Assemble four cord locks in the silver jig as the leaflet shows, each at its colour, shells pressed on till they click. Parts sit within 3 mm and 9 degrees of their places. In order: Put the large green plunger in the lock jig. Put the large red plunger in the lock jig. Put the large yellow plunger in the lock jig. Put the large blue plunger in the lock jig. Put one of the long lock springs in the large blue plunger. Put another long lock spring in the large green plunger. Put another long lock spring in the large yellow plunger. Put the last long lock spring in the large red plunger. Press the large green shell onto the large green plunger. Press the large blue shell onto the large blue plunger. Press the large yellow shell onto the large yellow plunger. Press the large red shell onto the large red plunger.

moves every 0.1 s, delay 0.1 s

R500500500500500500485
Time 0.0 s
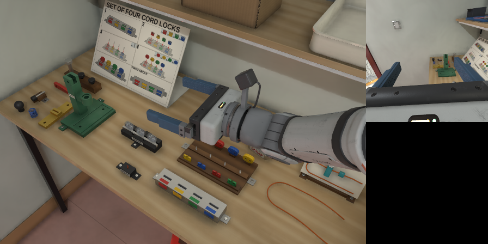C544 R495598369415507552552501585110e553534268

R505506502499500499500
R511517504498500497469
R519529508496501495500
R525537511495501493468
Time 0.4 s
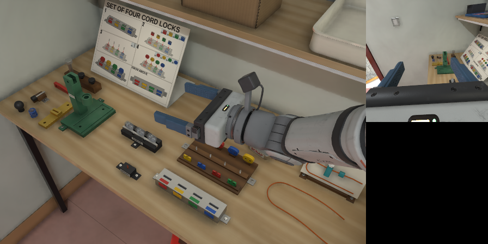C544 R498603370415510552552501585092e553535270

R529542512495501492500
R530544512495501491471
R529545511494501491500
R528545511494502492474
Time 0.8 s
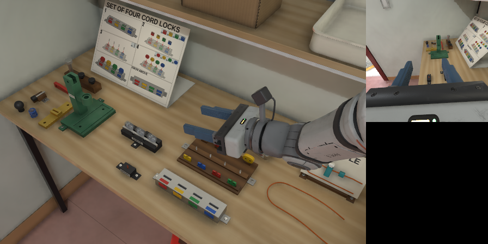C544 R509621375418524552554501584056e554536283

R528545511495502492500
R528545512495501491476
R528545511494501491500
R527546511494501491500
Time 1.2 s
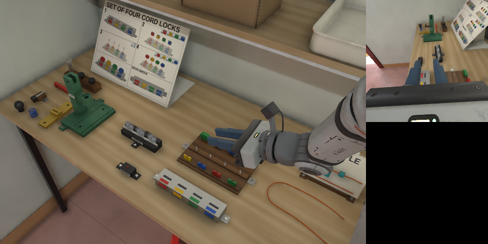C544 R521640380422537551555501583021e558540298

R526546510494502492500
R526547510494502492500
R524547510495501491500
R523548509495501491500
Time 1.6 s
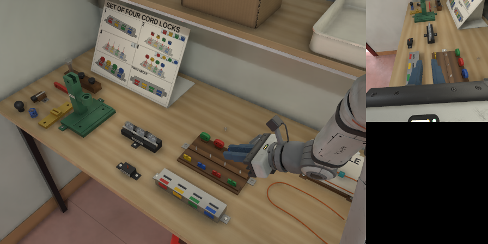C544 R531657384428548549557501582018e564547312

R518544507495501492500
R512537504496501494500
R506524502497501496500
R503511501
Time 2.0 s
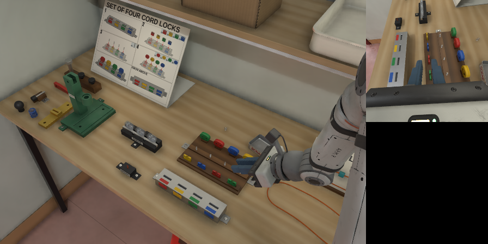C544 R539677387434560546558500582018e568555325

R501502500
hold
hold
hold
R497511502
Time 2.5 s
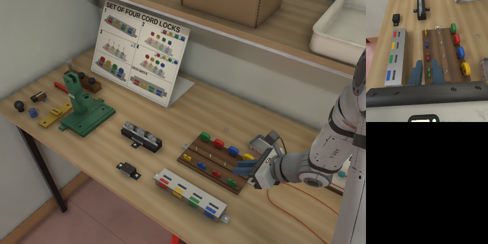C544 R539678387435561546558500581018e569556327

R494523505
R493531506501499500500
R495532504
R498528502
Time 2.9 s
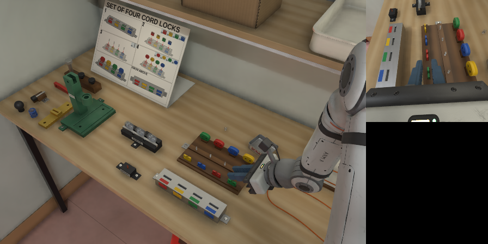C544 R537688389435560546557500582018e569562334

R499521501
R500512500
R500504499500500500500
hold
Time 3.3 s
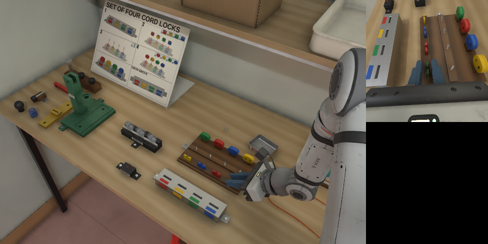C544 R536696390435560546557500582018e570570341

R500499500
R500499500500500500482
hold
hold
hold
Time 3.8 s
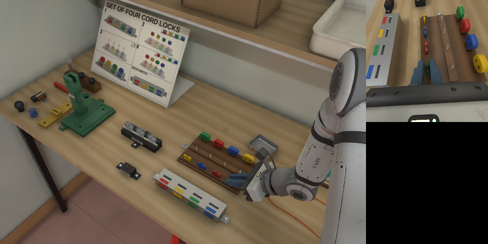C544 R536695390435560546557500582007e570570341

R500500500
hold
R500499500
R500492500
R499484499
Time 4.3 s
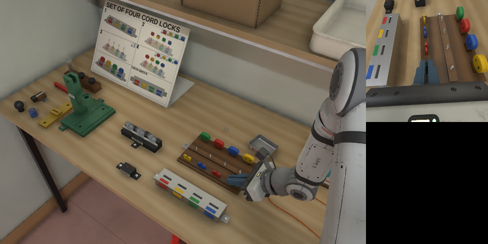C544 R536695390435560546557500582004e570570341

R491479495
R480478490
R470483486
R464489482
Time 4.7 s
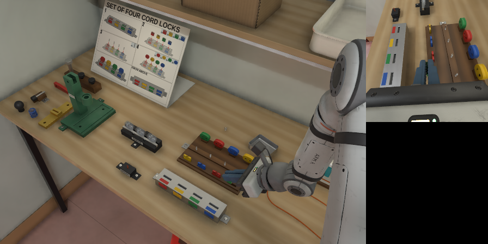C544 R531687387435560546558500582004e566563335

R462494481
R462498481
R468503484
R476507487
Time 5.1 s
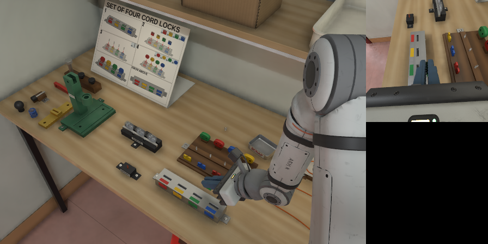C544 R515685379435560546558500582004e555559332

R487509493
R495508498
R499505500
hold
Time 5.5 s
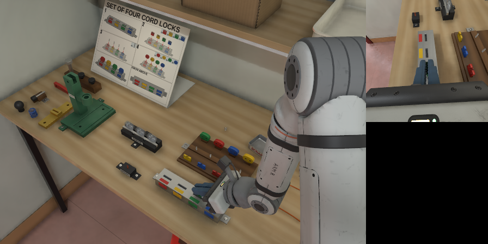C544 R511688376435560546557500582004e550561334

hold
hold
R501501500
R500503500
R500504500
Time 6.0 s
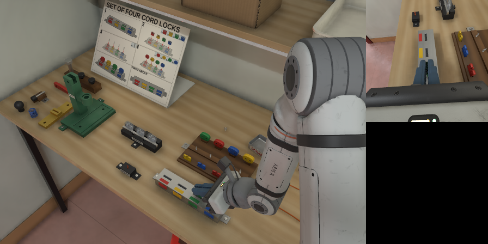C544 R511689376435560546557500582004e550562335

R500505500
R500506500
R500507500
hold
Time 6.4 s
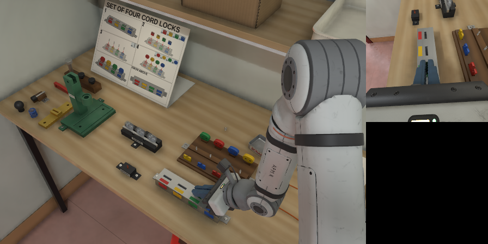C544 R511691376435560546557500582004e550563336

R500501500
hold
hold
R500501500500500500514
hold
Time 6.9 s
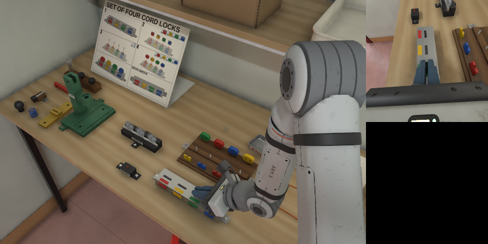C544 R511692376435560546557500582004e550564337

hold
hold
R500494500
R500484500
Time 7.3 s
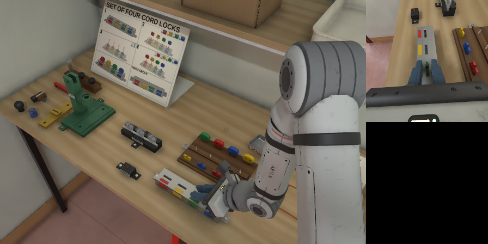C544 R511692376435560546557500582018e550565338

R506479507
R516484520
R524493533500500501500
R528501539
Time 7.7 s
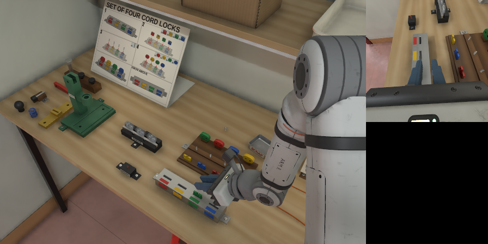C544 R515685382434560546557500582018e552560333

R527508536501500501500
R523515530
R515520520
R507523509
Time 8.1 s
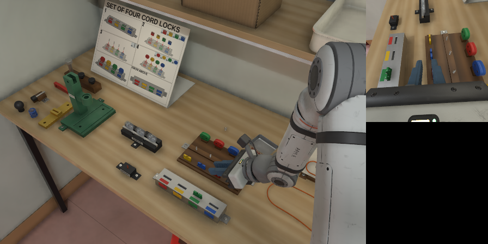C544 R525689396434559546557500582018e560566338

R502518502
R500509500
hold
hold
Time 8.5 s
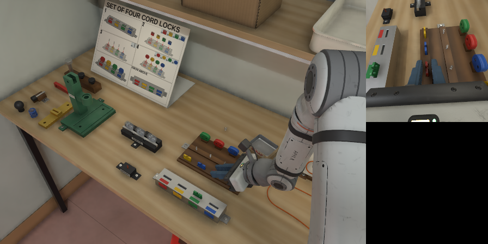C544 R526695398434559547557500582018e562572344

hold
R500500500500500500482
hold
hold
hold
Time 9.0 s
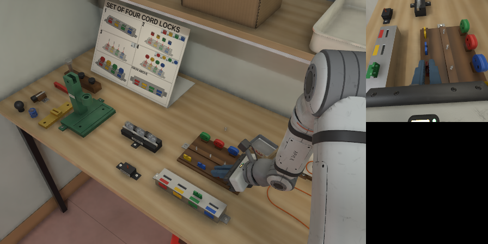C544 R526695397434559547557500582005e562572344

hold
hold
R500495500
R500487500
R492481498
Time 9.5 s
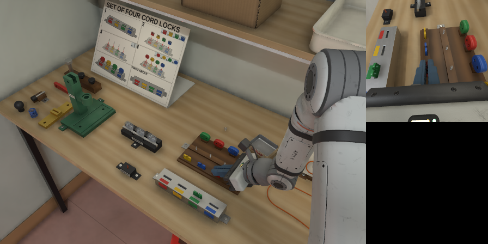C544 R526694398434559547557500582004e562571343

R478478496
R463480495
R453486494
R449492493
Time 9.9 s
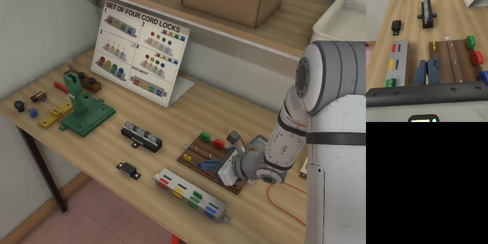C544 R515686396434559547557500582005e556565338

R447496493
R451500493
R459505494
R473508496
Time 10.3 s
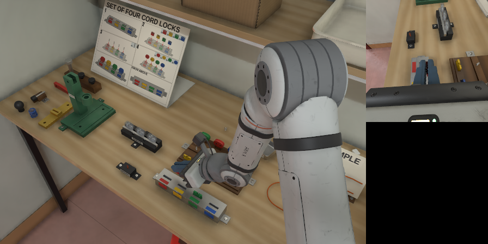C544 R496685393434559547557500582004e541563335

R487509498
R497507500
hold
hold
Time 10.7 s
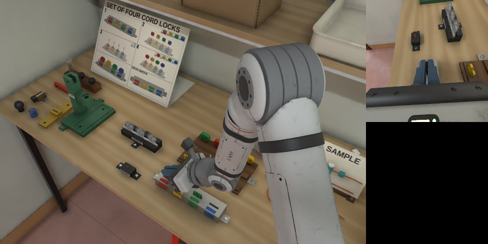C544 R489688392434559547557500582004e535565336

hold
R500501499
R500502499
R500504499
R500505500
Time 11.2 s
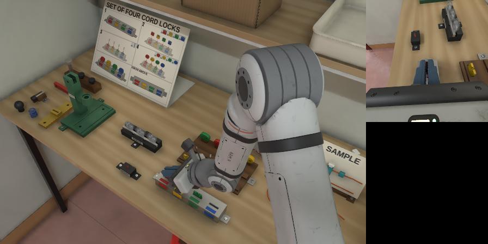C544 R489689392434558547557500582004e535566337

R500506500
R500507500
hold
hold
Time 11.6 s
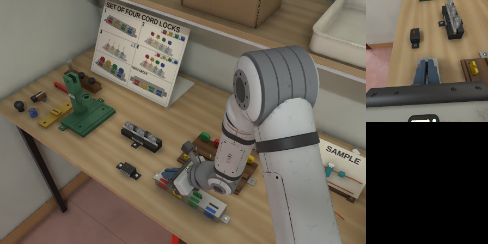C544 R488691392434558547557500582004e535568339

hold
R501501500500500500514
hold
hold
hold
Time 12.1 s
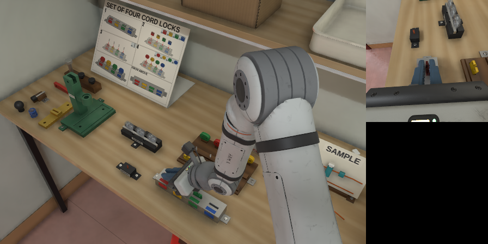C544 R489692392434558547557500582014e535568339

hold
hold
R500493500
R500483500
R505480507
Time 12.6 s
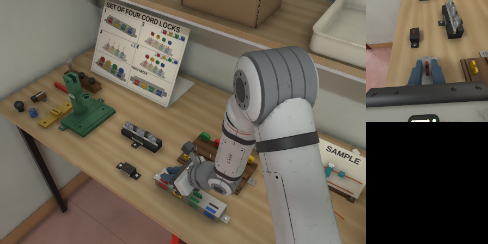C544 R489691392434558547557500582018e535568338

R515485520
R524493533
R528500539
R527508537
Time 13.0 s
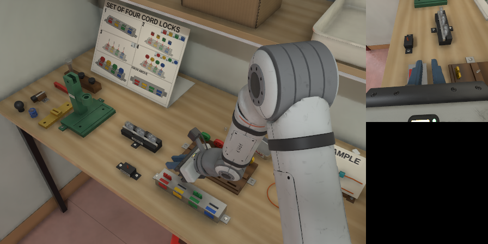C544 R494685399434558547557500582018e540565337

R523516530501500501500
R515521520
R506523509
R501518502
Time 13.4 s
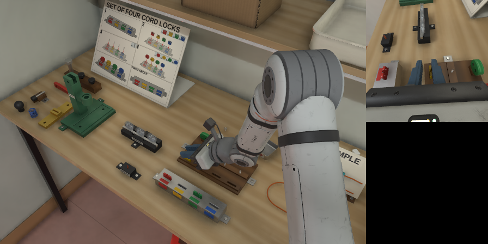C544 R503689411433558547557500582018e547573345

hold
R500501500
hold
hold
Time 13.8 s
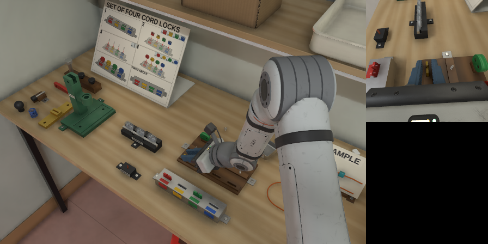C544 R503695413433557547557500582018e547577348

R500500500500500500482
hold
hold
hold
hold
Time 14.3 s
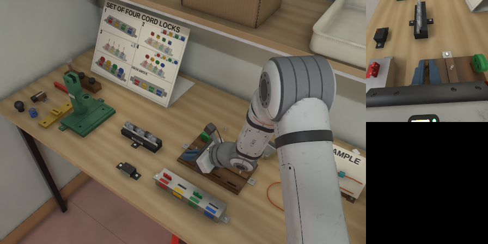C544 R503695413433557547557500582005e547577348

hold
R500495500
R500487500
R499481494
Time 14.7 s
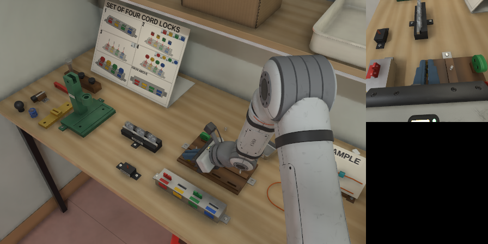C544 R503694413433557547557500582004e547576347

R498478483
R496481472
R495486463
R494492458
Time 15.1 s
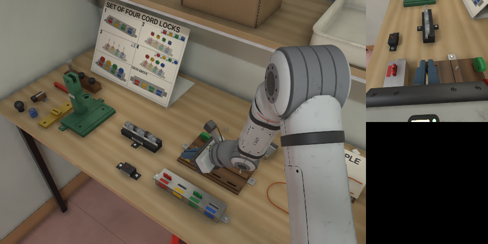C544 R503686405433557547557499582004e546568341

R493496457
R494501461
R495505468
R497508479
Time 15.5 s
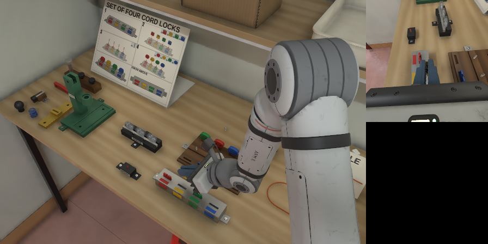C544 R500685388433557547557499582004e544562335

R498509491
R500508498
R500504500
hold
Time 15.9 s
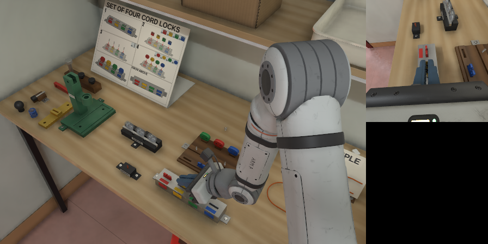C544 R500688384433557547557500582004e543564336

hold
hold
R500501500
R500502501
R500504501
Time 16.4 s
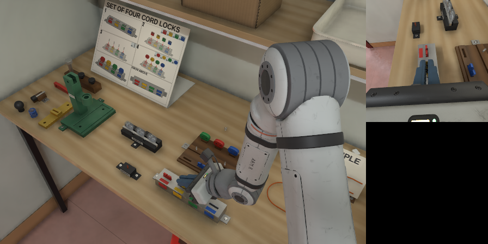C544 R500689384433557547557500582004e543564336

R500505500
R500506499
R500507500
hold
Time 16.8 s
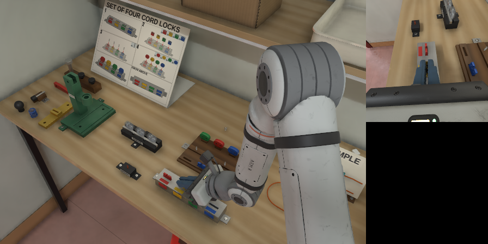C544 R500690384433557547557500582004e542566338

hold
hold
R500500500500500500514
hold
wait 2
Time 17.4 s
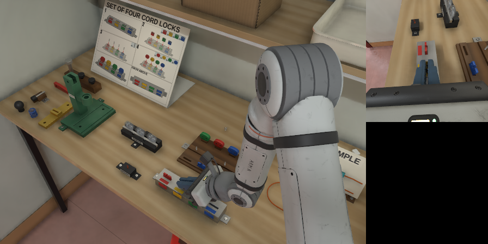C544 R500692384433557547557500582005e542567339

hold
hold
R500498500
R500489499
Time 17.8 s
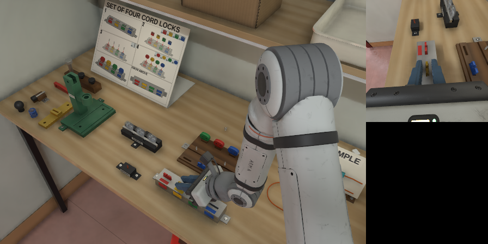C544 R500692384433557547557500582018e542567339

R502481501
R510481513
R520488527499500499500
R527498537
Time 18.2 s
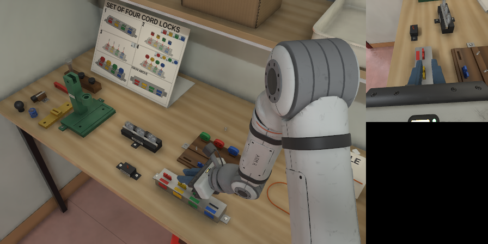C544 R502685387433558547557500582018e544562335

R528504539499500499500
R525512534
R519518527500500499500
R510523514
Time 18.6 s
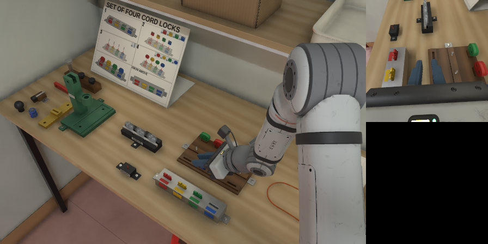C544 R513688403434559546557500582018e552566339

R503522505
R501514500
hold
hold
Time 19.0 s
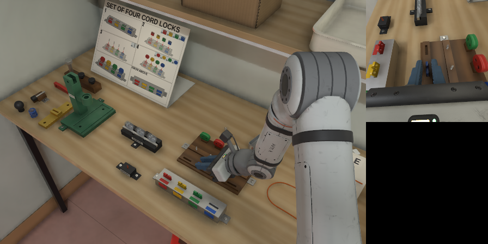C544 R515696405434559546557500582018e554574345

hold
R499500500500500500482
hold
R500499500
hold
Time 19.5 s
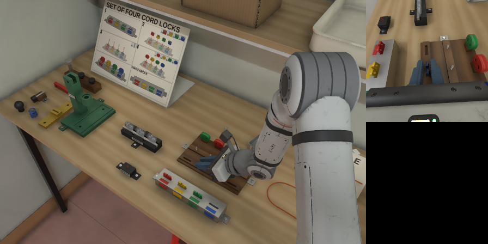C544 R514695405434559546557500582010e554574346

hold
hold
R500499500
R500492500
R501484497
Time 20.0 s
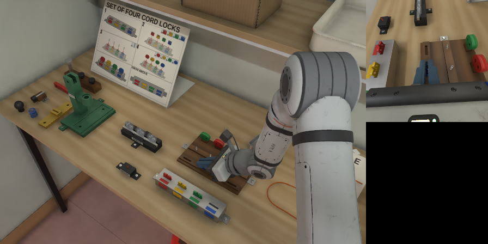C544 R514695405434559546557500582004e554573345

R503478484
R506478470
R507483458
R508490451
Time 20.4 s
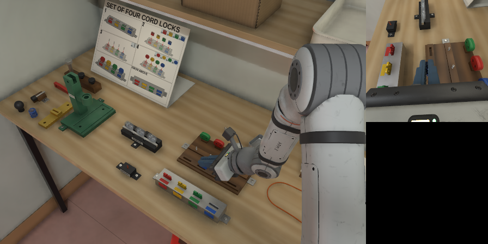C544 R516687399434559546557499582004e554566339

R509495448
R509499449
R508503455
R506507465
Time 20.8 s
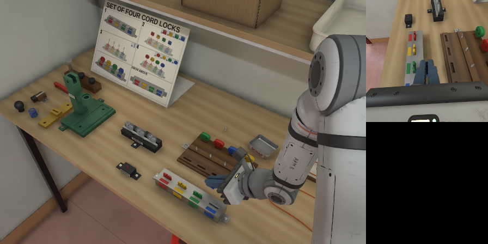C544 R520685378434559546557499582004e558559332

R503509479
R501510492
hold
hold
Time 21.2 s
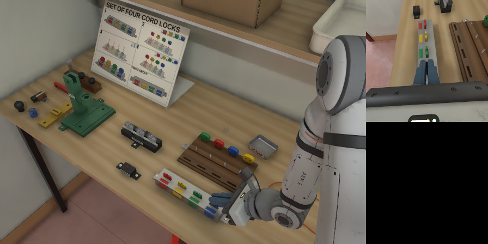C544 R522688368434559546557499582004e560561333

hold
R500501501
R500503501
R500504501
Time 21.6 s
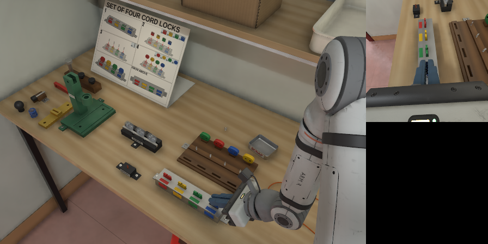C544 R522689368434559546557499582004e560561334

R500505500
R500506500
R500506500
R500504500
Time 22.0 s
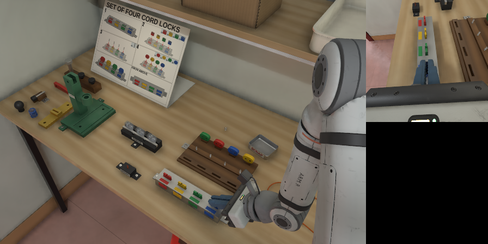C544 R522691369434559546557499582004e560563336

hold
hold
R500500500500500500514
hold
hold
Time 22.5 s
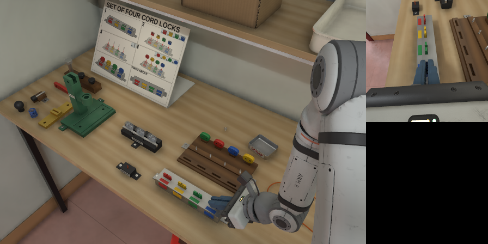C544 R522692369434559546557499582004e561564337

hold
R500500500
hold
R500494500
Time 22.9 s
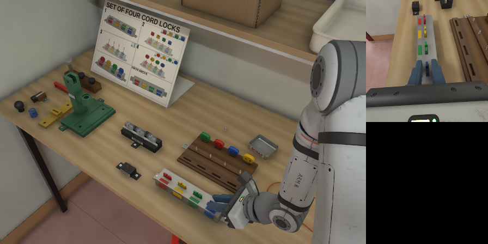C544 R522692369434559546557499582018e561564337

R500484500
R506480507
R517485521
R527493535
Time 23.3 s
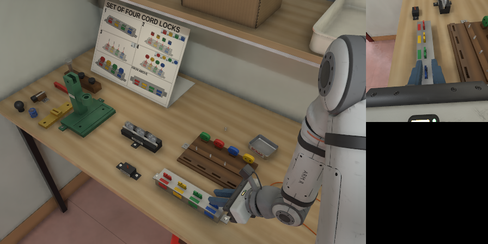C544 R522687370434559546557499582018e561560332

R531499542
R532503543
R532507543499501499500
R529512539
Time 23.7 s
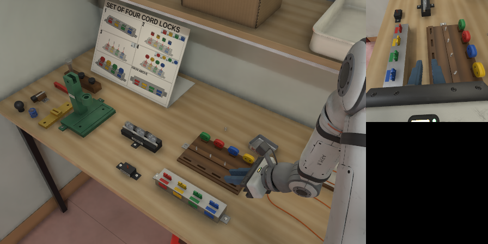C544 R536686388434559546557500582018e568562333

R523519532
R516521521
R507519509
R501512502
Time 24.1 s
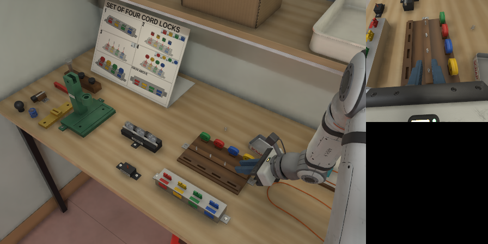C544 R544692400434560546557500582018e574570340

hold
R500501500
hold
R500500499
R500500499500500500482
hold
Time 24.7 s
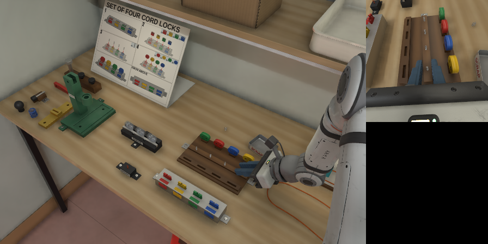C544 R544696400435560546557500582018e575573342

hold
hold
hold
hold
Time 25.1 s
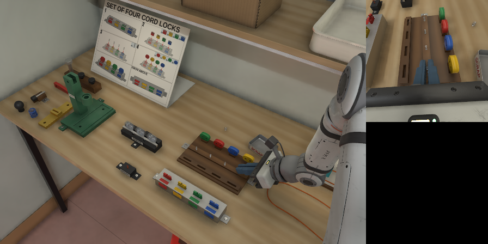C544 R544696400435560546557500582004e575573342

R500495500
R500487500
R496478494
R488471484
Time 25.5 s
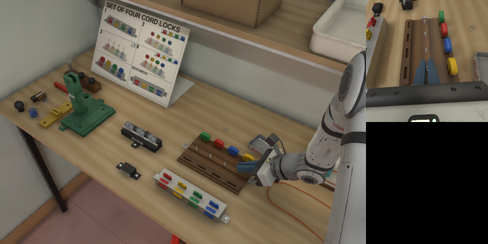C544 R544692400435560546558500582004e574571341

R479471472
R472478462
R468487457
R466493455
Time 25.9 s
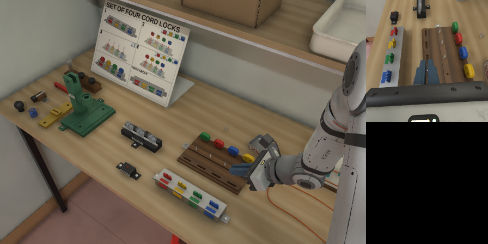C544 R535682387435560546558500582004e568560331

R468498457
R473503462
R482507474500499500500
R491509488
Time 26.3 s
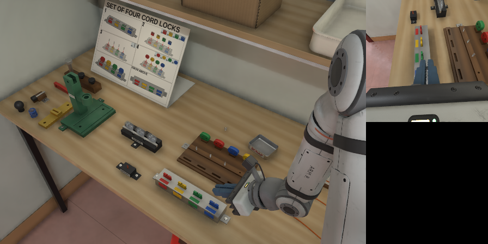C544 R523682370435560546558499582004e561555326

R498508498
hold
hold
R500500499
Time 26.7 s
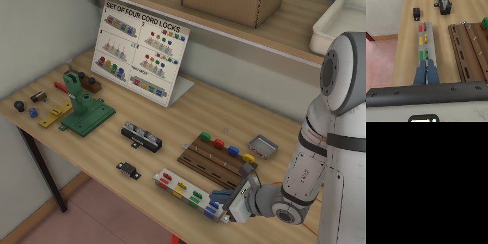C544 R522684369435560546557500582004e560557329

hold
R500500500
R500500500
R500502500
R500503500
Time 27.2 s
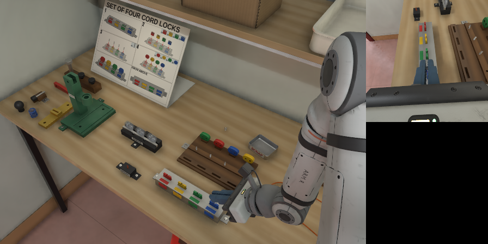C544 R522684368435560546557500582004e560557329

R500504500
R500505500
R500506500
R500506500
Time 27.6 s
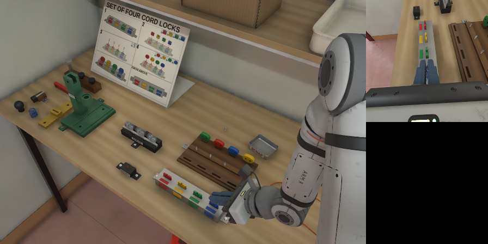C544 R522686368435560546557500582004e560559331

R500506500
R500504500
R500502500
hold
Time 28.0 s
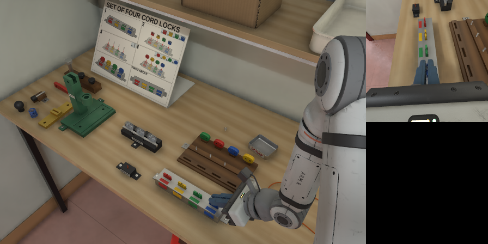C544 R522688368435560546557500582004e560561333

hold
hold
R500501500500500500514
hold
hold
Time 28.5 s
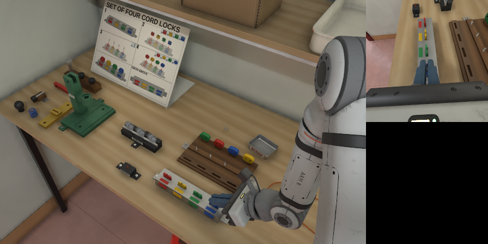C544 R522689368435560546557500582004e560561333

R500500500
hold
hold
R500496500
R500489500
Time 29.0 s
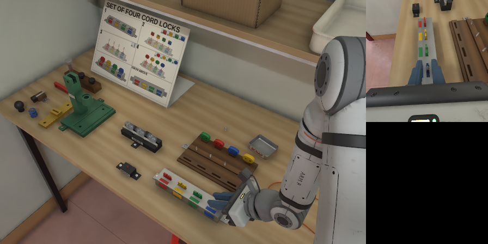C544 R522689368435560546557500582018e560561333

R503486510
R509488528
R514494544
R516499552
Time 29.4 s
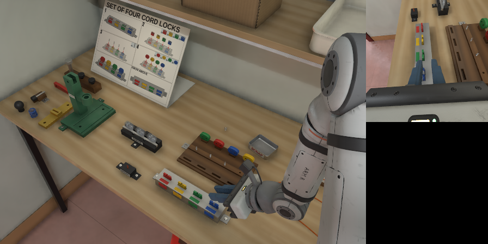C544 R523684373435560546557499582018e560558330

R517504554500500501500
R517508555
R515515549
R512521540501501500500
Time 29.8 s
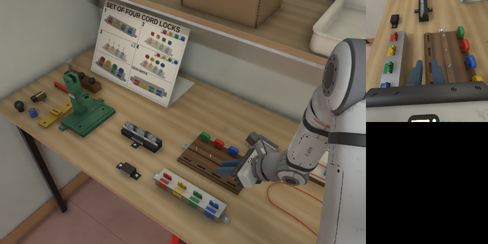C544 R530685396434560545557500582018e564564336

R509523526
R504520511
R501513502
hold
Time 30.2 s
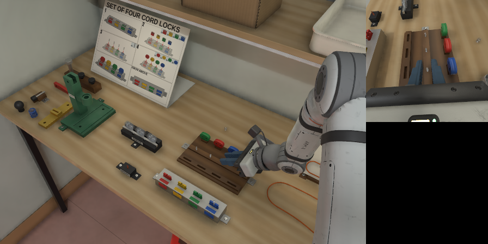C544 R534694408434559546557500582018e567574345

hold
R500500499
hold
R500500500500500500482
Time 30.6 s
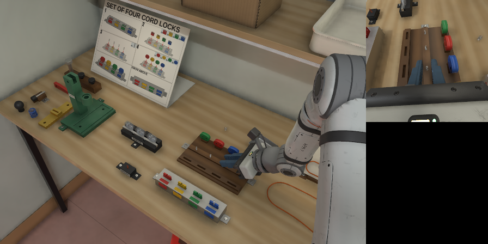C544 R533696408434559546557500582018e567575345

hold
hold
hold
hold
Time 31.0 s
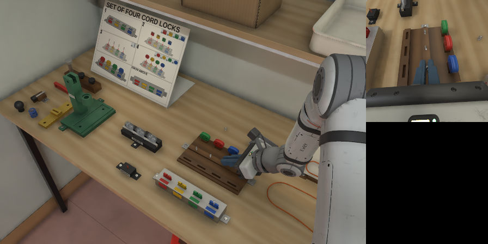C544 R533696408434559546557500582004e567575345

hold
R500495500
R500488500
R496478494
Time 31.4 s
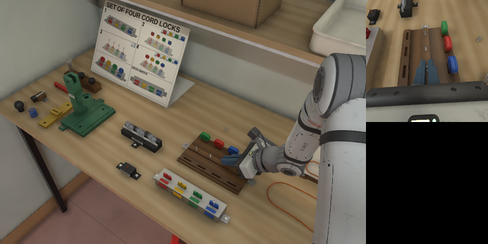C544 R533694408434559546557500582004e567575345

R488471483
R479471471
R472478462
R468486457
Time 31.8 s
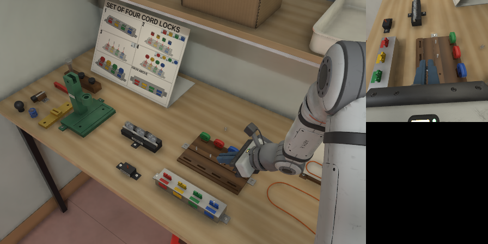C544 R528683399434559547558499582004e563565337

R466492454
R469498457
R473504463
R481508474
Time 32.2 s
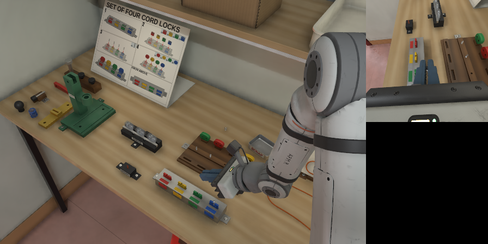C544 R515681381434559547558499582004e554557329

R491510488
R498508497
hold
hold
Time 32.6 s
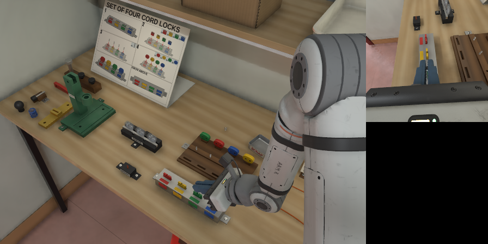C544 R511684376434559546557500582004e551558331

hold
R501501501
R501502501
R500503500
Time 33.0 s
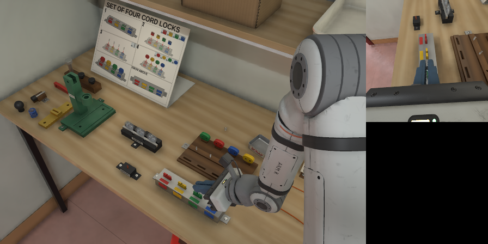C544 R511684376434559546557500582004e551559331

R500504500
R500505500
R500506500
R500506500
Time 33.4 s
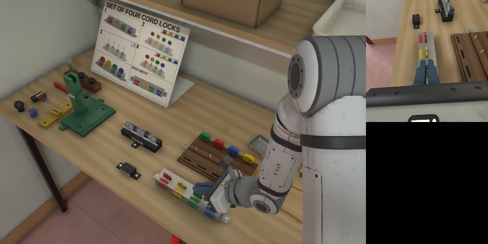C544 R511686376434559546557500582004e551560333

R500506500
hold
R500501500
hold
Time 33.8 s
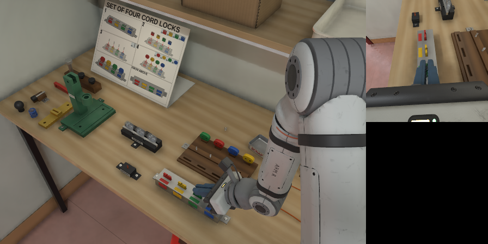C544 R511688376434559546557500582004e551562335

hold
hold
R500500500500500500514
hold
hold
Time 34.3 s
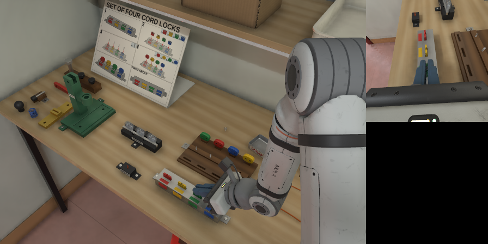C544 R511688376434559547557500582004e551562335

R500500500
hold
hold
R500496500
R500489500
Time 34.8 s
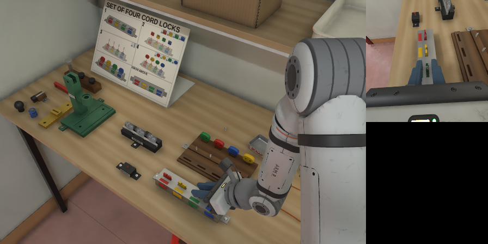C544 R511688376434559546557500582018e551562335

R503486510
R509488528
R514494544
R516499552
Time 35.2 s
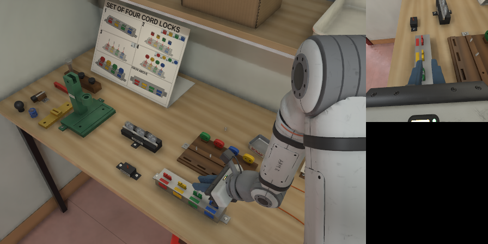C544 R513684381434559547557500582018e552559332

R516504554501500501500
R517509555
R516515549
R512521539
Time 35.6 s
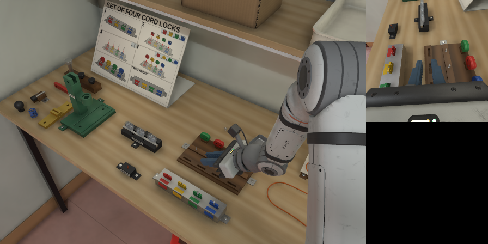C544 R518685401433558546557500582018e557566339

R508523525
R504520512
R501513502
hold
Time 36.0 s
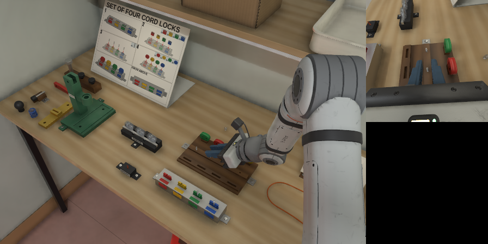C544 R523694416433558546557500582018e559576347

hold
R500500500
hold
R500500500500500500482
hold
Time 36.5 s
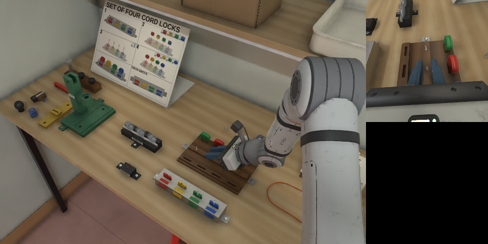C544 R522696415433558547557500582018e559578348

hold
hold
hold
hold
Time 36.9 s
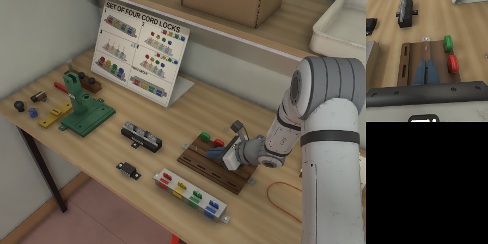C544 R522696415433558547557500582004e559578348

R500495500
R500488500
R496478494
R488471483
R479471471
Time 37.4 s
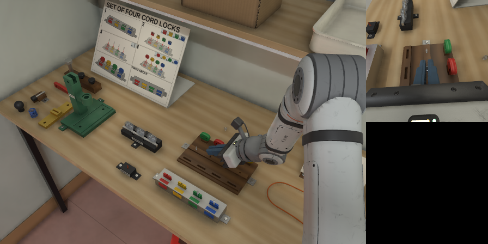C544 R522691415433558547557500582004e559574345

R472478462
R468486457
R466492454
R469498457
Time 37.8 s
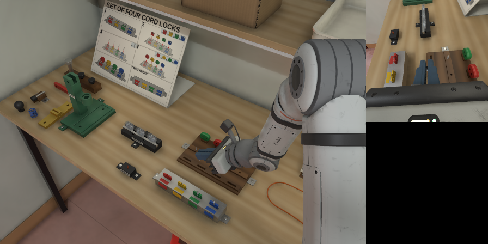C544 R513682402434558547558499582004e552562335

R473504463
R481508474
R491509488
R498508497
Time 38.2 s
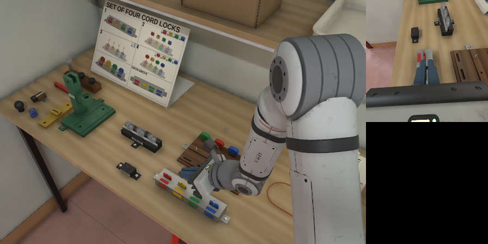C544 R501682385434558547558499582004e544559331

hold
hold
hold
hold
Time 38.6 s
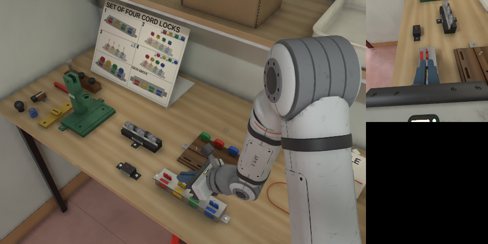C544 R500684384433558547557500582004e543560333

R500501500
R500502500
R500503500
R500504500
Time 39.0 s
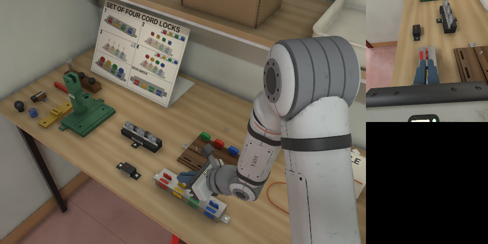C544 R500685384433558547557500582004e543561333

R500505500
R500506500
R500506500
R500506500
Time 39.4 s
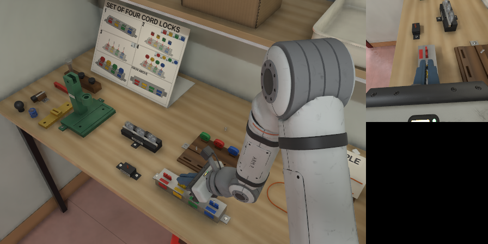C544 R500687384433558547557500582004e543562335

hold
hold
hold
hold
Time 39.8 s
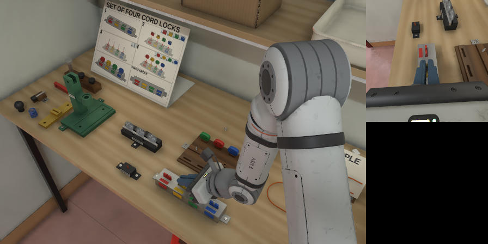C544 R500688384433558547557500582004e543564336

R500500500500500500514
hold
hold
hold
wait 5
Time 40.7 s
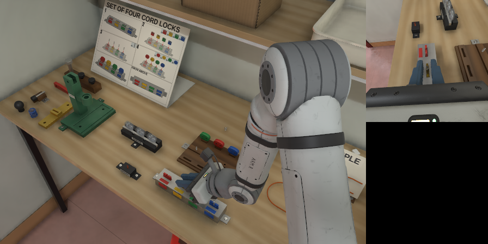C544 R500688384433558547557500582015e543564336

hold
R501496499
R501489499
R503486510
R508489529
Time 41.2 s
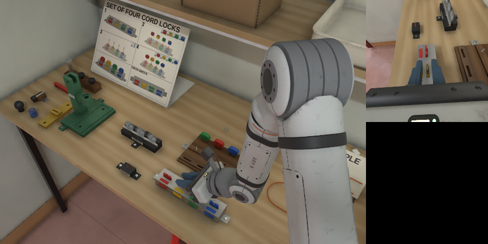C544 R500686384433558547557500582018e543562334

R513494545
R517499552500500501500
R517504554501500501500
R517509555
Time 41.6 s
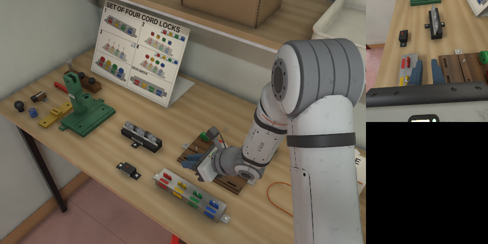C544 R504683397433558547557500582018e547564337

R515515549
R512521539
R508523525
R504520511
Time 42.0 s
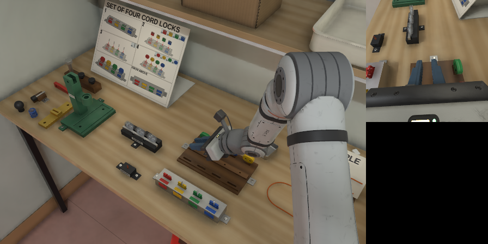C544 R510689420433557547557500582018e552575347

R501513502
hold
hold
hold
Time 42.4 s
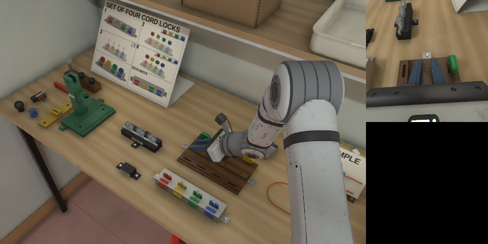C544 R511695423433557547557500582018e552581351

R500500499
R500500500500500501482
R500500500
hold
hold
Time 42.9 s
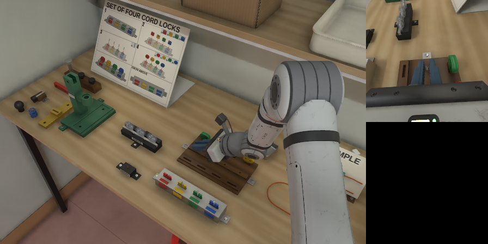C544 R511696423432557547557500582005e552581351

R500498500
R500492500
R498483498
R492474489
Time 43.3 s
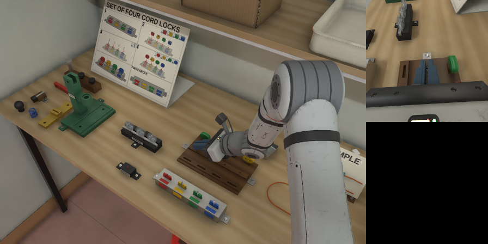C544 R511694423432557547557500582004e552580350

R484470477
R476474466500500499500
R470482459
R467490455
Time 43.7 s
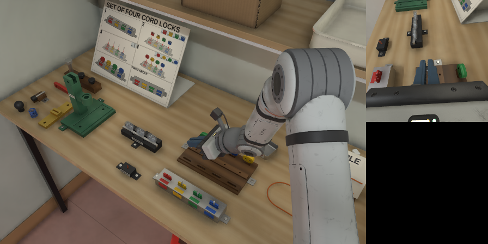C544 R506683415433557547557500582004e548569342

R467495454
R471501459
R476506467
R486509482
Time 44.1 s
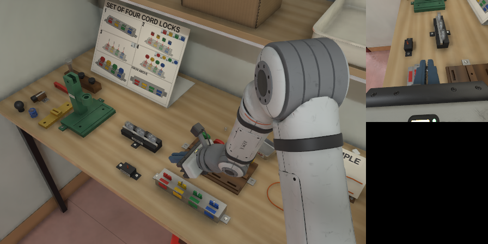C544 R493681396433557548558499582004e539562333

R495508494
R500505499
R501502500
hold
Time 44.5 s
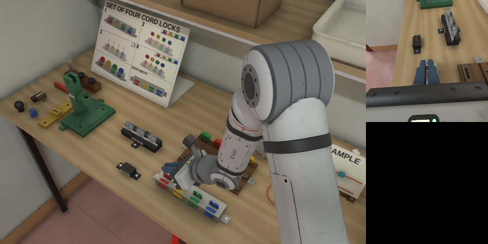C544 R489684391433557547557500582004e536563334

hold
R500502500
R500503500
R500504500
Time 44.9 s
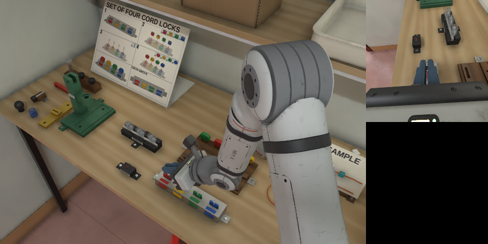C544 R489685391433557547557500582004e536563334

R500504500
R500505500
R500506500
R500506500
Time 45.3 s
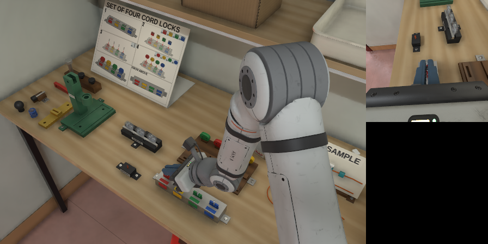C544 R489687391433557547557500582004e536565336

R500505500
R500503500
hold
hold
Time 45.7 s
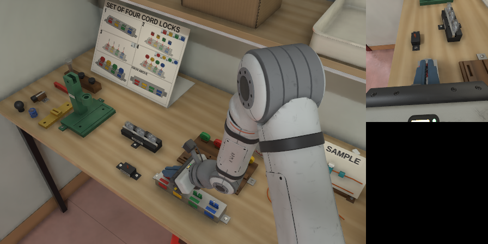C544 R489688391433557547557500582004e536566337

hold
R500501500500500500514
hold
hold
R500500500
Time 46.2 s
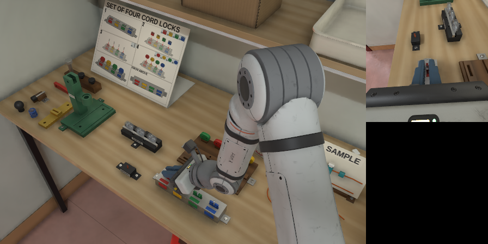C544 R489689391433557547557500582013e536566337

hold
hold
R500496500
R500489500
R506485508500500500508
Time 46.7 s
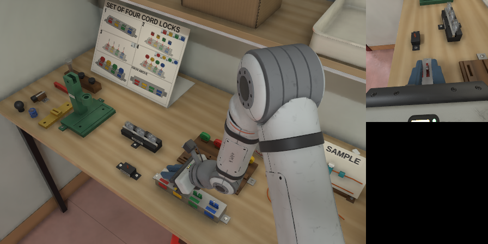C544 R489689391433557547557500582018e536566337

R516488522
R526493536
R531497542
R532499544
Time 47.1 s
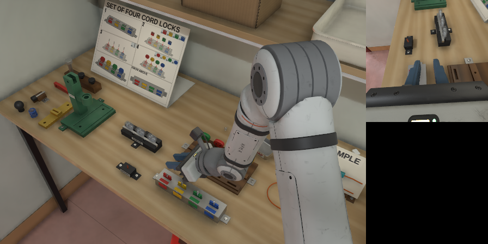C544 R495683400433557547557500582026e541564337

R532501544
R532503544
R532504544
R529507541
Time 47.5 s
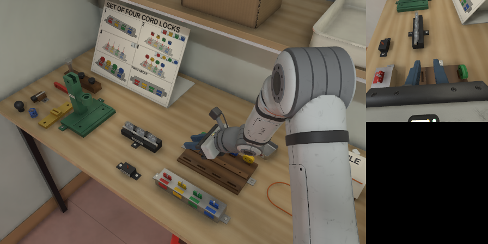C544 R506683416432557547557500582026e550571343

R525511535
R518516524
R508520512500501499500
R502517503
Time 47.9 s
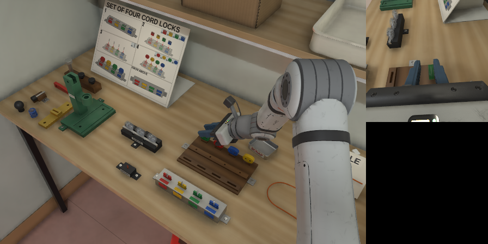C544 R518688433432557547557500582026e556580350

hold
R500502499500500500500
hold
R500500500
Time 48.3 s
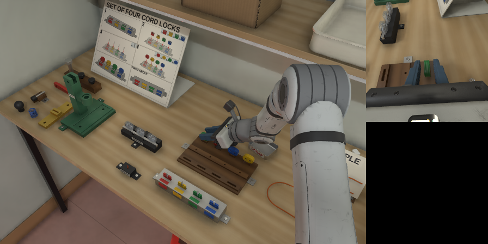C544 R519693434433558547557500582026e556584352

R500499500500500500474
hold
hold
hold
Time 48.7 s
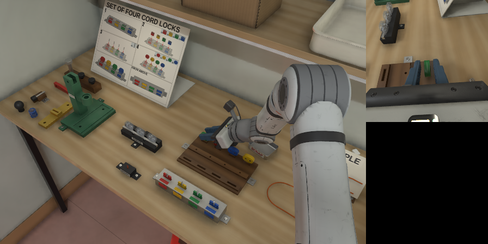C544 R518693434433558547557500582021e556584352

hold
hold
R500494500
R500485500
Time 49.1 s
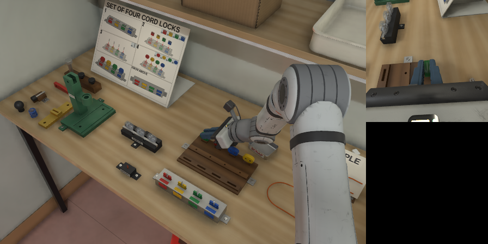C544 R518693434433558547557500582011e556584352

R499477492
R497475478
R495478465
R493484455
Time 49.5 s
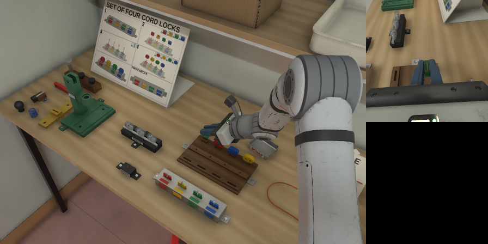C544 R518684428433558547558499582011e556576347

R492490450
R492493448
R492495448
R492496448
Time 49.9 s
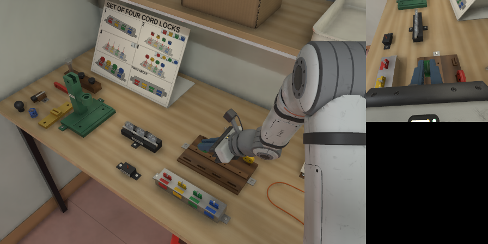C544 R515680407433558548558499582011e554565338

R491498448
R492500449
R493502453
R494505459
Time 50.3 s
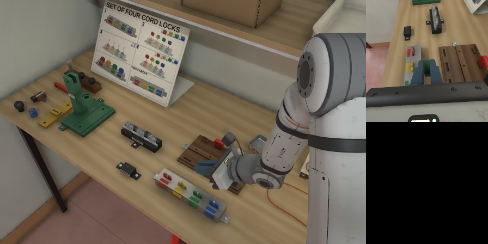C544 R513679388433557548558499582011e552557330

R495508472
R497510487
R499508497
hold
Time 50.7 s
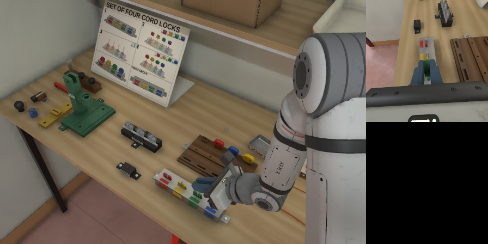C544 R511682376433558547557500582011e551557329

hold
hold
R501501501
R501503501
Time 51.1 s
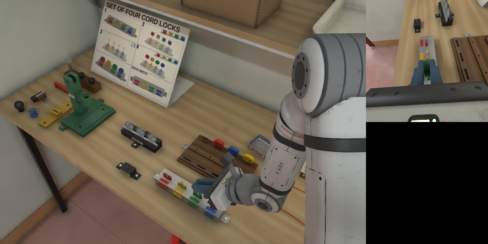C544 R511683376433558547557500582011e551558330

R501506500
R500508500
R500509500
R500509500
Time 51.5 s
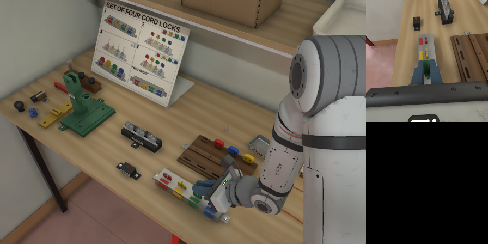C544 R511685376433558547557500582011e551560333

R500510500
R500509500
R500508500
R500507500
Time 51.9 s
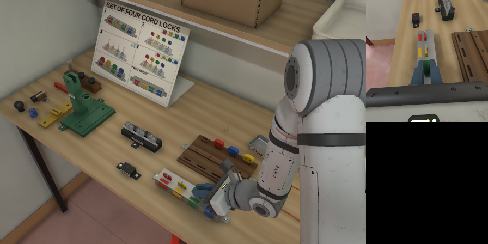C544 R511689376433557547557500582011e551563336

R500509500
R500511500
R500511500
hold
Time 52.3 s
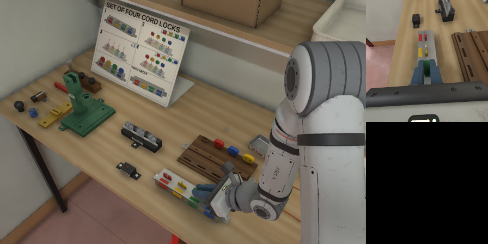C544 R511689376432555548557499582011e552565338

hold
R500506500
R500502500498500498515
R500501500
hold
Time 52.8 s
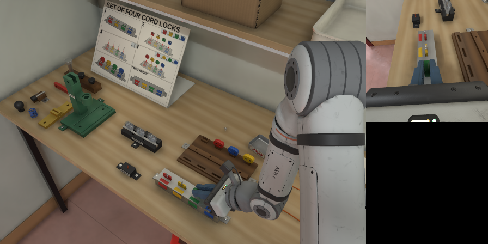C544 R511689376432556548557499582011e551564337

hold
hold
hold
R500498500
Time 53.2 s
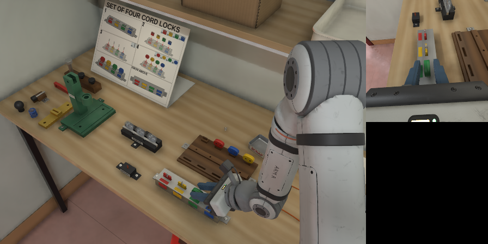C544 R511690376433557547557500582026e551564337

R500489500
R502480502
R511481514
R522489530
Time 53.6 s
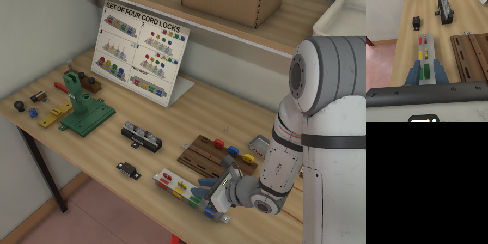C544 R512684377433557547557500582026e551560333

R529496541
R531499543499500499500
R532500543
R533502544
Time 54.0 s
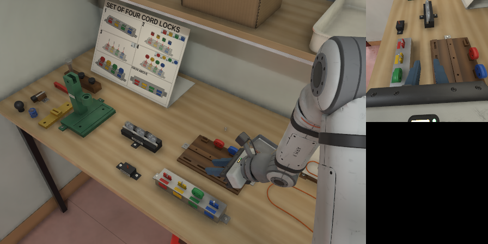C544 R523682394433558546557500582026e559561334

R533504545
R531507543
R527511537500501499500
R522515530
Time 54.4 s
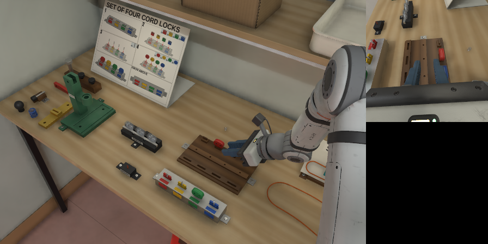C544 R536685412433559546557500582026e567568340

R513519517
R504520506
R500513500
R500505500
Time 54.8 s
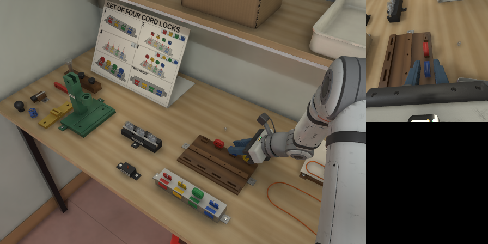C544 R541692419434559546557500582026e570577346

hold
hold
R499499500500500500474
hold
hold
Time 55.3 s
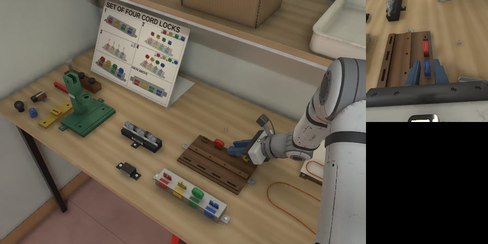C544 R541693419434559547558500582026e570577346

hold
hold
R500500499
R500499499
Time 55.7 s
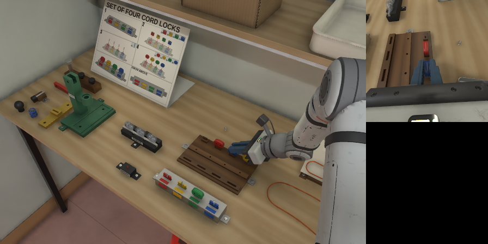C544 R541693419434559547557500582011e570577346

R500490500
R500480498
R496475488
R491476476
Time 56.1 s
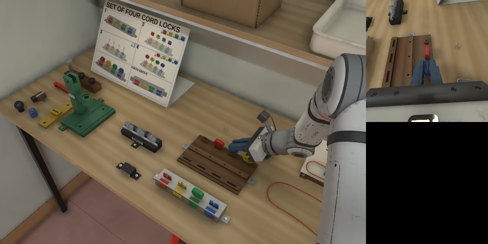C544 R540688418434559547558499582011e570574344

R486481466
R483487459
R482492456
R482494455
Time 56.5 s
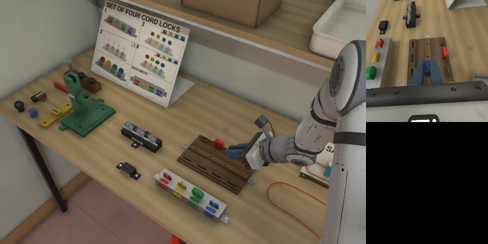C544 R535681403434559547558499582011e567564336

R482496455
R482497454
R482499455
R483501456
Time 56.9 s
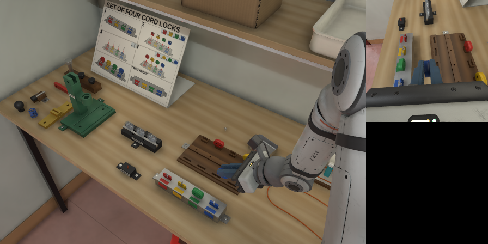C544 R528679384434559547558499582011e563557328

R485504462
R488506470
R493508483
R498509494
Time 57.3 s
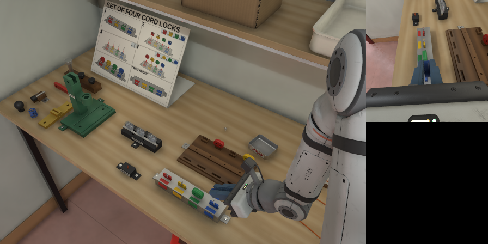C544 R523680370434559547558499582011e560554326

R500506500
hold
hold
hold
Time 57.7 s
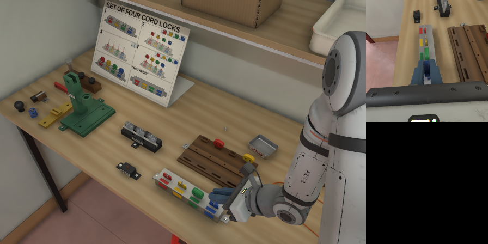C544 R522683368434559547558500582011e560556328

R500501500
R500503500
R500506500
R500508500
R500509500
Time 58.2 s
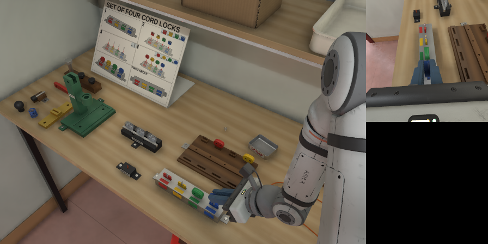C544 R522684368434559547557499582011e560557329

R500509500
R500509500
R500509500
R500508500
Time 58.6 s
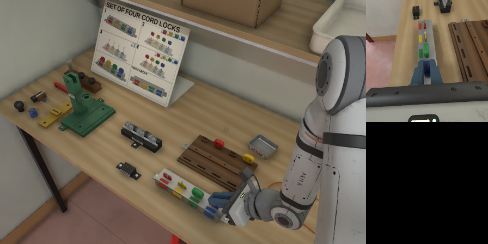C544 R522688369434559547558500582011e560561333

R500507500
R500510500
R500511500
R500511500
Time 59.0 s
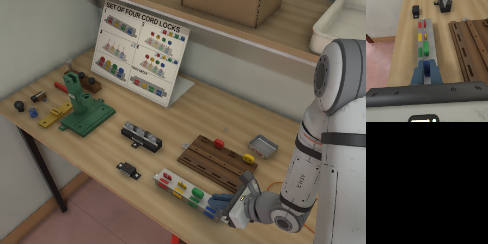C544 R522689368433557548558499582011e561563336

hold
hold
R500506500
R500502500497500498515
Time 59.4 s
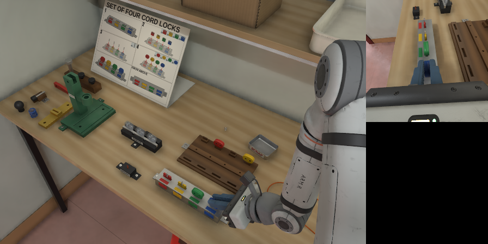C544 R522689368433556548557499582011e561564336

R500501500
hold
R499500500500500499500
R500498500
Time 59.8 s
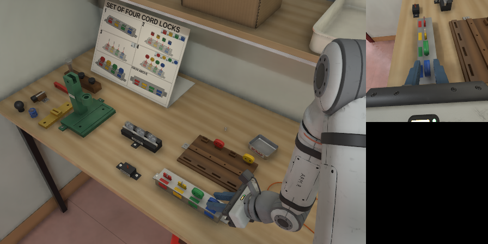C544 R522690369434559546557500582026e561563335

R500489500
R502481502
R511481514
R522488529
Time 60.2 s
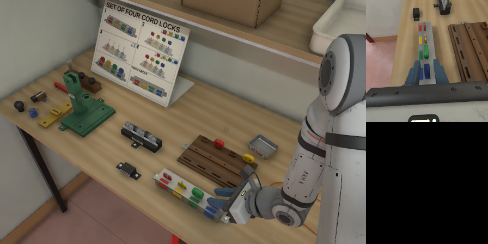C544 R522685369434559547557500582026e560559331

R530495541
R532499544
R532501544
R532502544
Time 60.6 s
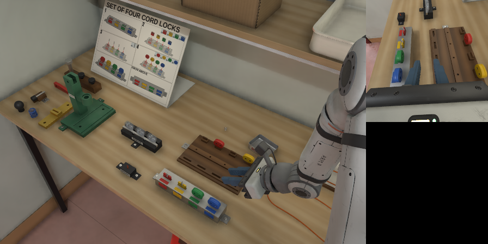C544 R534683386434559546557500582026e567559330

R532504544
R532506543
R528511538
R523515530
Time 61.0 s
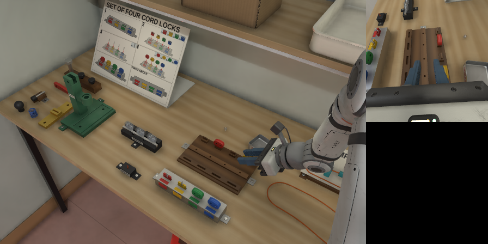C544 R547685404434559546557500582026e574566336

R512519517
R504520506
R500514500
hold
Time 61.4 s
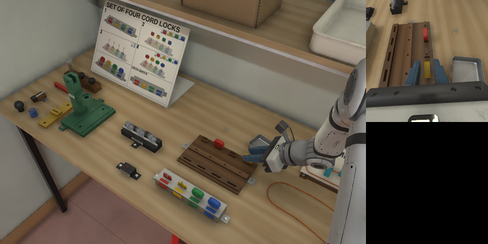C544 R552692411434559546557500582026e578575342

hold
hold
R500500500500500500474
hold
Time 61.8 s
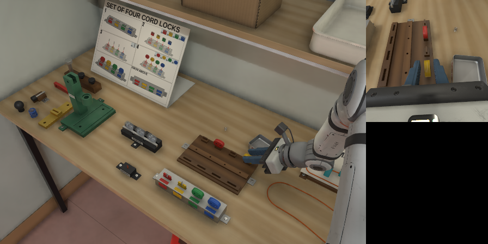C544 R552693411434559546557500582026e578576343

hold
hold
hold
hold
R500498500
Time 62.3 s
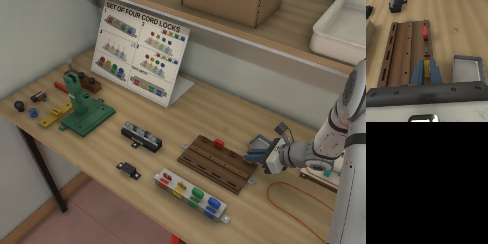C544 R552693411434559546557500582011e578576343

R500489500
R498480499
R487476493
R474476487
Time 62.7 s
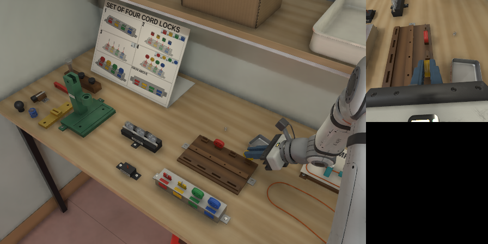C544 R552689411434559546557500582011e577573341

R462481482
R457487479
R454492477
R453494477
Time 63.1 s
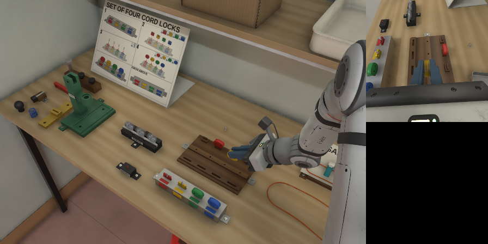C544 R538681404434559547557500582011e568564335

R453496477
R454497477
R454499476
R454501476
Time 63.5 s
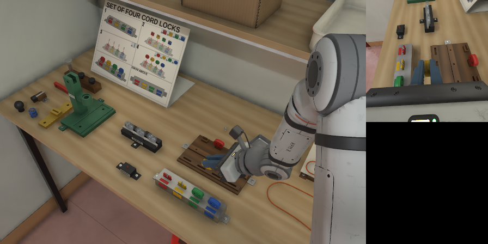C544 R516679392434559547558500582011e556559331

R460504480
R468506484
R482508491
R493508496
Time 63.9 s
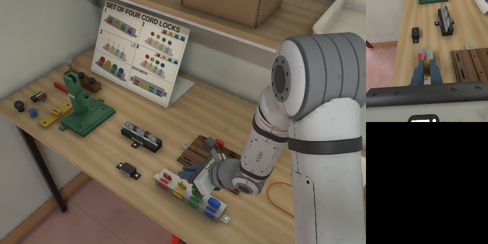C544 R500681384434559547557500582011e545558329

R500505500
hold
hold
hold
R500501500
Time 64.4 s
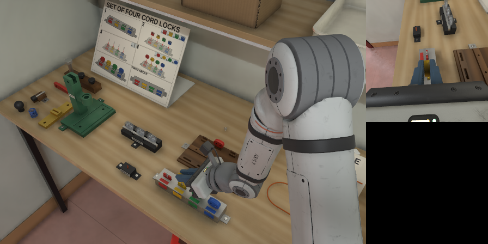C544 R500683384434559546557500582011e543559331

R500503500
R500506500
R500508500
R500510500
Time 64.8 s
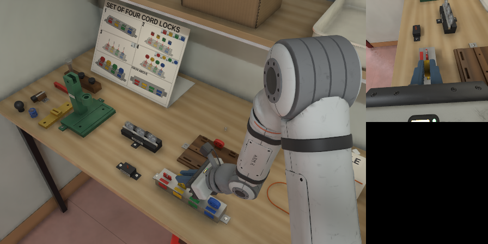C544 R500685384434559547557500582011e543560332

R500510500
R500509500
R500509500
R500508500
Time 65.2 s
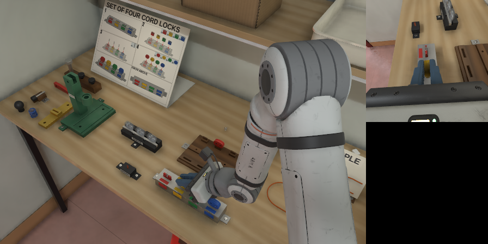C544 R500689384434559546557500582011e542563336

R500507500
R500510500
R500512500
hold
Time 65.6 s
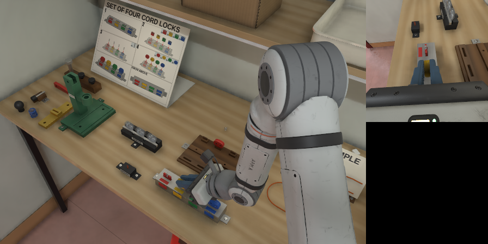C544 R500689384433557547557500582011e542565338

hold
R499507500
R499502500498500498515
R499501500
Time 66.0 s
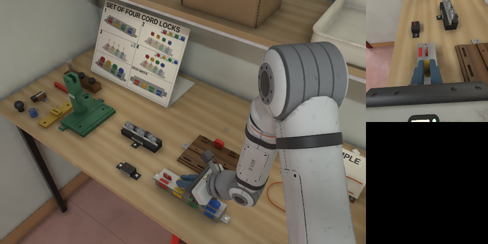C544 R500689384433557547557500582011e543565338

hold
hold
R501498500
R501489500
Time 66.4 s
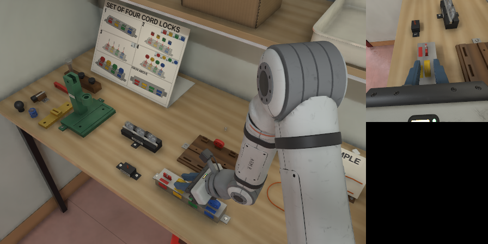C544 R500690384433558546557500582026e542565337

R502481502
R511481514
R521488529
R529495540
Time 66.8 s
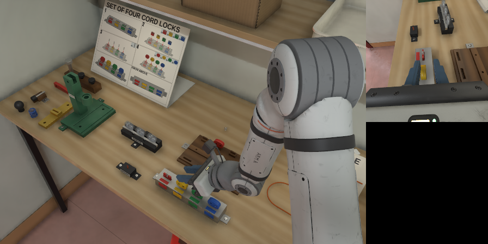C544 R503683388434559547557500582026e544561333

R532499543501500501500
R533500544
R533502544
R532504544
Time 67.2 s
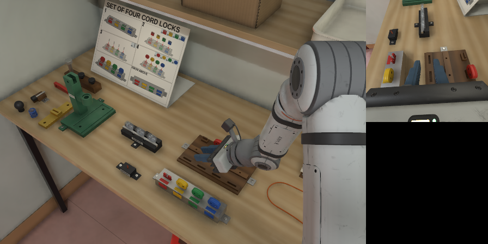C544 R516683406433558547557500582026e554565338

R531506543
R528510538501500501500
R523514530
R513519517
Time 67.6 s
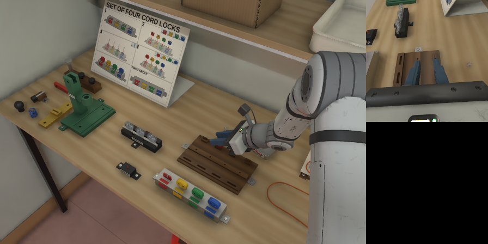C544 R528686423432557547557500582026e561573345

R504520506
R500514500
hold
hold
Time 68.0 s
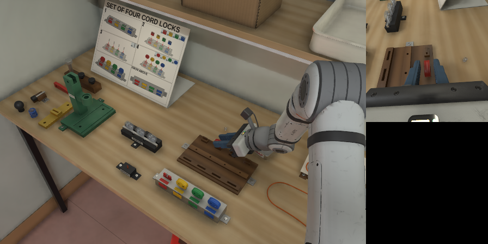C544 R530693426432557547557500582026e564581350

hold
hold
R500500500500500500474
hold
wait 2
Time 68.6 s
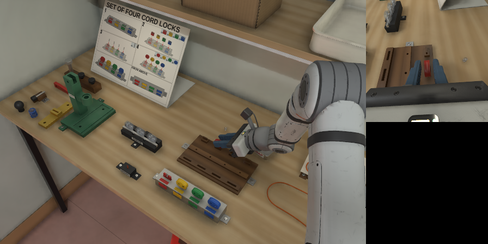C544 R530693426432557547557500582024e564581350

hold
hold
R500498500
R500489500
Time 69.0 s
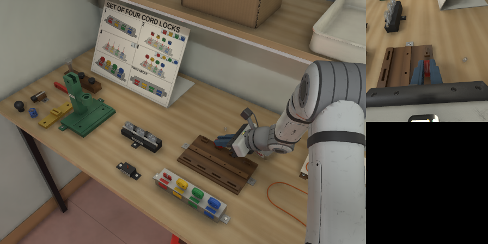C544 R530693426432557547557500582011e564581350

R498480498
R490476491
R480477484
R471481477
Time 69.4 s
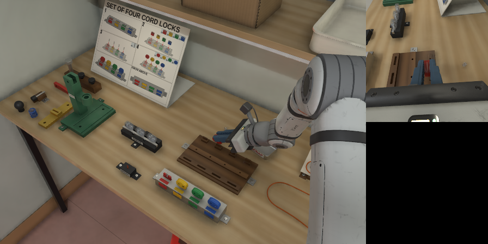C544 R527685424432557547557500582011e563575346

R466486472500500500500
R463491469
R462494469
R462496469
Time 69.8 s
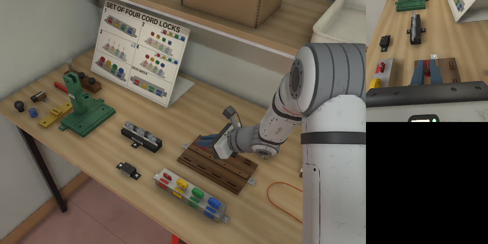C544 R515680414433557548557499582011e554566339

R463497469
R463499469
R464501470
R468503474
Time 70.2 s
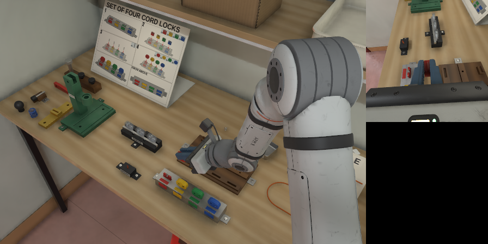C544 R497679399433557547557500582011e544561334

R475506479
R486509488
R495509496
hold
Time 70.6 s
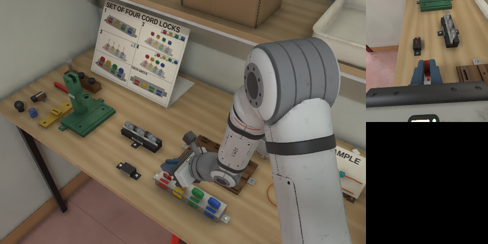C544 R489682391433557547557500582011e537561332

hold
hold
hold
R500502500
R500504500
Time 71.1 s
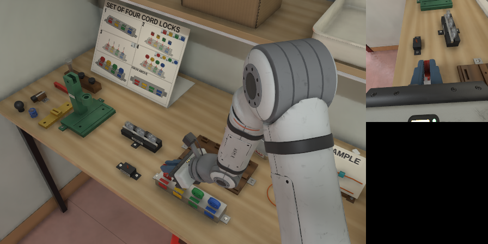C544 R489682392432557547557500582011e537562333

R500506500
R501508500
R501509500
R500510500
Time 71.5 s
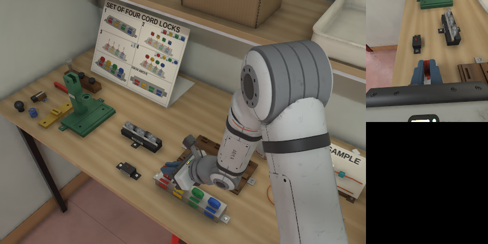C544 R489685392432557547557500582011e536564335

R499509500
R500509500
R500508500
R500508500
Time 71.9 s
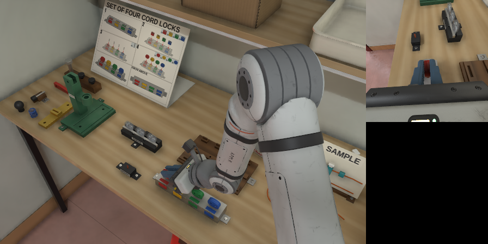C544 R489689392432557547557500582011e535567338

R500509500
R500511500
R500512500
hold
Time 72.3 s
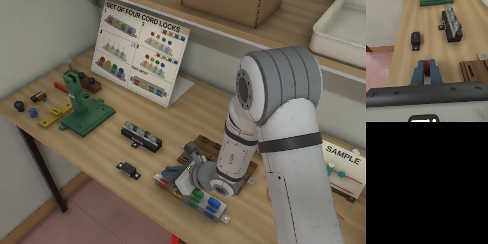C544 R489689392431555548557499582011e535568339

hold
R500507500
R500502500498500498515
R500501500
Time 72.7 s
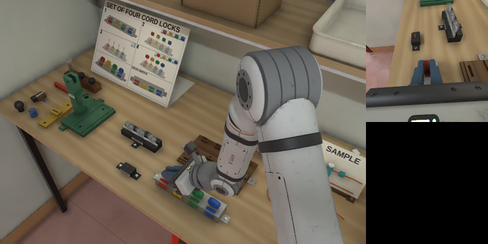C544 R489689392432555548557500582011e536568339

hold
hold
R500498500
R500489500
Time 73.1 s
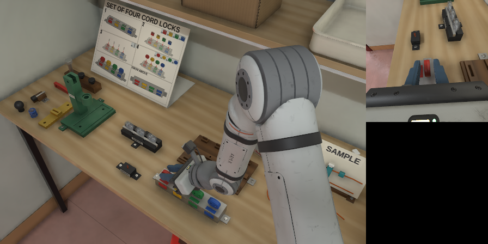C544 R489690392432556547557500582026e535568338

R503479500
R516473498
R530473497
R543478497
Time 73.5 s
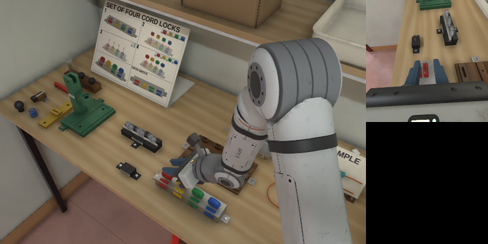C544 R493681391432557547557500582026e538562333

R550482496
R554487495
R553489496
R546491497
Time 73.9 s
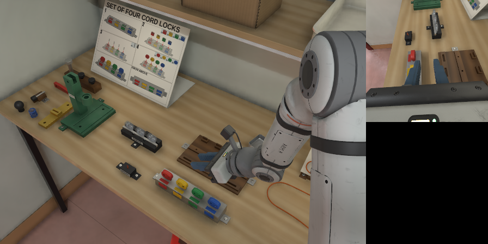C544 R514674390432556547557500582026e552555327

R536494497
R520497498
hold
hold
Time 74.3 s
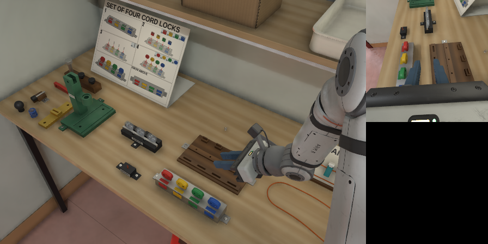C544 R527672389432556547557500582026e561554324

hold
hold
hold
R500500500
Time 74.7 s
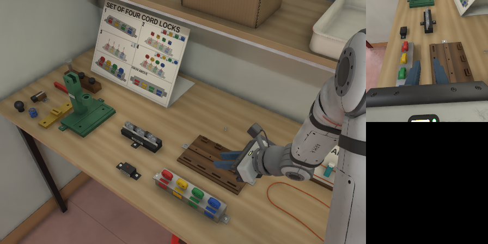C544 R527672389432557547557500582026e561554324

hold
hold
hold
hold
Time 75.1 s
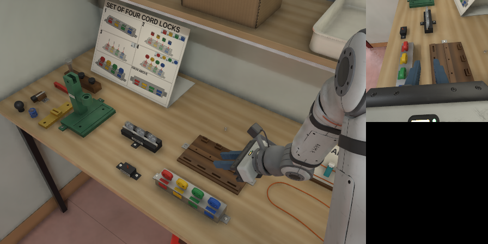C544 R527672389432557547557500582026e561554324

done
